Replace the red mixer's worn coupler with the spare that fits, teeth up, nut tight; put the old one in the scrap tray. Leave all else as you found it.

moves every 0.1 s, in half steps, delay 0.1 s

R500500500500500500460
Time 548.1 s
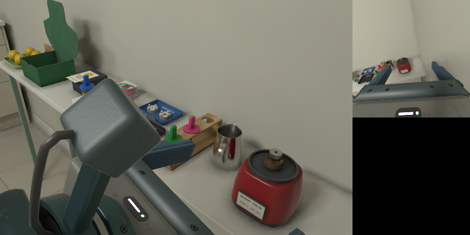C530 R510545295570529565564513425110e400508307

R507506512499500502460
R518512534497500503460
R536524561493500511476
R550536586486502521500
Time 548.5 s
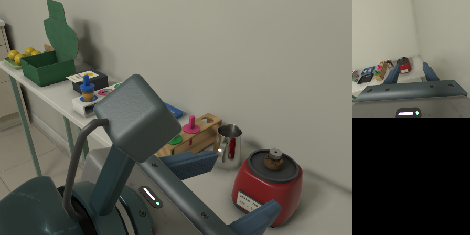C530 R514547302569533564564514424046e400508307

R557546598479504532500
R558548602474504536500e538490506
R557548604473504538500e555488504
R559548605473504538500
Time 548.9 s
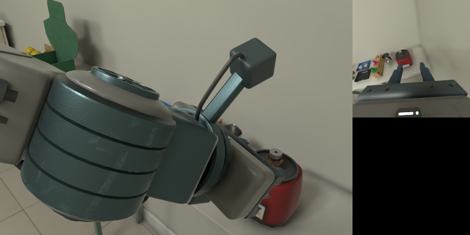C530 R526557322559559555558516420046e407506307

R558548602471506538500
R556546600471506540500
R544534578478506529500
R526518544490504516500
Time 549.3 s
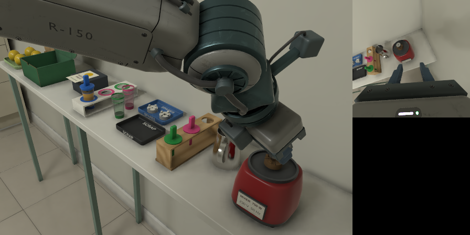C530 R537567341542582539551514415046e428504302

R508506519496502507500
R505504512497500503500
R508506510497500503500
R508506510497502503500
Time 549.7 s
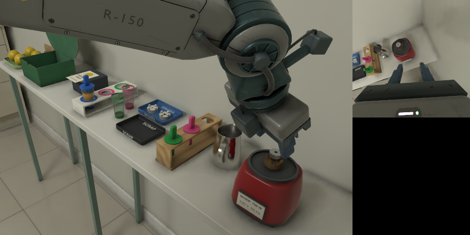C530 R539568345539585536550513415046e433504300

R505504512497502505500
R507504512497500505500
R507504512497500505500
R505506512
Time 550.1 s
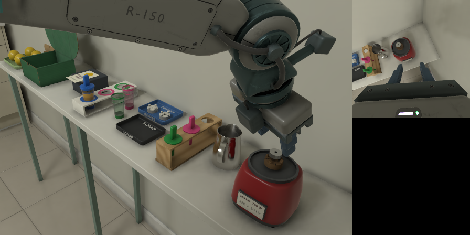C530 R540569347536587534549513414046e438504298

R505506512497502503500
R507504512497502505500
R507506512497500505500
R507506512497500503500e520504503
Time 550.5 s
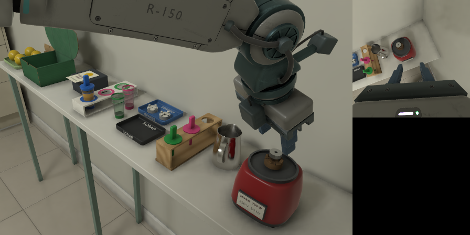C530 R542570350534589531548512413046e443505297

R505508512497500505500e517502515
R507508514497500505500e515502523
R507508512495502505500e512504526
R507508514495502505500e513506530
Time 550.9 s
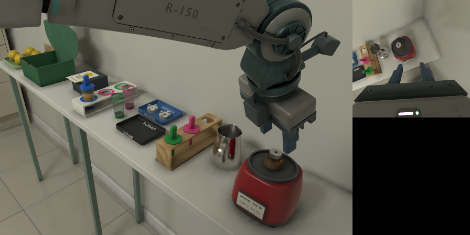C530 R543571352531590530547512413046e445505299

R508508519495502505500e515506537
R511508520494500507500e516506541
R511508520492500506500e516508540
R509508519492502506500e517510538
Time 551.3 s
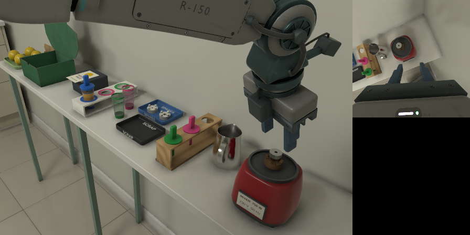C530 R545573355527593526546511412046e448507306

R509510519494502507500e517512538
R509508519494502507500e517512538
R509508519494502507500e517512536
R510508517494502507500e517514536
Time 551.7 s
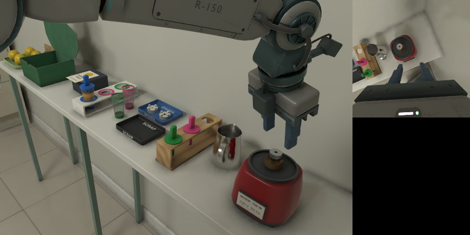C530 R547574360522595521544509411046e453509316

R510510517494500507500e519516536
R516514527492502508500e528524551
R527526546485504517500e552552594
R538540568479506525500e579592633
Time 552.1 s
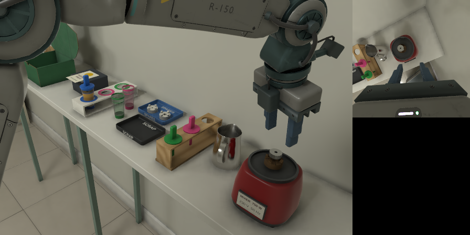C530 R551577365515598514542506409046e460515328

R543558582476504527500e590620638
R542570577480504522500e586634620
R529568555488502513500e560606580
R515558531
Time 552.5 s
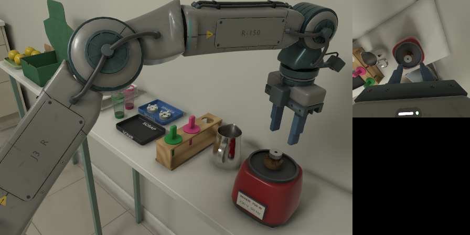C530 R559590380500600500539500408046e476540352

R506534510
R502516501
R502510501
hold
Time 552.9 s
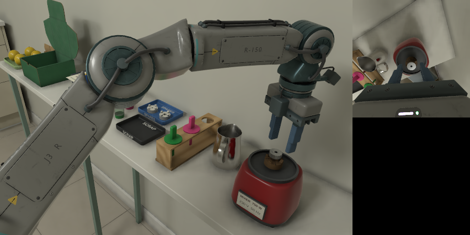C530 R560595382500600500539500408046e477542354

hold
R495516497
R489530495
R486530496
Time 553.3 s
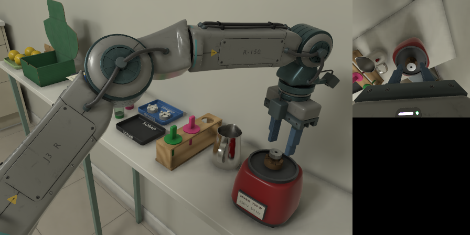C530 R559597381500600500539500408046e476542354

R493522496
R497514497
R498508499500500500460
R500502500500502500460
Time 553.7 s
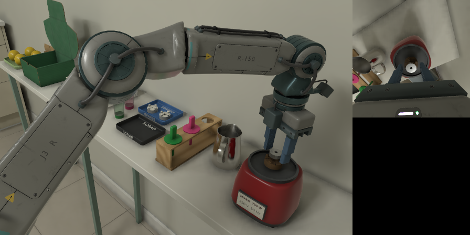C530 R557601381500600500539500408025e474541355

R500500500500502500475
hold
R500500500500492500500
R500500500500452500500
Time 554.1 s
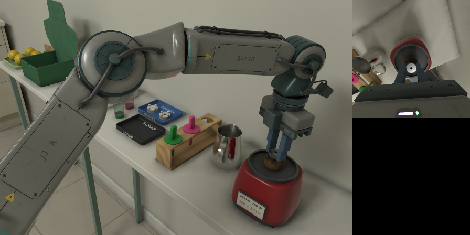C530 R557601381500600500538500408025e474541355

R500500500500408500500
R500498500500384500500
R500498500500380500500
R502498501501380498500
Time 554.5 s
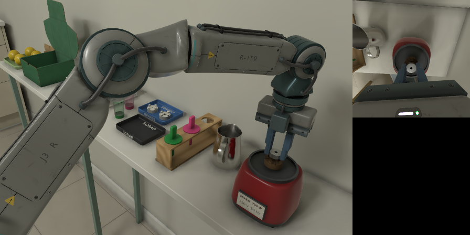C530 R557601381500600500591500459025e475538352

R502498501501380498500
R502498501501380498500
R502498501501380498500
R502496501501380498500
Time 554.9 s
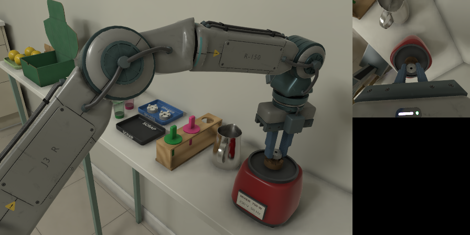C530 R557601381500600500591500542025e477536347

R502496501501378498500
R502496501501378498500
R502496501501380498500
R502496501500380500500
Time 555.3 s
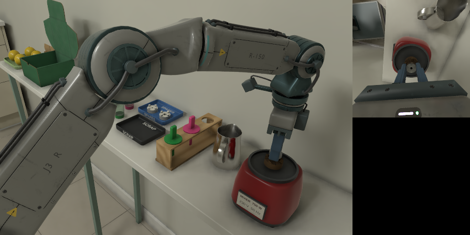C530 R557601381500600499527501596025e479534343

R502496501502380501500
R502496501502380499500
R504494501502380499500
R504494501501380498500
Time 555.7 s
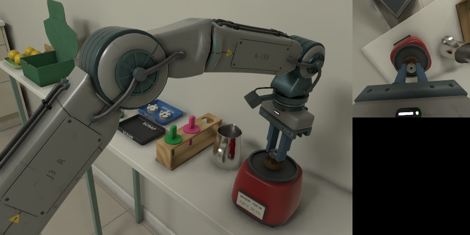C530 R557601381500600499444500583025e482533338

R504494501502380499500
R504494501502380499500
R502494501501380498500
R502494501502380499500
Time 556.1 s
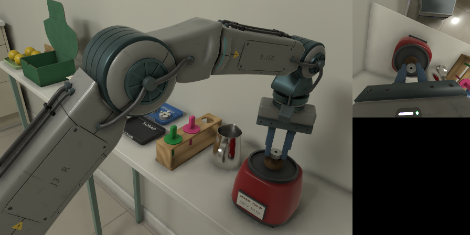C530 R557601381500600499401500512025e484533334

R502494501502380499500
R502492501502378499500
R502492501502378499500
R502492501502380499500
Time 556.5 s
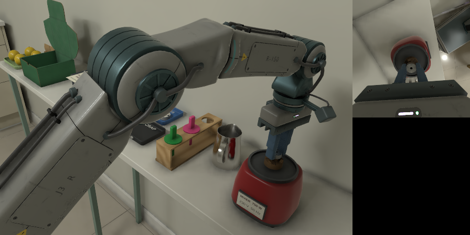C530 R557601381499600499420499440025e486533331

R502492501502380499500
R502492499502380499500
R502492499502380499500
R502492499502380499500e506500485
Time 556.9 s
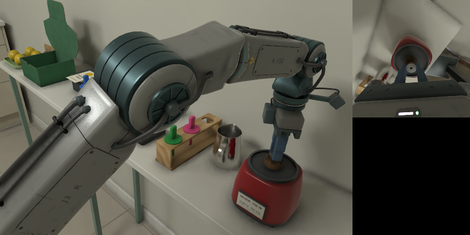C530 R557601381499600499493499400025e489534328

R502490499502388499500
R502490499502428499500
R502490499502472499500
hold
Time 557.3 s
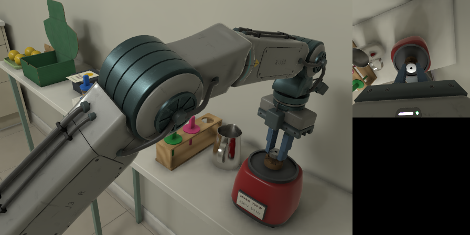C530 R557601381499600499555499416025e491535325

R502490499502500499500
hold
hold
R502490499502502499513
hold
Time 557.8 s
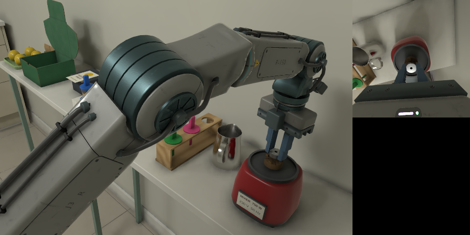C530 R557601381500600499555499417027e491535325

hold
hold
R500504500500510500524
R498502499500550500500
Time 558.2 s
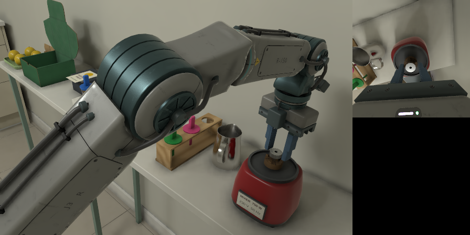C530 R558600381500600500553500415062e491534325

R498502499499594502500
R499500502499620502500
R499500502499626502500
R499500502500626500500
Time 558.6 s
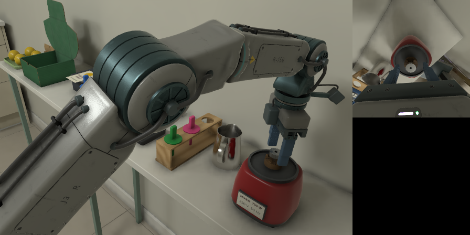C530 R558601381500600500479500402062e488534328

R500500500500624500500
R500500500500624500500
R498500499499626502500
R498500499499626502500
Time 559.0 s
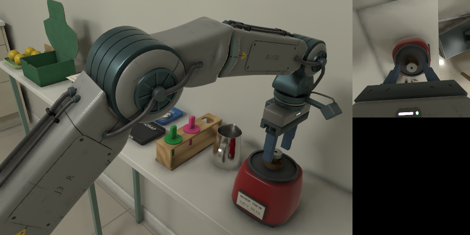C530 R557600381500600500411500455062e485533332

R500500500499624502500
R500502500500624500500
R499502502500626500500
R500500500500626500500
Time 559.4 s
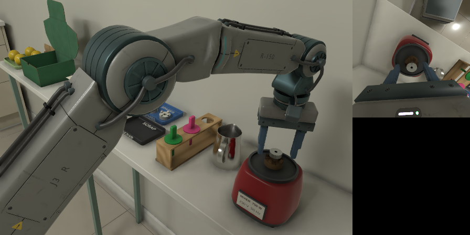C530 R557601381500600500409500542062e483533336

R500500500499624502500
R500500500499624502500
R500500500500624500500
R500500500500626500500
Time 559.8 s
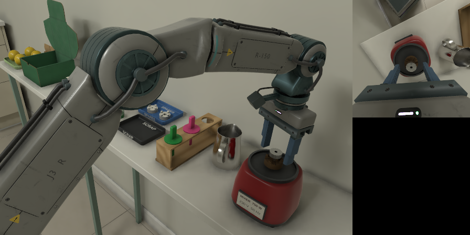C530 R558601381500600500476500597062e480534341

R500500500500626500500
R500502500500626500500
R498502499500624500500
R498500499502624501500
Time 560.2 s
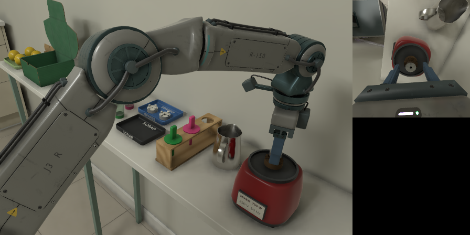C530 R557601381500600500561500579062e478535345

R500500500502624501500
R500500500500626500500
R499500502500626500500
R499502502500626500500
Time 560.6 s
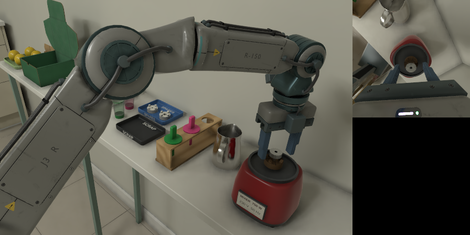C530 R557601381500600500600500501062e476537349

R500502500500624500500
R500500500500624500500
R500500500500616500460e491518525
R500500500500576500460
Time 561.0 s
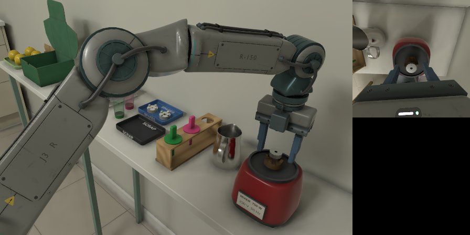C530 R557601381500600500565500424057e474540354

R500500500500530500460
R500500500500504500474
hold
hold
R500500500500492500500
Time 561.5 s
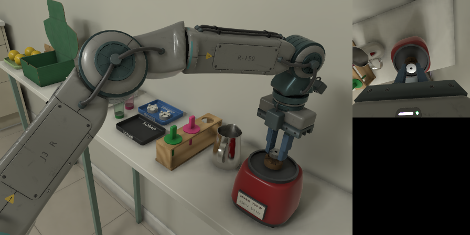C530 R558601381500600500555500416025e474541355

R500498500500450500500
R500498500500404500500
R500498500500380500500
R500498500500376500500
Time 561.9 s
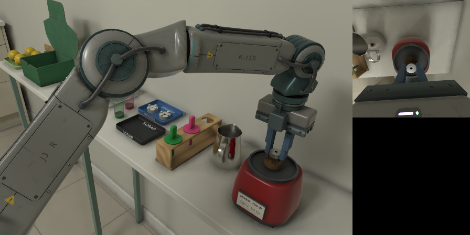C530 R557601381500600500586500448025e475539352

R500498500500376500500
R500498500500376500500
R500496500500374500500
R502496501500374500500
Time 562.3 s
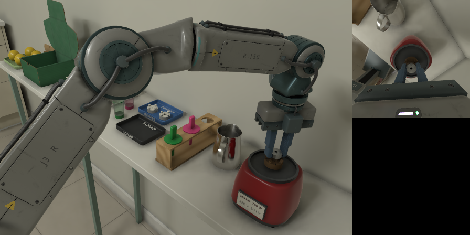C530 R557601381500600500594500534025e477536347

R502496501500374500500
R502496501500374500500
R502496501500374500500
R502494501500376500500
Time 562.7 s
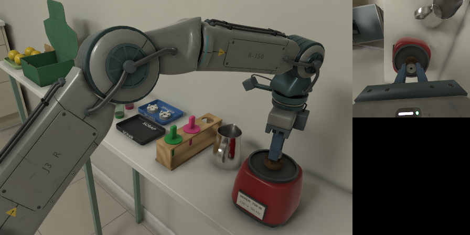C530 R557601381500600500531500595025e479534342

R504494501500376500500
R504494501501374498500
R503494503501374498500
R503494503502374499500
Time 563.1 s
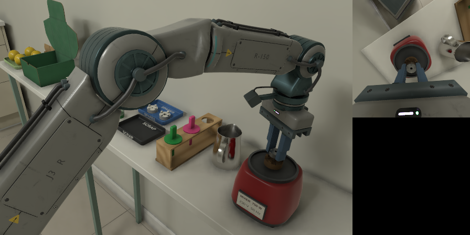C530 R557601381499600499445500584025e482534338

R503494503502376499500
R503494503502376499500
R501492502502374499500
R501492502502374499500
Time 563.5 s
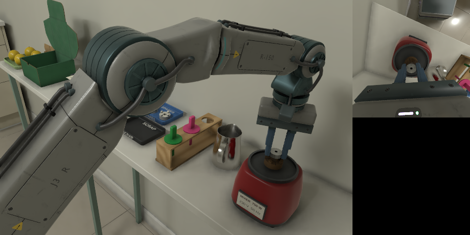C530 R557601380500600499401500510025e485533334

R501492502502374499500
R501492502502374499500
R501492502502374499500
R501492502502376499500
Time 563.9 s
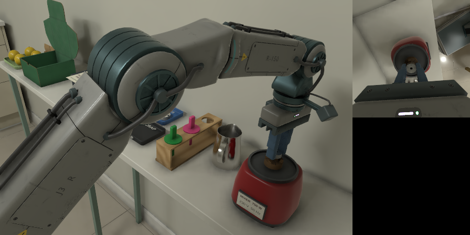C530 R557601381500600499431499428025e487534330

R499490502502376499500
R499490502502374499500
R499490502502374499500
R500490500502384499500
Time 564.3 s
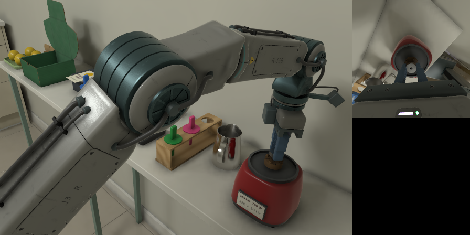C530 R557601381500600499513499401025e490534326

R500490500502424499500
hold
hold
R500490500502500501500
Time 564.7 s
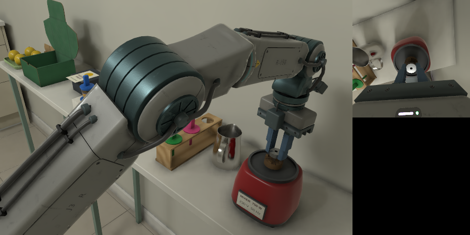C530 R557601381500600499555499416025e491535324

hold
hold
R500490500502500501513
hold
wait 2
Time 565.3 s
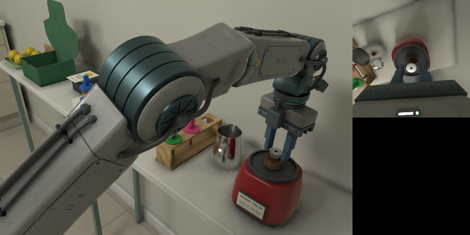C530 R557599381500600500555500416038e491534324

R500504500499510502524
R498502499500550500500
R498502499500596500500
R498502499499620502500
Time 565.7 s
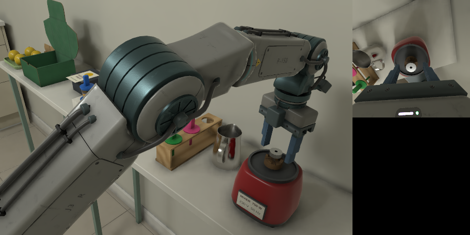C530 R557600381500600500534500406062e490534325

R500500500499624502500
R502500501499624502500
R499500502500626500500
R500500500500626500500
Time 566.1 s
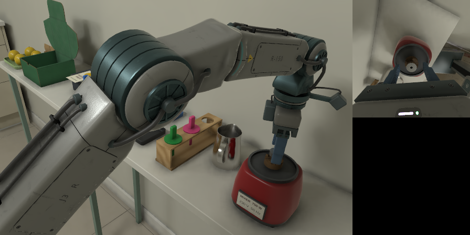C530 R557600381500600500448500414062e487533329

R500500500499626502500
R500500500499624502500e485500527
R500502500499624502500
R498500501500624500500
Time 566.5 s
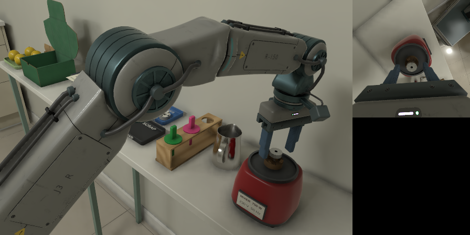C530 R558600381500600500403500476062e485533333

R498502499499626502500
R500502500499626502500
R500502500499624502500
R500500500500624500500
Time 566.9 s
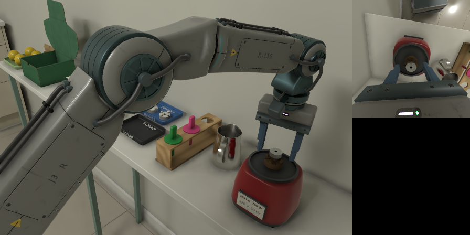C530 R557601381500600500428500570062e482533338

R500498500500626500500
R500500500500626500500
R501500498500624500500
R500502500500624500500
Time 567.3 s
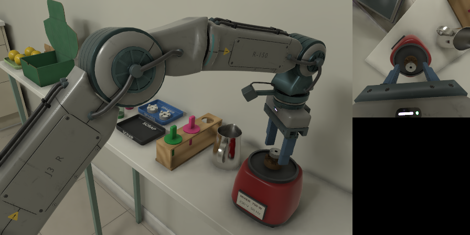C530 R557600381500600500499500600062e480534342

R500500500500626500500
R500502500499626502500
R500500500502624501500
R500500500500624500500
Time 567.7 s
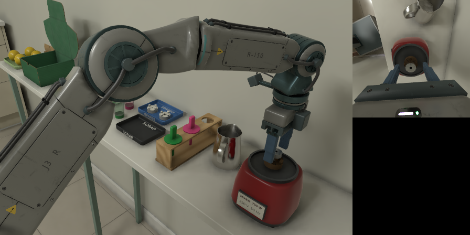C530 R557601381500600500584500554062e477536347

R498500499500626500500
R500502500500626500500
R500500500500624500500
R500500500500624500500
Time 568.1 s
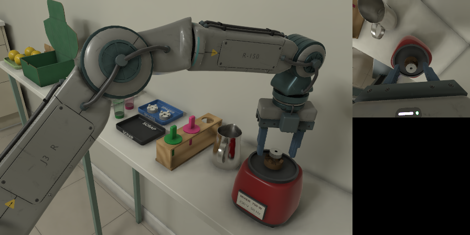C530 R557601381500600500595500468062e475538351

R500502500500616500460
R500502500500576500460e493512519
R500500500500530500460
R500500500500506500474
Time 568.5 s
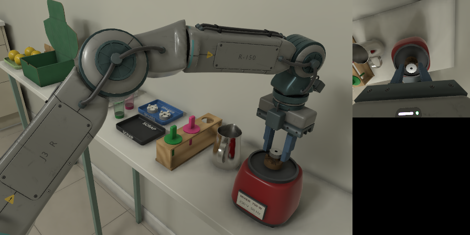C530 R558601381500600500555500416025e474540355

hold
hold
R500500500500490500500
R500500500500448500500
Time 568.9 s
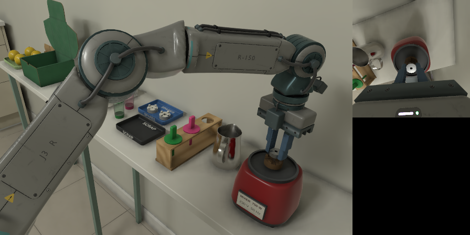C530 R558601381500600500554500416025e474540355

R500500500500404500500
R500498500500380500500
R500498500500376500500
R500498500500376500500
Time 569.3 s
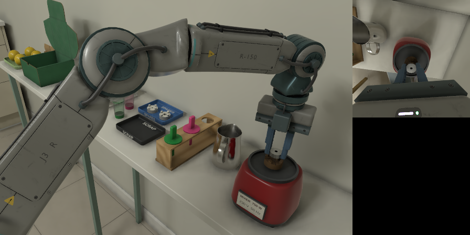C530 R557601381500600500591500458025e475538352

R500498500500376500500
R500498500500374500500
R502496501500374500500
R502496501500374500500
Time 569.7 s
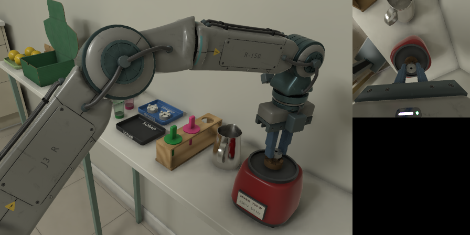C530 R557601381500600500584500555025e478535346

R502496501500374500500
R502496501500374500500
R502496501501376498500
R501496502501376498500
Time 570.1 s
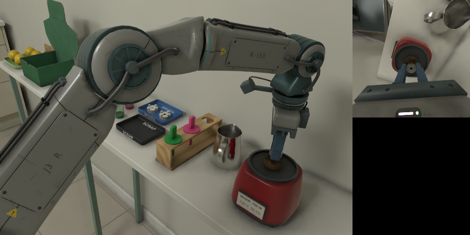C530 R557601381500600500509500600025e480534341

R501494502500374500500
R503494503500374500500
R503494503502374499500
R503494503502374499500
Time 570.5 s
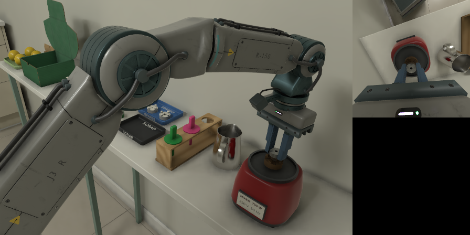C530 R557601381499600499428500570025e483533337

R501494502502374499500
R501494502502376499500
R501494502502376499500
R501492502502374499500
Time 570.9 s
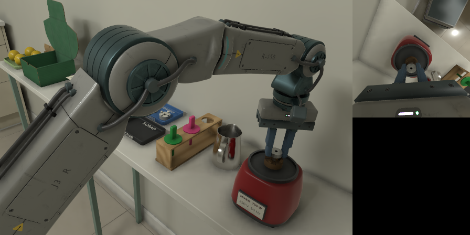C530 R557601381500600499401499488025e485533333

R501492502502374499500
R501492502502374499500
R501492502502376499500
R499492502502376499500
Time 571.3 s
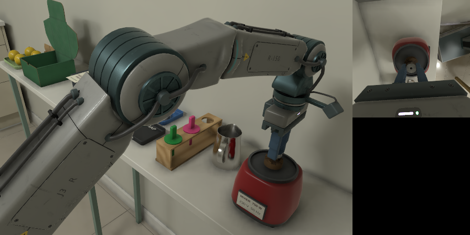C530 R557601381500600499439499421025e487533330

R499492502502374499500
R499490502502374499500
R499490502502382499500
R499490502502424499500
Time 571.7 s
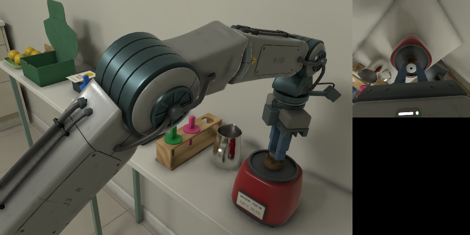C530 R557601381500600499524499403025e490534326

hold
hold
R500490500502500501500
hold
hold
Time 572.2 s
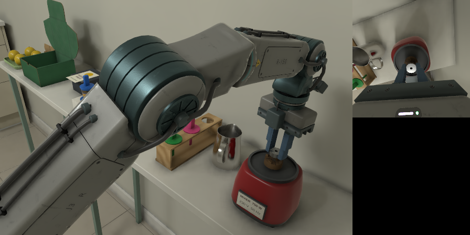C530 R557601381500600499555499417025e491535324

R500490500502502501513
hold
hold
hold
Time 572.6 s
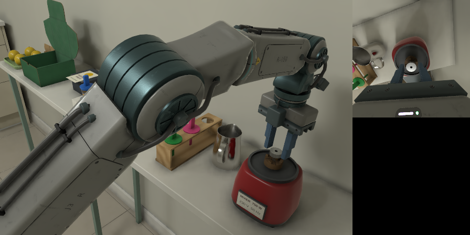C530 R557599381500600500555500416038e491534324

R500504500500508500500
R498502499500550500500
R498502501500596500500
R499502502499620502500
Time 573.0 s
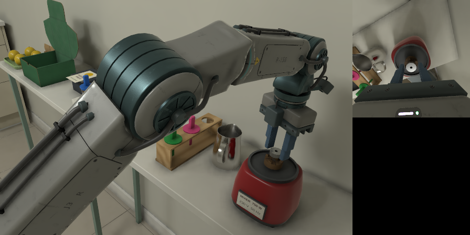C530 R557600381500600500524500403038e490534326

R500500500499624502500
R501500498499626502500
R500500500500626500500
R500500500500624500500
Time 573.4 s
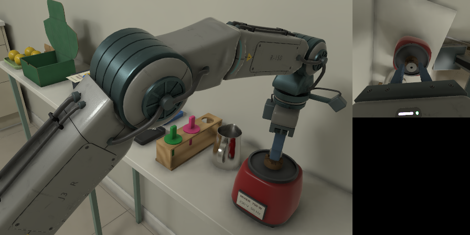C530 R557600381500600500439500421038e487533329

R500500500499624502500
R500500500499626502500
R499500502499626502500
R500500500499624502500e483502526
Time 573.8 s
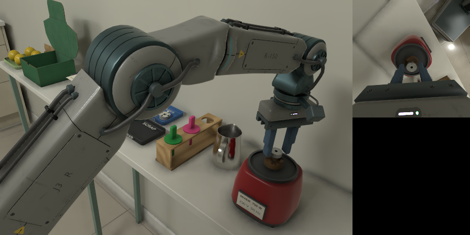C530 R557600381500600500400500499038e485533334

R500500500500624500500
R500502500500626500500
R498502499499626502500
R501500498499624502500
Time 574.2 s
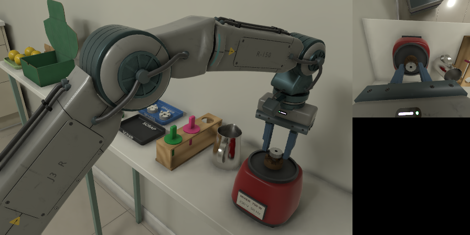C530 R557600381500600500437500577038e481533339

R500500500500624500500
R500500500500626500500
R500500500500626500500
R500500500500624500500
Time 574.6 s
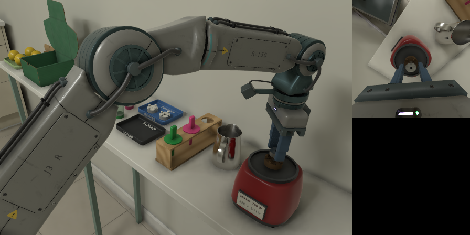C530 R558600381500600500521500598038e479534343

R498502499500624500500
R498502499500626500500
R500502500500626500500
R502500501502624501500
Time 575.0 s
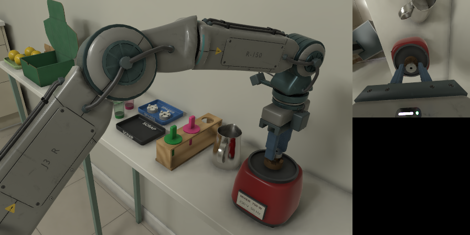C530 R557600381500600500590500545038e477536347

R500500500502624501500
R500500500500626500500
R500500500500626500500
R500500500500624500500
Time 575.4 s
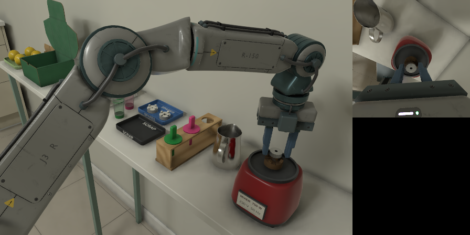C530 R557600381500600500591500458038e475538351

R501502498500616500500
R499500502500576500500
hold
hold
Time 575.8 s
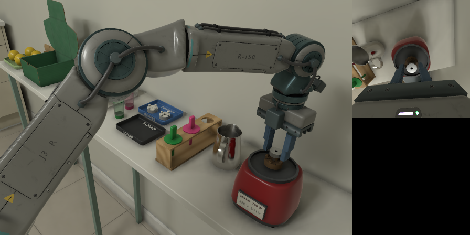C530 R557600381500600500554500416038e474540354

R500500500500500500500
hold
hold
R500500500500500500462
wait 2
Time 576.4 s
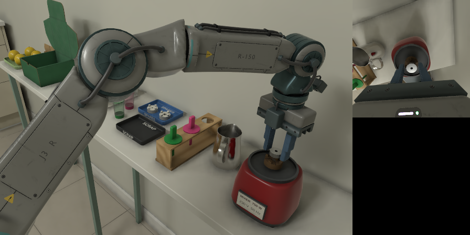C530 R558600381500600500554500416025e474540354

hold
R498500499500492500500
R500500500500452500500
R500500500500410500500
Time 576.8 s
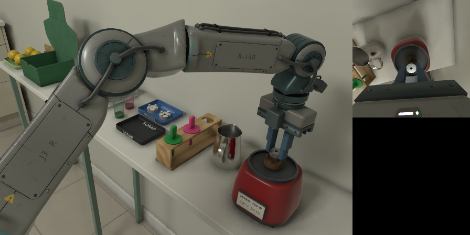C530 R558600381500600500558500419025e474539353

R500500500500386500500
R500500500500382500500
R500500500500382500500e507494483
R500498500500382500500
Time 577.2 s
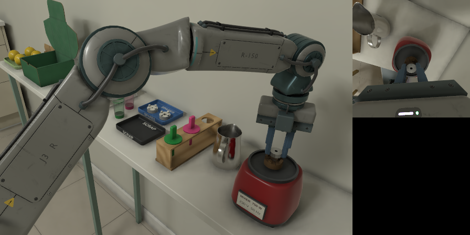C530 R557600381500600500599500485025e476537349

R500498500500382500500
R502498501500382500500
R502498501500382500500
R502498501501382498500
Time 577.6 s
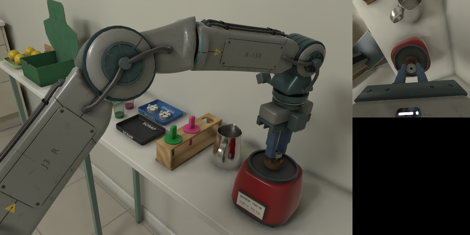C530 R557600381500600500583500556025e477536346

R502498501501382498500
R504496501501380498500
R504496501501380498500
R503496503501382498500
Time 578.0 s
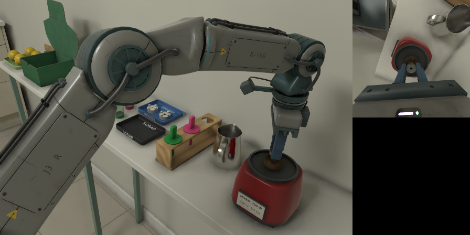C530 R557600381499600500502500600025e480534341

R503496503501382498500
R503496503501382498500
R503496503501382498500
R503494503502382499500
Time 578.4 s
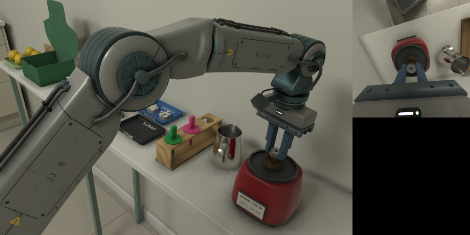C530 R557600380499600499427500568025e482534337

R503494503502382499500
R503494505502382499500
R501494504502382499500
R501494504502380499500
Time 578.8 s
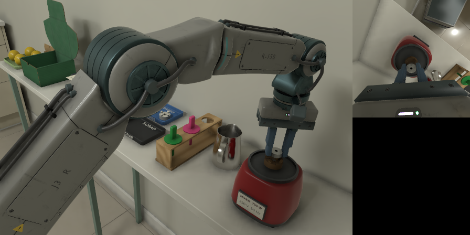C530 R557600380499600499400499490025e485533333

R501494504502380499500
R501494504502382499500
R501492504502382499500
R499492502504382499500
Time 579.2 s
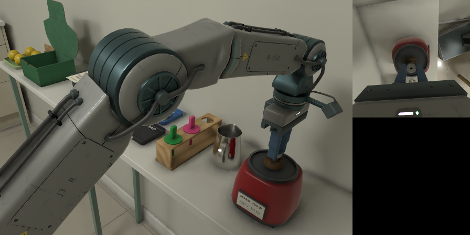C530 R557601381500600499434499425025e487534330

R499490502504382499500
R499490502502386499500
R499488502502414499500
R499488502502444501500
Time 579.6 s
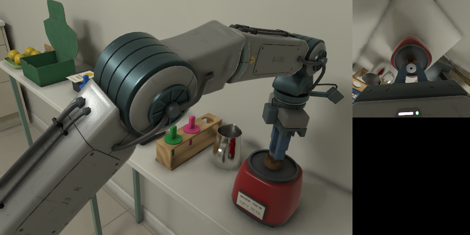C530 R557601381500600499520499402025e490534326

R499486502502460501500
R499486502502462499500
R499484502502462499500
R498496499500464500500e515504483
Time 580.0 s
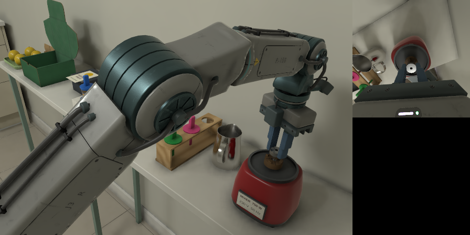C530 R557599381500600500545500411025e491534325

R500502500499474502500e521510477
hold
hold
hold
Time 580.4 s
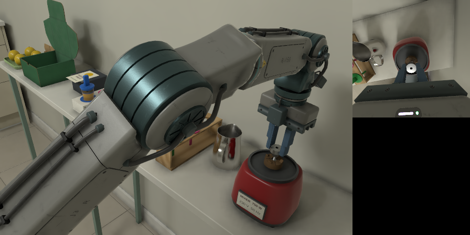C530 R557598381500600500561500421025e493535322

R501486498
R498470499
R480454507
R455450515500502500500
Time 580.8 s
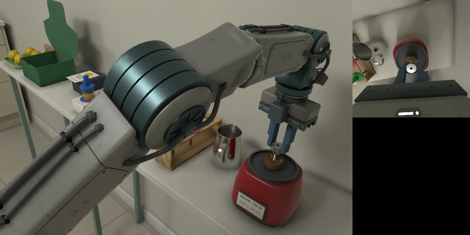C530 R557595381500600500561500421025e492534322

R422460527500504500500
R396478534500506500500
R384492540500506500500
R384502540500506500500
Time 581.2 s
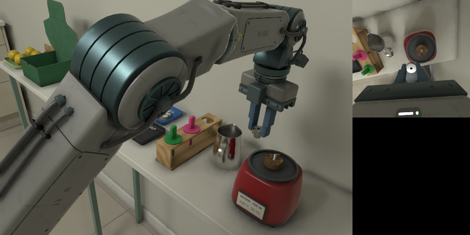C530 R540588387500600500558500419025e481524321

R400532534499508502500
R421566527499508502500
R448596517499508502500
R468612510500506500500
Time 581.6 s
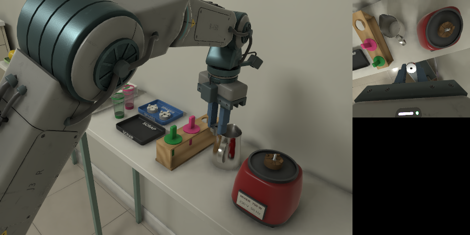C530 R521597393500600500554500416025e475521322

R484622506500506500500
R493620504502506501500
R495612503
R500598500
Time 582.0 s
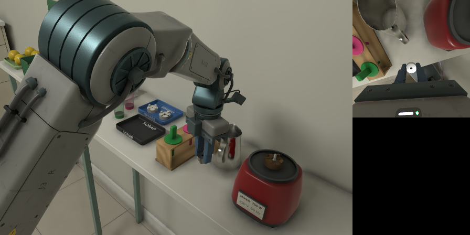C530 R518622395500600500550500414025e480526327

R500572500
R500544500
R500524500
R498514499
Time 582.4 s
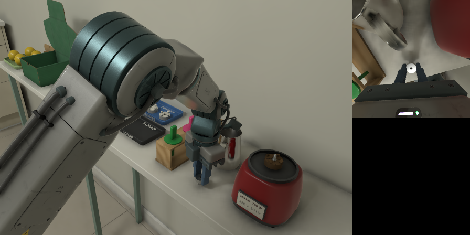C530 R518635395500600500550500414025e484530330

R500508500
hold
hold
R500504500
R500506500
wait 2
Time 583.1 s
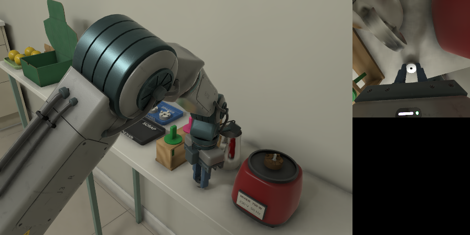C530 R517637395500600500550500414025e484530330

R500506500500500500517
hold
hold
hold
R501484498
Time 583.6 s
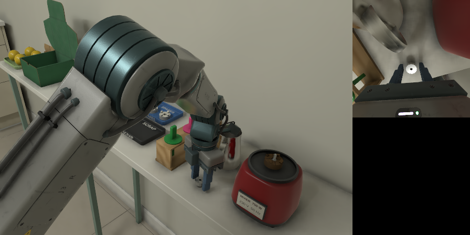C530 R517638395500600500550500414042e484531330

R500460500
R500428500500502500514
R500398500
R504388499503524497500
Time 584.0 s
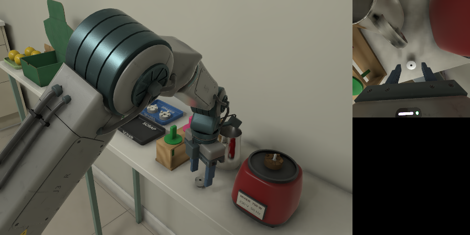C530 R517627395500600500550500413056e480526327

R506398500506560493500
R508416500508590492500
R508426500512602493500
R513432497516604494500
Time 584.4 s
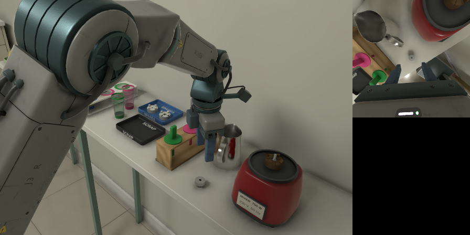C530 R519609395505600503515502401056e472519324

R518432496518604494500
R526440495521606497500
R540452490523606500500
R553470481527604501500
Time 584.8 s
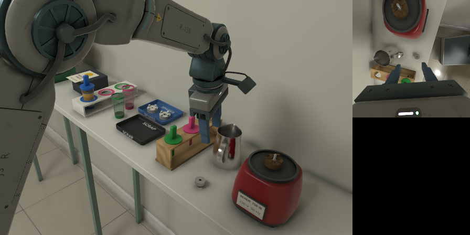C530 R523594394515598510436518425056e461514322

R563486480529602501500
R566496476530602504500
R568500477532602504500
R566502476536602505500
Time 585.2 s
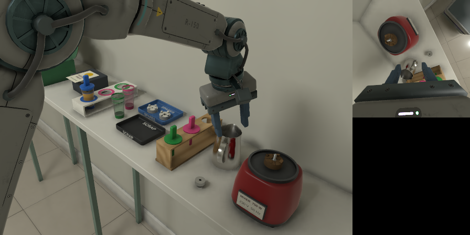C530 R536591389524596516404525492056e461513321

R566502476538600506500
R569506475541598509500e515506498
R570512477543596511500
R560520477535576509500
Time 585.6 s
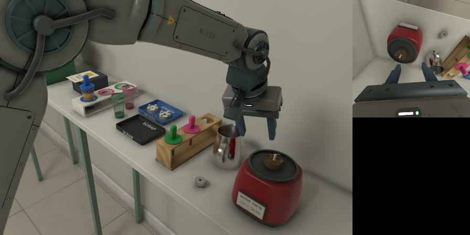C530 R550592384533592522423513563056e464515322

R539530486521546506500
R520530493510520501500
R509520496
R502510499
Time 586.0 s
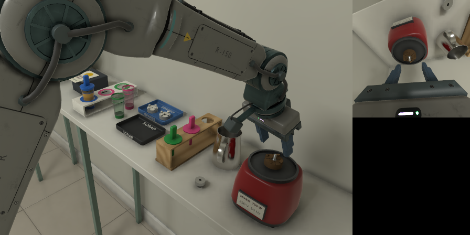C530 R558597381537590524446500584056e466516323

hold
hold
hold
R497520497
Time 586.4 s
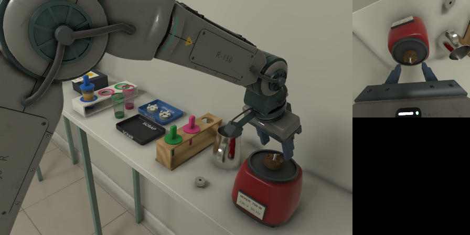C530 R558598381537590524445500584056e466516323

R496540493
R497544495
R499532498
R498520499
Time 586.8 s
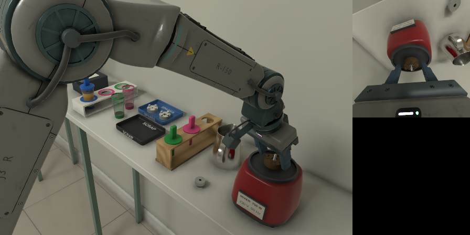C530 R557606380537590524445500584056e468517324

R500510500
hold
hold
R500500500499500502460
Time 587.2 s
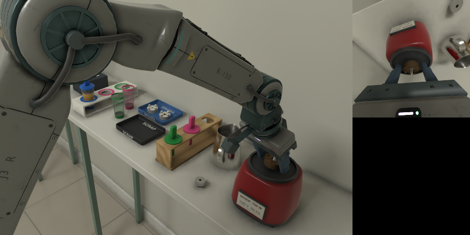C530 R557607380537590524445500584056e468518324

R500500500499500502460
R500500500500500500460
hold
hold
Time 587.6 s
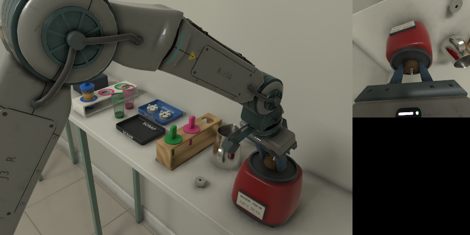C530 R557607380537590524445500584040e468518324

hold
R500484500
R499464502
R492440508
R476428521500498500500
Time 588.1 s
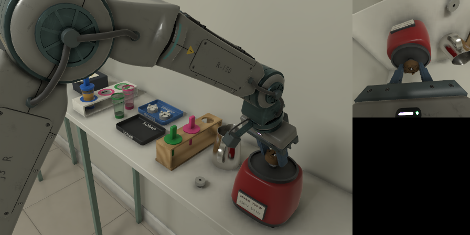C530 R557601381537590524445500584040e466516323

R446442548499492502500
R418470574498484501500
R406492589497478503500
R403498592497476503500
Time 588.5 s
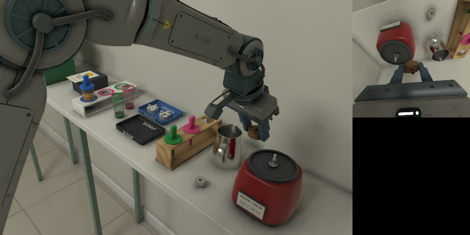C530 R542593394534590527437500578040e459514325

R402500590497474503500
R402500590498474501500
R402500590499474502500
R402500590499474502500
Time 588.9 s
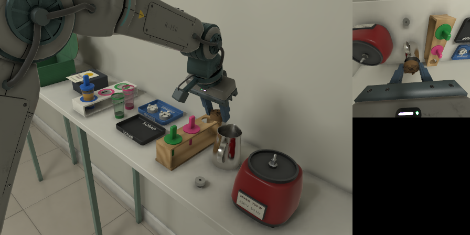C530 R522593413527591530424501565040e455514329

R402500590499472502500
R402500590499472502500
R402502590501474502500
R402500590502474501500
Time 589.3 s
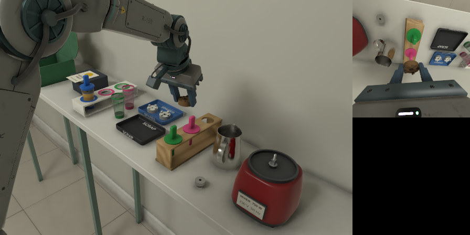C530 R502593432519592535413500549040e452516336

R402500590502474501500
R404504588502474501500
R410526584504474501500
R418554575504474499500
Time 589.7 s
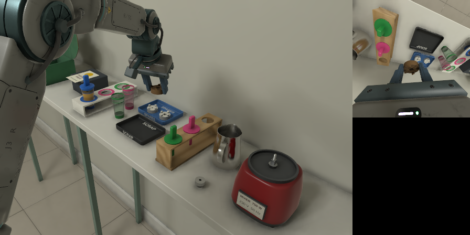C530 R482595450512591539405499532040e450521346

R435584559504474499500
R454608542504474499500
R473622524504476499500
R486624515504482499500
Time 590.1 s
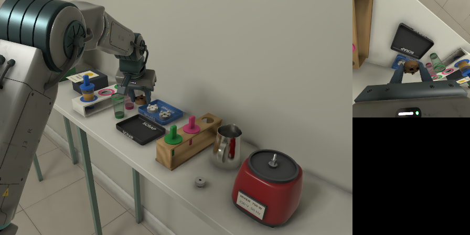C530 R472615460506590543401500514040e452529356

R492612506502488499500
R498596501
R501566498
R501540498
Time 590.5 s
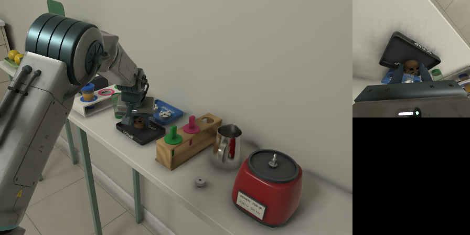C530 R471636461504590544400500508040e456537362

R501516498
R500508500
R500504500
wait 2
R500504500500500500510
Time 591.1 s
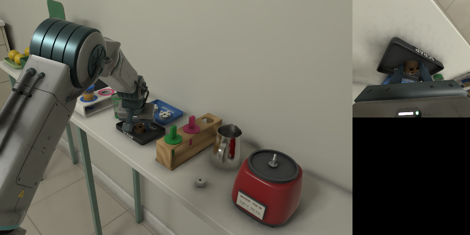C530 R471637461504590544400500508040e456538363

hold
hold
hold
R500490500
R500468500
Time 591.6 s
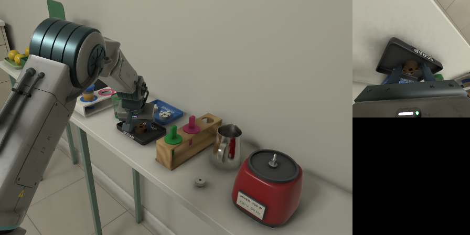C530 R471638461504590544400501508050e456538363

R510442511499512502500
R528424528498534501500
R550432555496556501500
R568460578498570499500e464566567
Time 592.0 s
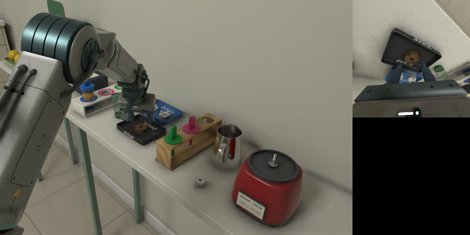C530 R475625465510590542403500524050e450537365

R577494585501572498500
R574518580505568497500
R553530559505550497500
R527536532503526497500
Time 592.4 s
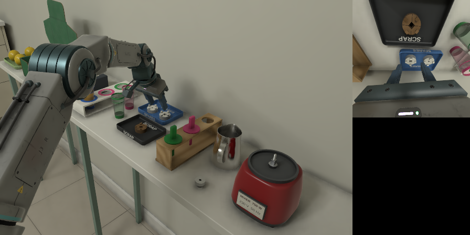C530 R488623479528590534423500563050e447554377

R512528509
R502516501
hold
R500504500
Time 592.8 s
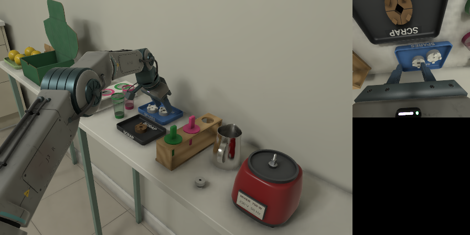C530 R491629484533589531430500572050e447564382

hold
hold
R503500513502496501460
R504500526502492499460
R504502532503490497460
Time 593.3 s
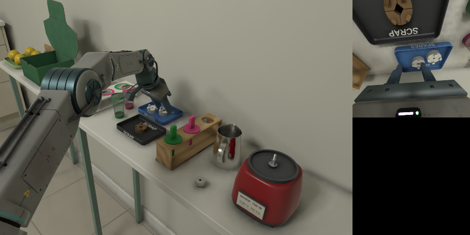C530 R491629485532589533429500570033e448567383

R501504533505488497482
R501508527505490497500
R503516519502492499500
R501518513
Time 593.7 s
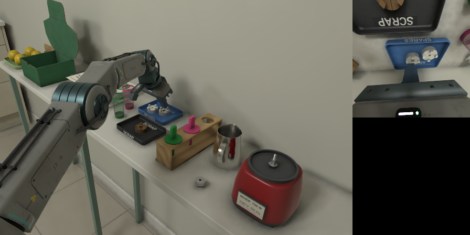C530 R492630492532587537424500565000e449576386

R501516504
R500510500
R500504500
R505502495
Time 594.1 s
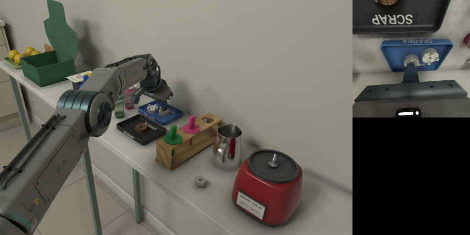C530 R492633493531587538423500564000e450578386

R513502489
R517500484
R514500485
R509500490
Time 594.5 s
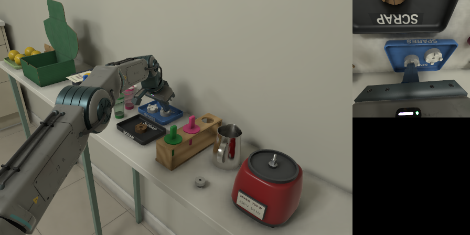C530 R494634491531587538423500564000e450575385

R506498493
R501488498500498500500
R498478499498496499500
R494478498498494501500
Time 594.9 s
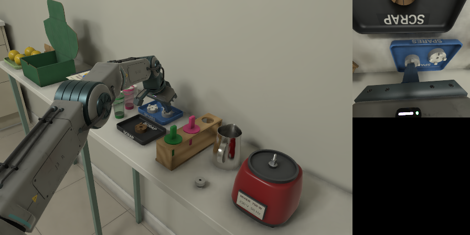C530 R495632489531587538423500563000e451571384

R493486496497494503500
R495492497498496501500
R497496497498498499540
R498498499500498500540
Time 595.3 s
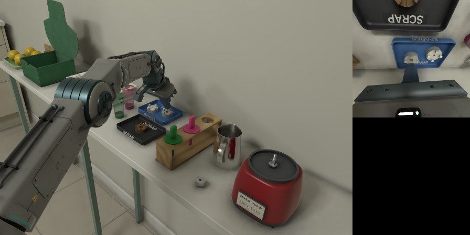C530 R494629489529588537420500561000e451570383

R500500500500500500535
hold
R498500499500500500500
hold
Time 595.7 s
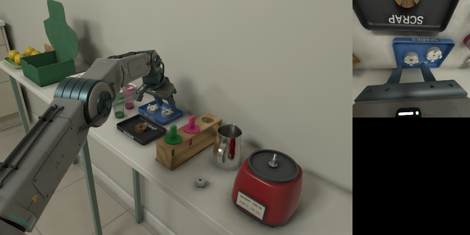C530 R494629489529588537420500560050e451570383

R500498500
hold
hold
R502518501
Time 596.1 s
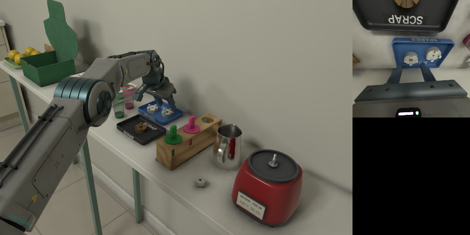C530 R494629489528588537420500560050e451570383

R501536502
R501542502
R500528500
R500514500
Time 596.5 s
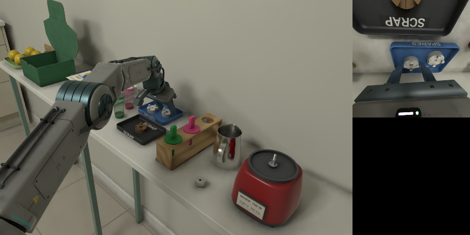C530 R494636489528588537420500560050e451573384

R502506501
R502504501
hold
R500500500500500500460
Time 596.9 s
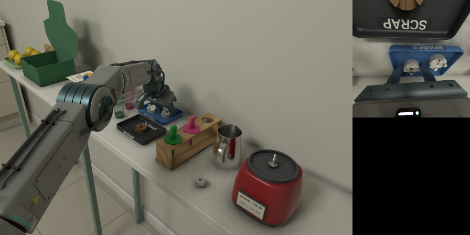C530 R494637489528588537420500560050e452574384

R500500500500500500460
R500500500500500500460
R500500500500500500490
R500500500500500500490
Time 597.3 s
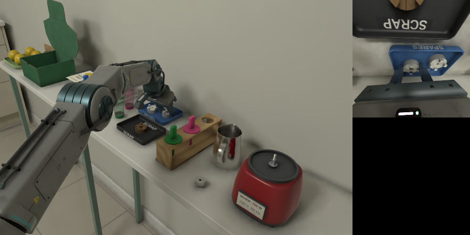C530 R494637489529588537420500560040e452574384

R500500500500500500490
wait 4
R500480500
R500454500
R501418498
R503394495
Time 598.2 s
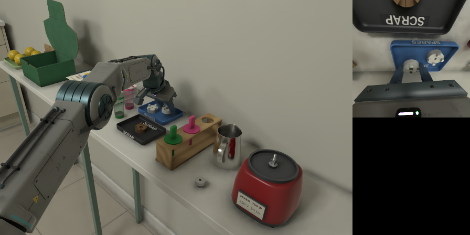C530 R494631489529588537420500560040e452572384

R507380487
R511378480
R519382466
R530392450
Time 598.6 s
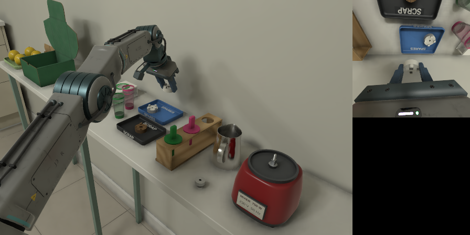C530 R496604485529588537420500560040e453563380

R544414427
R553442411
R560472398
R564490393
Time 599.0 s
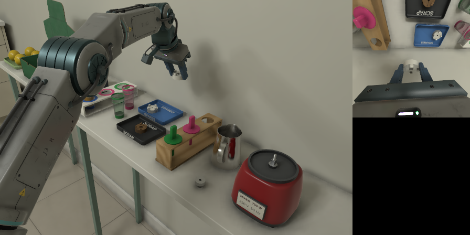C530 R507591468529588538420500560040e455540365

R564498391
R565500389
R564500391
R566500391500502500500
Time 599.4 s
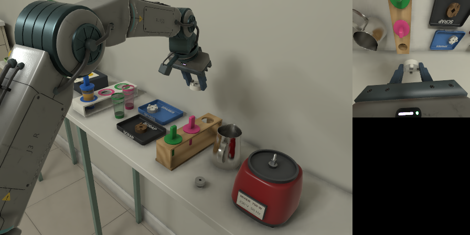C530 R520591445528588538420500560040e458526349

R566500391
R565500389
R564498391
R566498391
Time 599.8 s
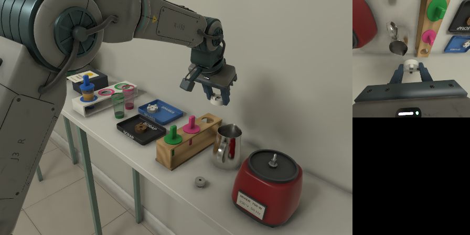C530 R531591425529588538421500561040e461520338

R566500391
R564500391
R565502389
R564504391
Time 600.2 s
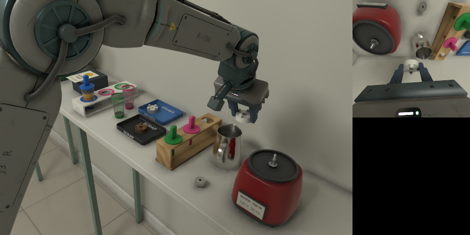C530 R546591399528588538421500561040e465516323

R560512398498502499500
R552520412
R533526445
R515526475
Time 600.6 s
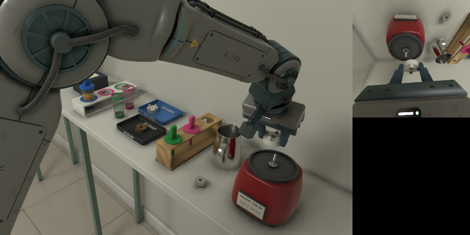C530 R557594381529588537421500561040e469516317

R503520495
R500510500
R500504500
R500502500
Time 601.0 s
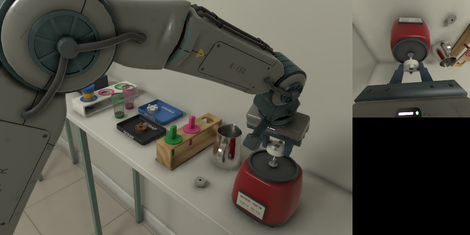C530 R557597381529588537421500562040e470516317

hold
hold
hold
R501510502
R503522503
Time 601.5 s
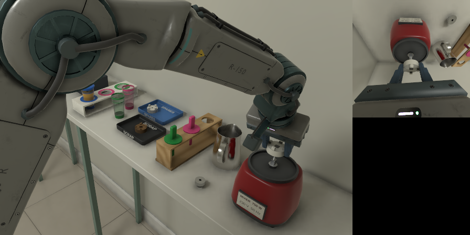C530 R557597381529588537421500562040e470516317

R501528502
R500526500
R498526499
R500526500
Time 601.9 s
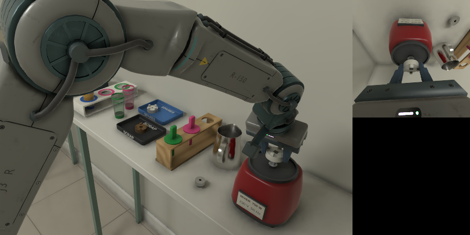C530 R557603381529588537421500562040e472518318

R500524500
R500518500
R500510500
hold
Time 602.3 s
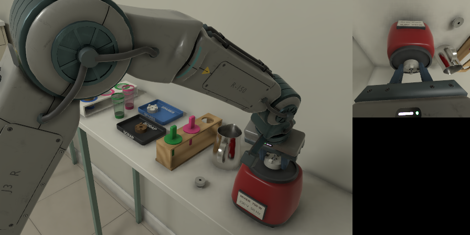C530 R557607381529588537421500562040e473519318

hold
R500504500500500500512
hold
hold
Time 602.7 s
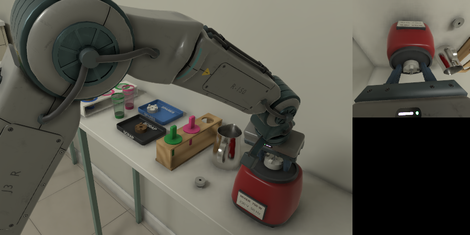C530 R557608381529588537421500562052e473519318

hold
R500484500
R500462500
R486442505495486497492
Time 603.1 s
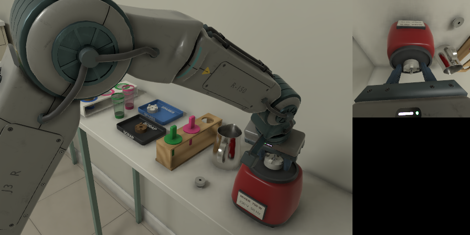C530 R558604381529588537421500562052e472518318

R463434513482462489500
R445444521471436484500
R431468525464418480500
R429490527462408480500
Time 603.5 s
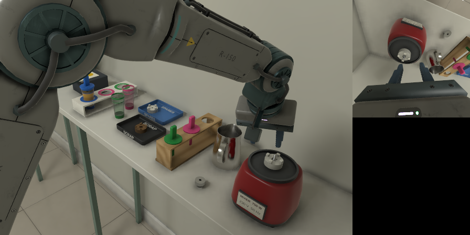C530 R549594384525591533406514532044e467515317

R427500526464404480500
R427500526465402483500
R427500526467402485500
R429510527470400490500
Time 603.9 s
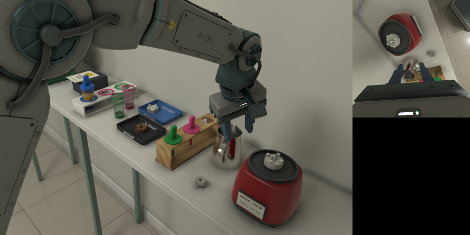C530 R532593390517596522416526452044e463514318

R434524524471400492500
R445542519472398495500
R457558513474398495500
R471572507478398498500
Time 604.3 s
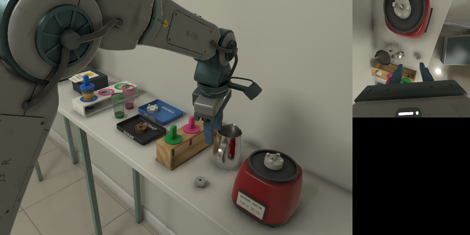C530 R521601394509599511472513405044e467516321

R481576501481396503500
R487578501484404506500
R492584500486416505500
R494580498491442504500
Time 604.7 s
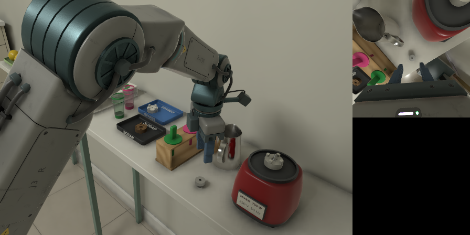C530 R518615395502600503532502405044e475521324

R498564499497472503500
R500542500
R500522500
R500510500501500498500
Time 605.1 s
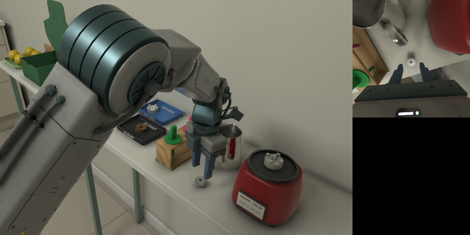C530 R517628395499600500550500413044e482527327

hold
hold
hold
R500520500
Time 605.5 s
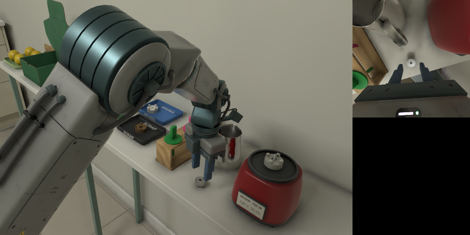C530 R518628394500600500550500414044e482527327

R498538499
R498542499
R500530500
R500518500
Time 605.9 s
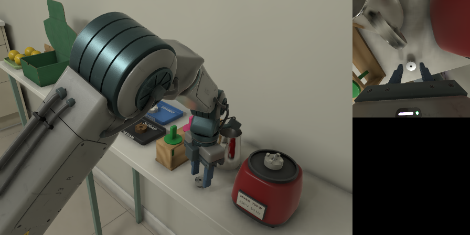C530 R517635394500600500550500414044e483529328

R500510500
hold
hold
R500500500500500500460
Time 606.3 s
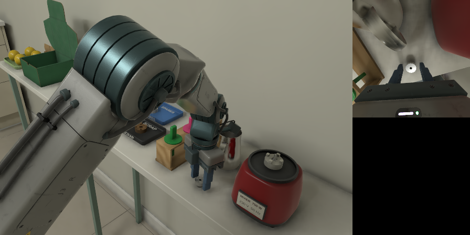C530 R517637394500600500550500414044e484530329

R500500500500500500460
R500500500500500500464
hold
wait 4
R500478500
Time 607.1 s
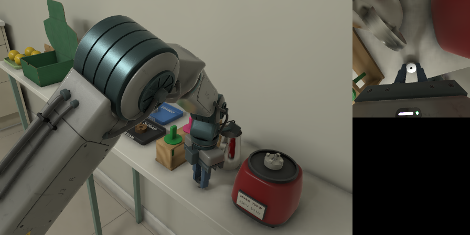C530 R517637394500600500550500414025e484530329

R500450500
R500416500
R500394500500498500500
R502382499500492500500
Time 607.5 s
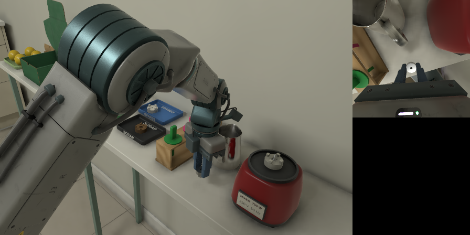C530 R518622395500600500551500414025e479525325

R505380497500488500500
R512380495499486502500
R523384492499484502500
R548408484500484500500
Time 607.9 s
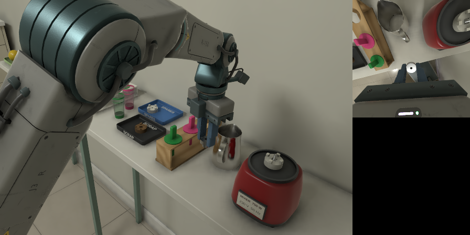C530 R519600394500600500558500418025e475521322

R575438474500484500500
R600472466498484499500
R613494464498484499500
R613506464500486500500e583562483
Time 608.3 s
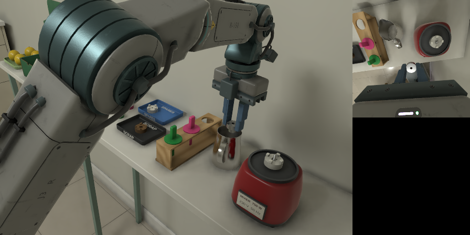C530 R538588387500600500568500427025e483526320

R607512464501486498500e605584464
R588522465502492499500e591580460
R560530477e561562475
R527526491500498500500e530534489
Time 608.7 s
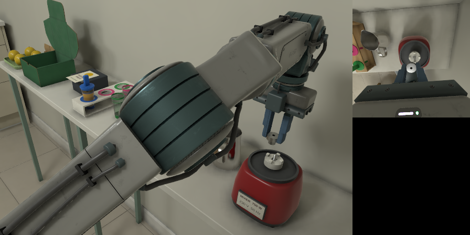C530 R556592381500600500573501431025e501541314

R509520498e514516495
R500512500
hold
hold
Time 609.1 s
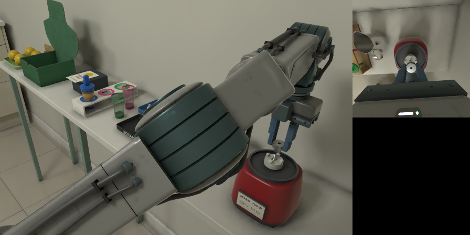C530 R557595381500600500573500432025e502543313

R500500500
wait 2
R498504501
R498508501
R499510502
R500512500
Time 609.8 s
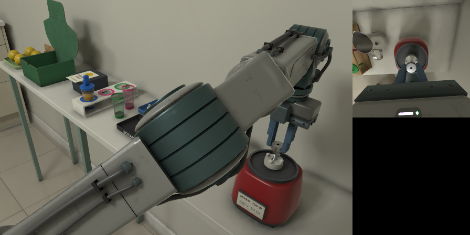C530 R557597381500600500573500432025e503543313

R500514500
R498512499
R500508500
hold
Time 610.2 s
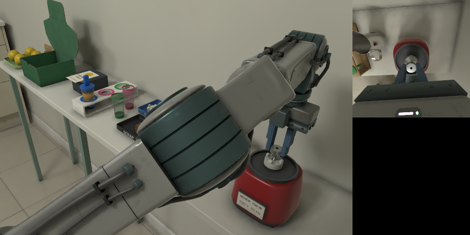C530 R557599381500600500573500432025e503544313

hold
hold
R500504500
R500508500
R500510500
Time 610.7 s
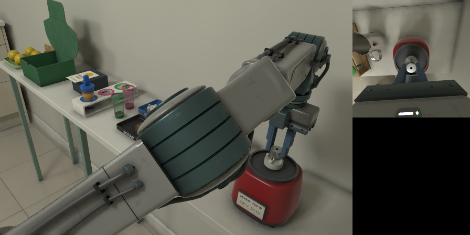C530 R557600381500600500573500432025e503544312

R500506500500508500500
R500502500498548499500
R500502500500592500500
R500502500500616500500
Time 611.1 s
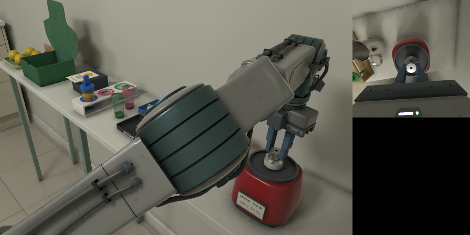C530 R557601381500600500547500412025e502542313

R500502500499620502500
R500502500499622502500
R500502500499622504500e488490513
R500502500499622504500
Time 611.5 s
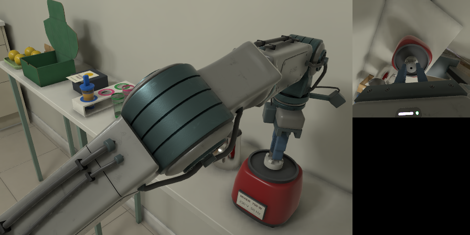C530 R557601381501600500463500407025e498539316

R500502500499622504500
R500502500499622502500
R500502500499620502500
R500502500499620502500
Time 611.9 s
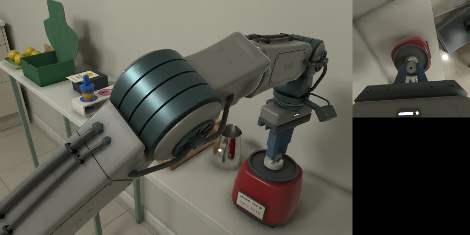C530 R557601381501600500405501468025e495536320

R500502500499622502500e490496516
R499502502499622504500
R499502502501622504500
R499502502501622502500
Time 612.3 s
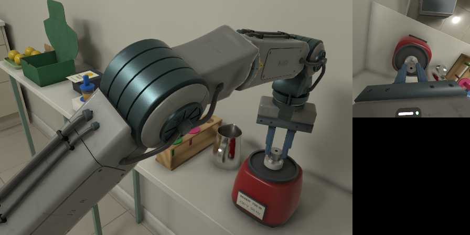C530 R557601381500600500415500552025e492535323

R499502502501620502500
R499502502501620502500
R499502502501622502500
R499502502501622502500
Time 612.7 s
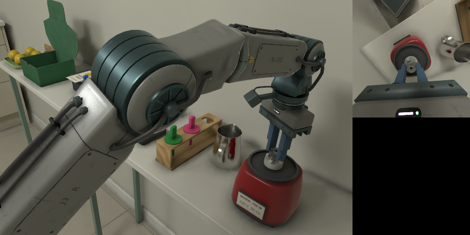C530 R557601381501600500484500599025e488533327

R501502502501622502500e492500514
R501502502501622502500
R501502502501622502500
R501502502502620501500
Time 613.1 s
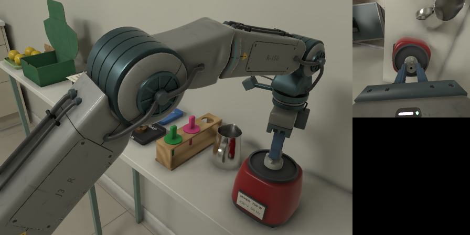C530 R557601381500600500566500575025e486533331

R501502502502620501500
R501502502500622500500
R501502502500622500500
R502502501502620501500e493502513
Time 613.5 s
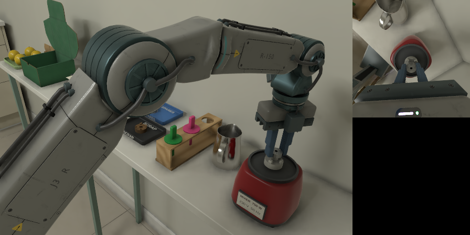C530 R557601381500600500600500498025e483533336

R502502501502616501500
R502502501502596501500
R502502501500572500500
R502502501500560500500
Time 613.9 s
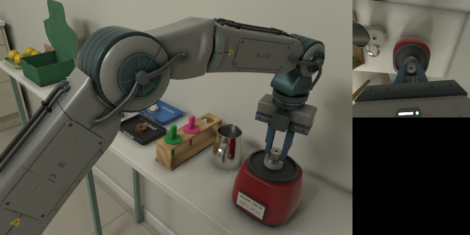C530 R557601381500600500576499435025e481534338

R502502501502556501500e493502517
R501502502500540500500
R501502502500518500500e494504515
hold
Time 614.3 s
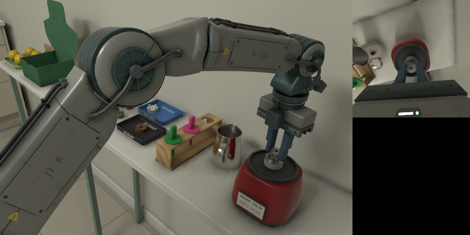C530 R557601381500600500555499416025e480534341

hold
R501502502502498501513
hold
R500500500500498500524
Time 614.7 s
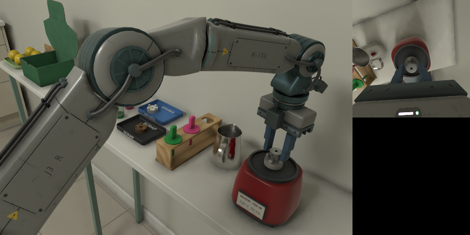C530 R558601381500600500554500416038e480534342

R501498498500464500500
R501500498500416500500
R501500498500384500500
R500498500500376500500
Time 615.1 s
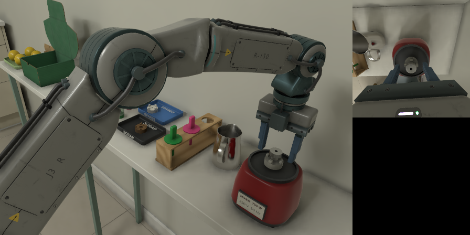C530 R558601381500600500588500452062e481534339

R500498500501374498500
R500500500501374498500
R498500499500374500500
R498500499500376500500
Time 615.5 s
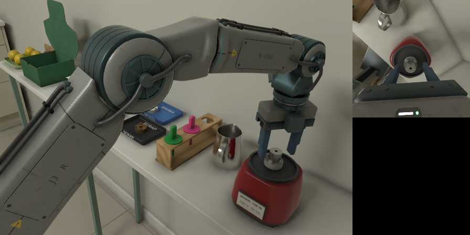C530 R558601381500600500596500528062e483533336

R500500500500376500500
R500498500501374498500
R500498500501374498500e517502475
R500500500500376500500
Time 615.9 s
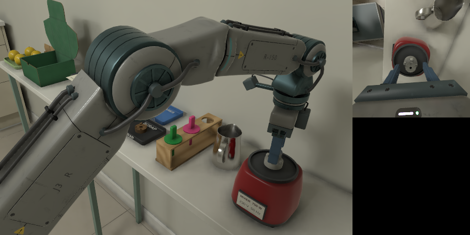C530 R557601381500600500527500596062e486533331

R501500498500376500500
R500500500501374498500
R500498500501374498500
R500500500501376498500
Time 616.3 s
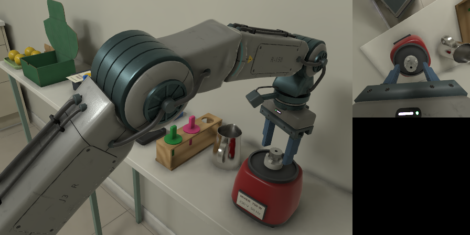C530 R557600381500600500441500581062e489534327

R500500500501376498500
R498500499501374498500
R498498499499374498500e518508478
R501500498499376498500
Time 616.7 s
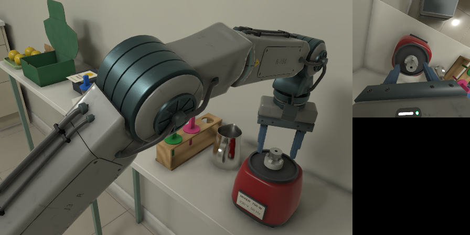C530 R557601381500600500400500505062e492535323

R502500499500376500500
R500500500500376500500
R499500502501374498500
R498498499501374498500
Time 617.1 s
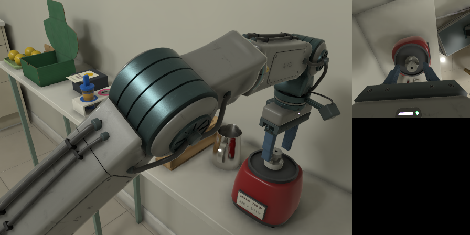C530 R557601381500600500434500425062e495537320

R498498499501376498500
R501500498501376498500
R500500500501374498500
R500500500501376498460e522518481
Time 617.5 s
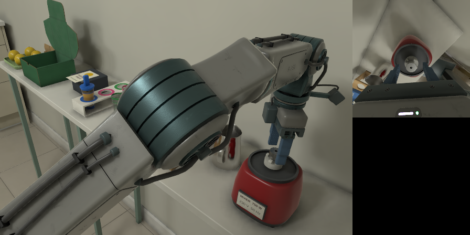C530 R557600381500600500517500402062e498539316

R500500500500410500460
R501500498500460500460
R501500498500492500490
R501500498500500500490
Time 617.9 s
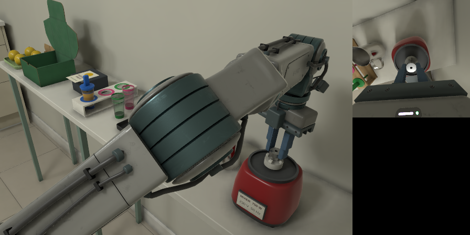C530 R557600381500600500555500416025e501541315

R500500500500500500490
R500500500500502500500
R500500500500536500500
R500500500500584500500
R500500500499616502500
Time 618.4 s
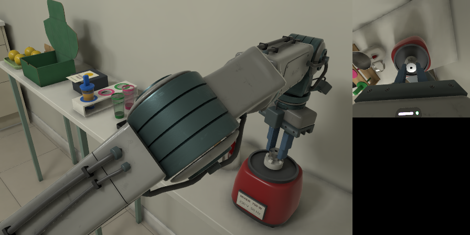C530 R557600381500600500530500405025e499540315

R500500500499624502500
R500500500499624502500
R500500500499626502500
R500500500499626502500
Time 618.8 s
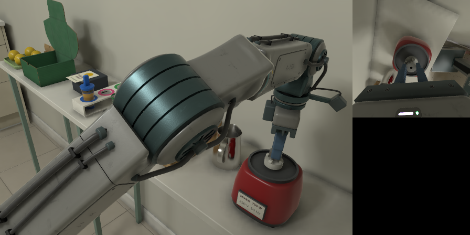C530 R557600381500600500444500417025e496537319

R500500500499626502500
R499500502499624502500e490494516
R501500502499624502500
R501500502499626502500
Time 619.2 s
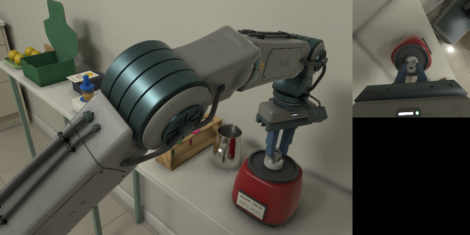C530 R557600381501600500400501491025e492535322

R501500502499626502500
R501500502501626502500
R501502502501624502500
R501502502501624502500
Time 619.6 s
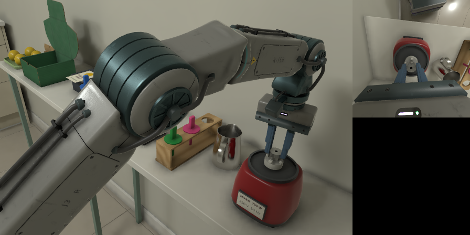C530 R557600381500600500431500573025e489534327

R501502502501626502500
R501502502502626501500
R501502502500626500500e490498514
R501502502500624500500
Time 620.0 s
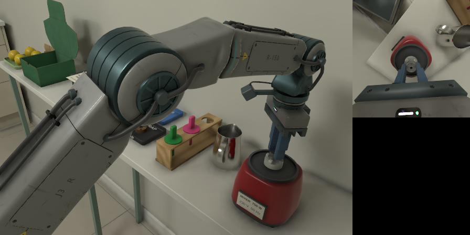C530 R557600381500600500514500599025e486533331

R502502501502624501500
R502502501502626501500
R502502501500626500500
R502502501499626502500
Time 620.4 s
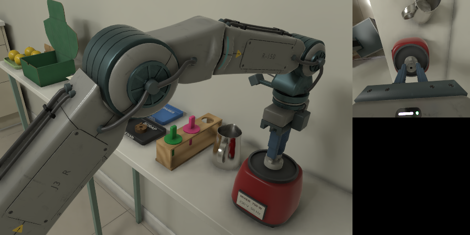C530 R557600381500600500586500551025e484533335

R502502501499624502500
R502502501500624500500
R502502501500626500500
R500504500500626500500
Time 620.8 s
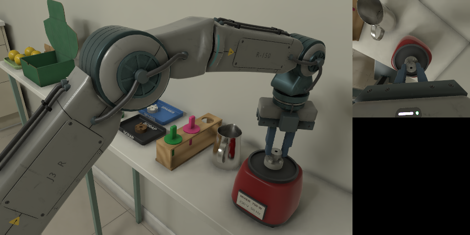C530 R557600381500600500597500475025e482533338

R500504500500624500500
R500504500500590500500
R500504500500542500500
hold
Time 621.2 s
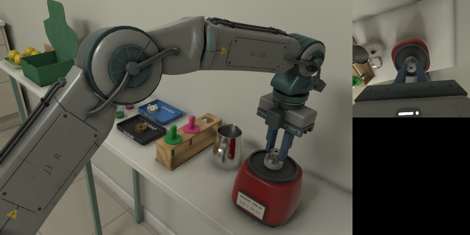C530 R557600381500600500554500416025e479534342

hold
R500504500500498500513
hold
R500502500500498500524
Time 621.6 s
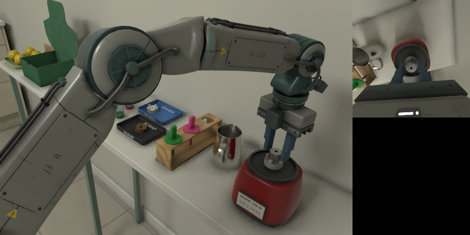C530 R557601381500600500554500416038e479534343

R500498500500464500500e508498486
R500498500500416500500
R500498500500384500500
R500498500500376500500
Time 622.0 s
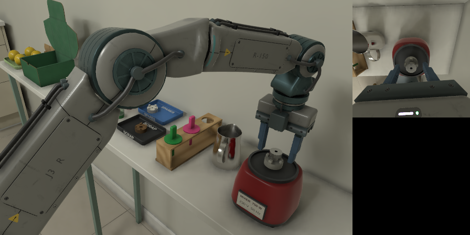C530 R557601381500600500582500442062e480534340

R500500500500374500500
R500500500500374500500
R500500500500374500500
R500500500500376500500
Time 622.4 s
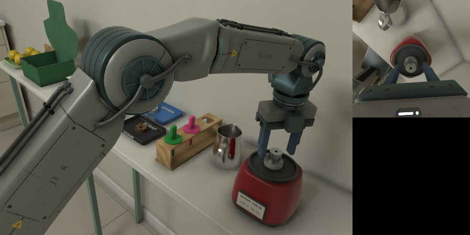C530 R557601381500600500592500539062e483533335

R500500500500376500500
R500500500500376500500
R500500500501374498500
R501500498501374498500e517498474
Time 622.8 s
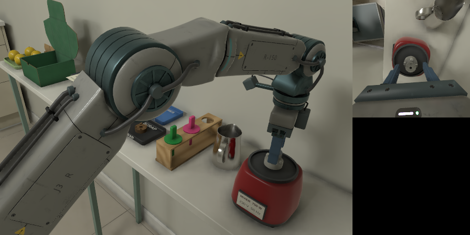C530 R558601381500600500527500596062e486533332

R498498499500374500500
R500500500500376500500
R500500500500376500500
R500500500501376498500
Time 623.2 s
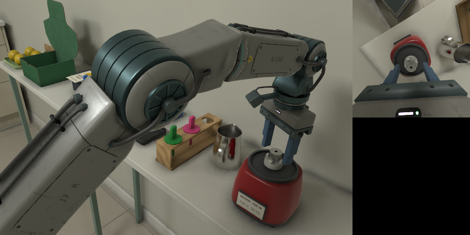C530 R557601381500600500442500581062e489534327

R501498498501374498500
R500500500501374498500
R500500500500376500500
R500500500500376500500
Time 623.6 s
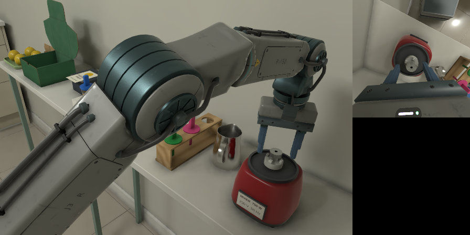C530 R557601381500600500400500505062e492535323

R500500500501374498500e518510478
R498498499501374498500
R501500498501376498500
R500500500501376498500
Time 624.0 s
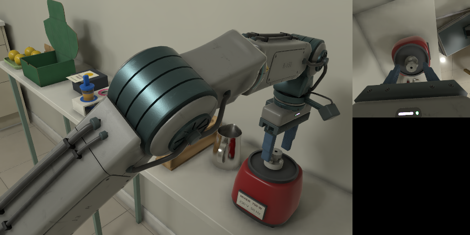C530 R557601381500600500434500425062e495537319

R500500500501374498500
R500498500501374498500
R500500500501376498500e520516480
R500500500501378498460
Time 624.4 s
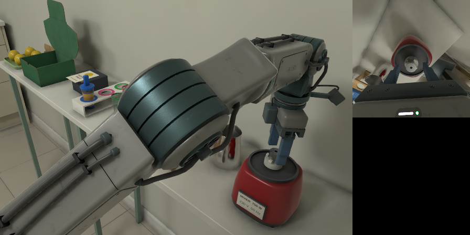C530 R557601381500600500517500402062e499539316

R501500498500410500460
R500500500500458500460
R500500500500490500473
R501500498500502500500
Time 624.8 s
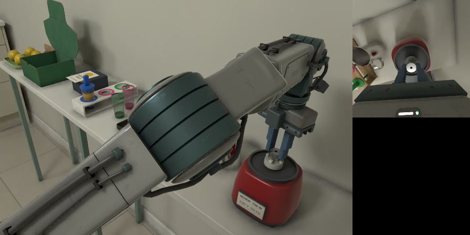C530 R557601381500600500555500417025e500541315

R500500500500538500500
R500500500500584500500
R500500500499616502500
R500500500499624502500
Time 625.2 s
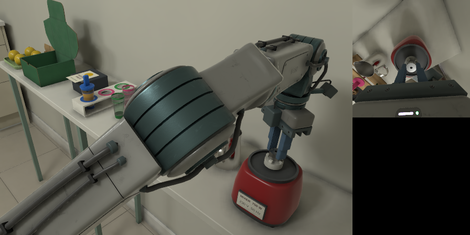C530 R557601381500600500520500402025e499540316

R500500500499624502500
R500500500499624502500
R500502500499626502500e488492515
R499502502498626501500
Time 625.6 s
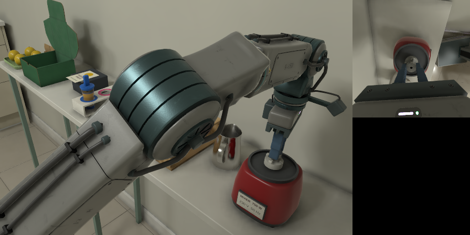C530 R557601381500600501427501431025e495536320

R499502502499626502500
R501502502499624502500
R501502502499624502500
R501502502499626502500
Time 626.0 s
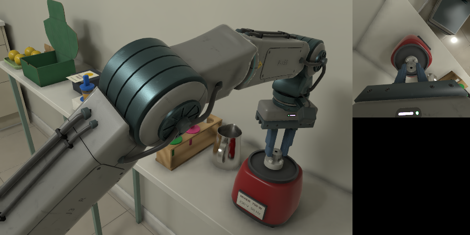C530 R557601381500600500401500514025e491535324

R501502502501626502500
R501502502501626502500e492498514
R501502502501626502500
R501502502501624502500
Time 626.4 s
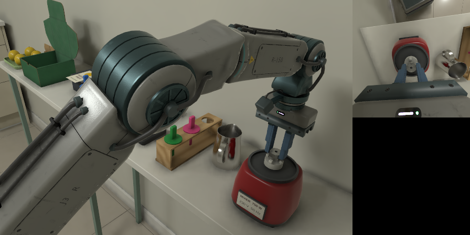C530 R557601381500600500449500586025e489534327

R501502502500624500500
R501502502500626500500
R501502502500626500500
R502502501499626502500
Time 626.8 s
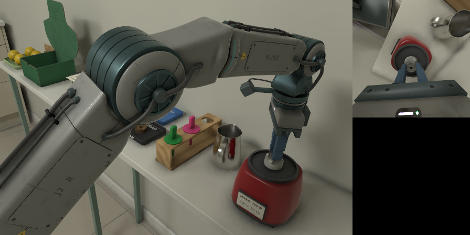C530 R557601381500600500536500593025e485533332

R502502501499624502500
R502504501500624500500
R502504501500626500500e492500516
R502504501500626500500
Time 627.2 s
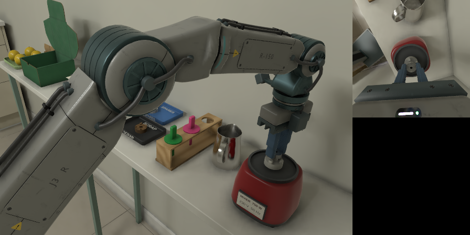C530 R557601381500600500595500530025e483533336

R502504501499626502500
R500504500499624502500
R500504500500624500500
R500504500500624500500
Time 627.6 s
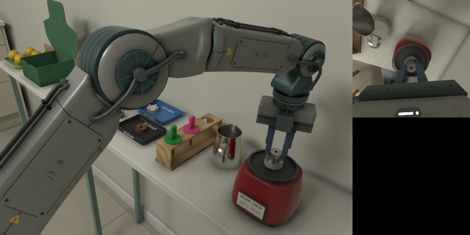C530 R557601381500600500589500454025e481533339

R500504500500590500500
R499504502500542500500
hold
hold
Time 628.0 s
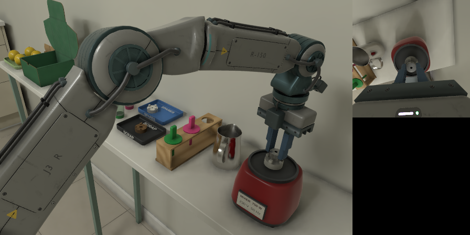C530 R557600381500600500554500416025e479534342

R500504500500500500513
hold
R500502500500498500500
R500500500500462500500
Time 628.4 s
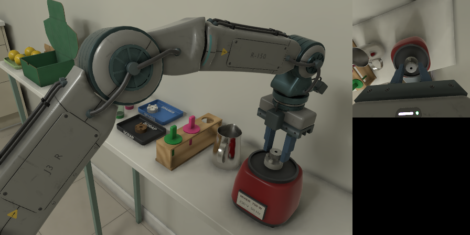C530 R557601381500600500554500416038e479534342

R500500500500414500500
R500498500500384500500
R500498500500376500500
R500498500500376500500e515496473
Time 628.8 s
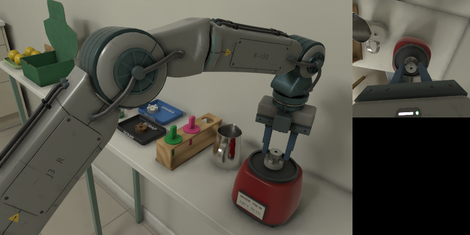C530 R557601381500600500596500473038e481533339

R500500500500376500500
R501500498500374500500
R500500500500374500500
R500500500501376498500
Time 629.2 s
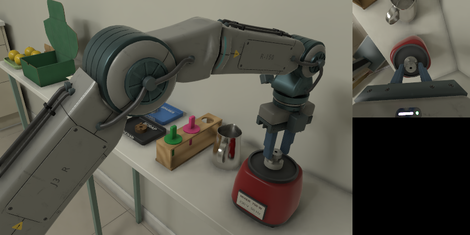C530 R557601381500600500581500558038e484533334

R500500500501376498500
R498500499500374500500
R500500500500374500500
R500500500500376500500
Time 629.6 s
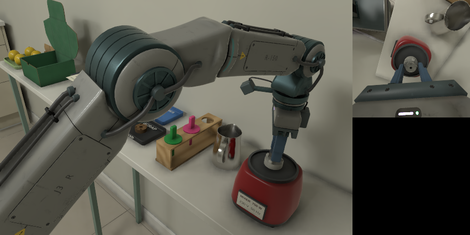C530 R557601381500600500505500600038e487533330

R500498500500376500500e519506476
R500498500501374498500
R501500498501374498500
R498500499501374498500
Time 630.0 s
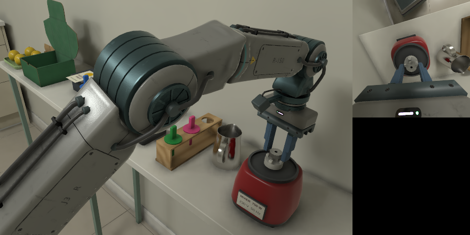C530 R557601381500600500425500566038e490534326

R500500500500376500500
R502500501500376500500
R500500500501376498500
R498500499501374498500
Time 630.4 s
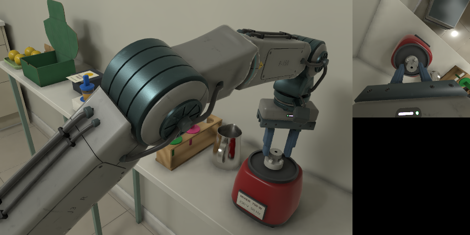C530 R557601381500600500401500483038e493535322

R498498499501374498500e518512478
R502500501501374498500
R502500499501376498500
R500498500501376498500
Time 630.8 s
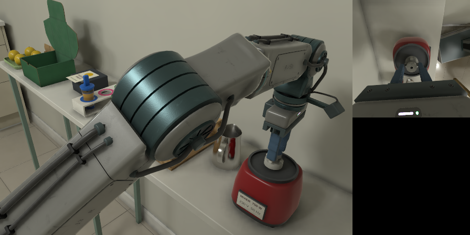C530 R557601381500600500452500412038e497538318

R498500499501376498500
R500502500501374498500
R500500500501376498500
R500498500500410500500
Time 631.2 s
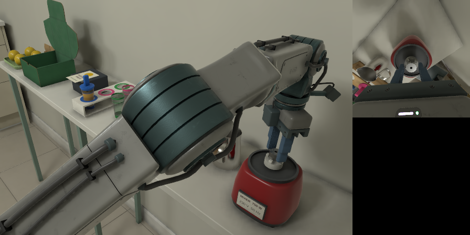C530 R557601381500600500538500408038e499540315

R500500500500458500500
R500500500
hold
R500500500500502500462
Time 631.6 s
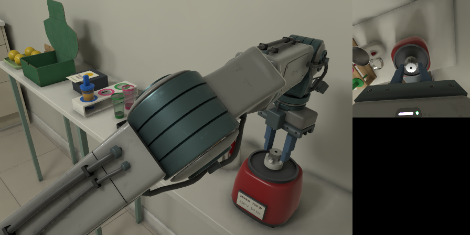C530 R557601381500600500555500416038e500541315

R500500500
hold
hold
R501500498500502500500
R500500500500534500500
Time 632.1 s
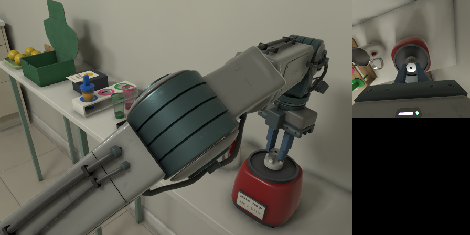C530 R557601381500600500554500416025e500541315

R500500500500580500500e495494505
R500500500499610502500
R500500500499618502500
R500500500499618502500
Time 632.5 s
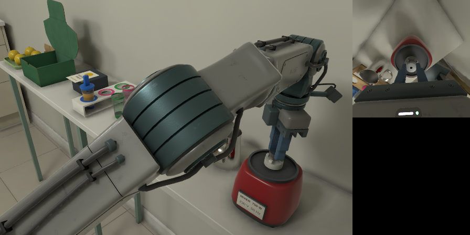C530 R557601381500600500489500401025e498539317

R500500500499618502500
R500500500499618502500
R499500502499618502500
R499500502499620502500
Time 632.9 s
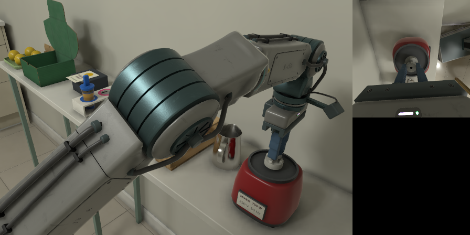C530 R557601381500600500425500434025e495537319

R499500502499620502500
R501502502499618504500
R501502502499618504500
R501502502499620502500e492498514
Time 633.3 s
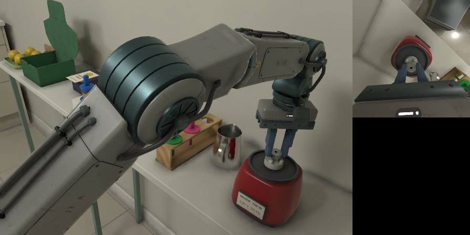C530 R557601381500600500403500523025e491535325

R501502502500620500500
R501502502502618501500
R501502502501618502500
R501502502501618502500
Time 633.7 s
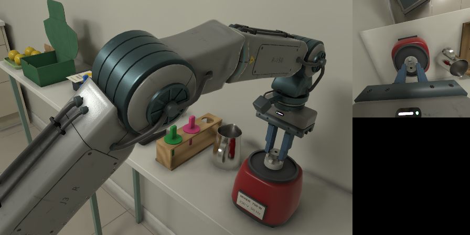C530 R557601381500600500445500583025e489534327

R501502502499620502500
R501502502500620500500
R501502502500618500500
R502502501500618500500
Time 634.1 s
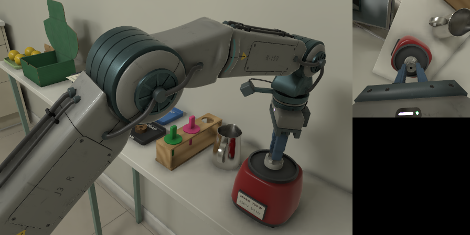C530 R557601381500600500527500596025e486533331

R502502501500620500500
R502502501500620500500
R502502501499618502500e494504515
R502502501499618502500
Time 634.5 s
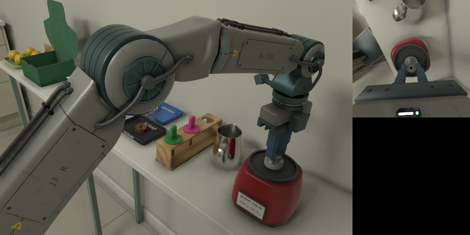C530 R557601381500600500594500534025e483533336

R502504501499618502500
R502504501500620500500
R500504500500618500500
R500504500500608500500
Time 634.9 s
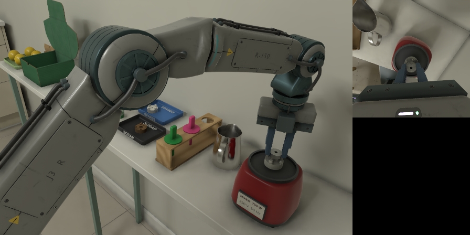C530 R557601381500600500587500451025e481533340

R500504500499592502500
R500504500499570502500
R500506500499552502500e480518542
R500508500500542500500e466532572
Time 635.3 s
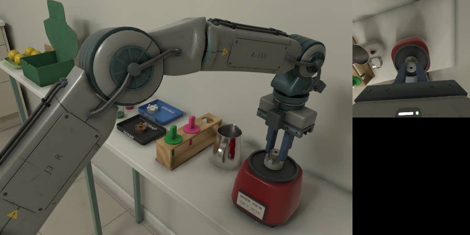C530 R557601381500600500555500416025e480534342

R500508500498540499500e463548585
R500508500498536499500e470560583
R499506502498524499500e480546559
hold
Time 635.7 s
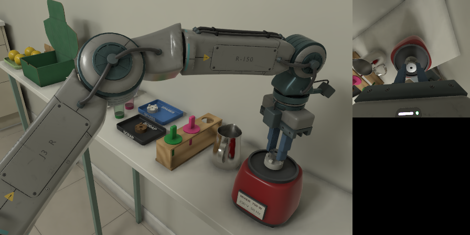C530 R558601381500600501532501405026e473542357

hold
hold
R498506501499502502520
hold
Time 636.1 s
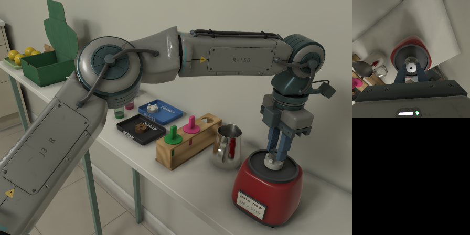C530 R557601381500600500530500405041e472545360

hold
hold
R501498498
R501482498
R500460500501498498500e498498499
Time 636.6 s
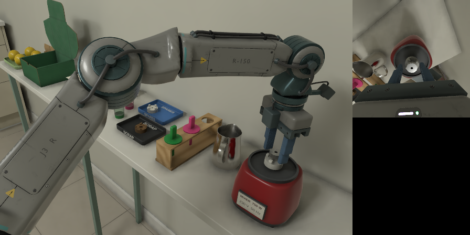C530 R557601381500600500530500404046e472545360

R497436497504472493500e483480493
R489422495506440485500
R475420483506418479500
R462430478505412474500
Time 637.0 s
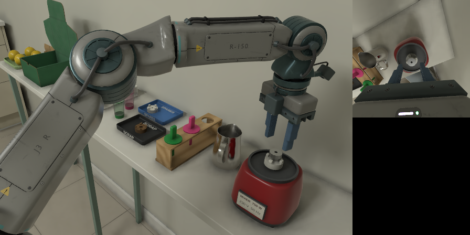C530 R556587380507600504555500416046e465536356

R453446473501412473500
R452456469499418473500
R462470473499444481500
R474484483499472489500
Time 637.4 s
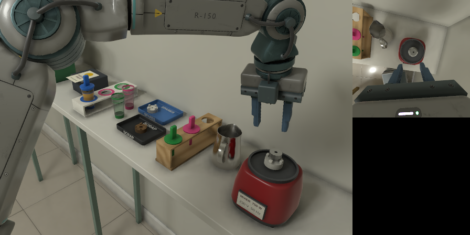C530 R548578375519597512589488456046e451523348

R489496493
R497498497498498499500
hold
hold
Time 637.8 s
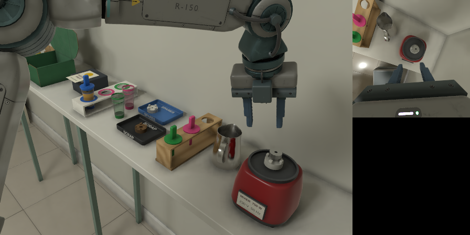C530 R544576372522597514593484468046e446518343

hold
hold
hold
hold
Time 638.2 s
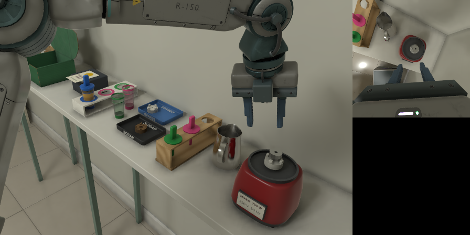C530 R544576372522597514593484468046e447518343

hold
hold
hold
hold
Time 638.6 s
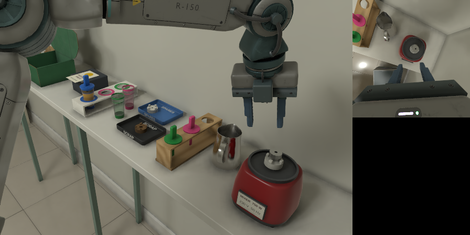C530 R544576372522597514593484468046e447518343

done
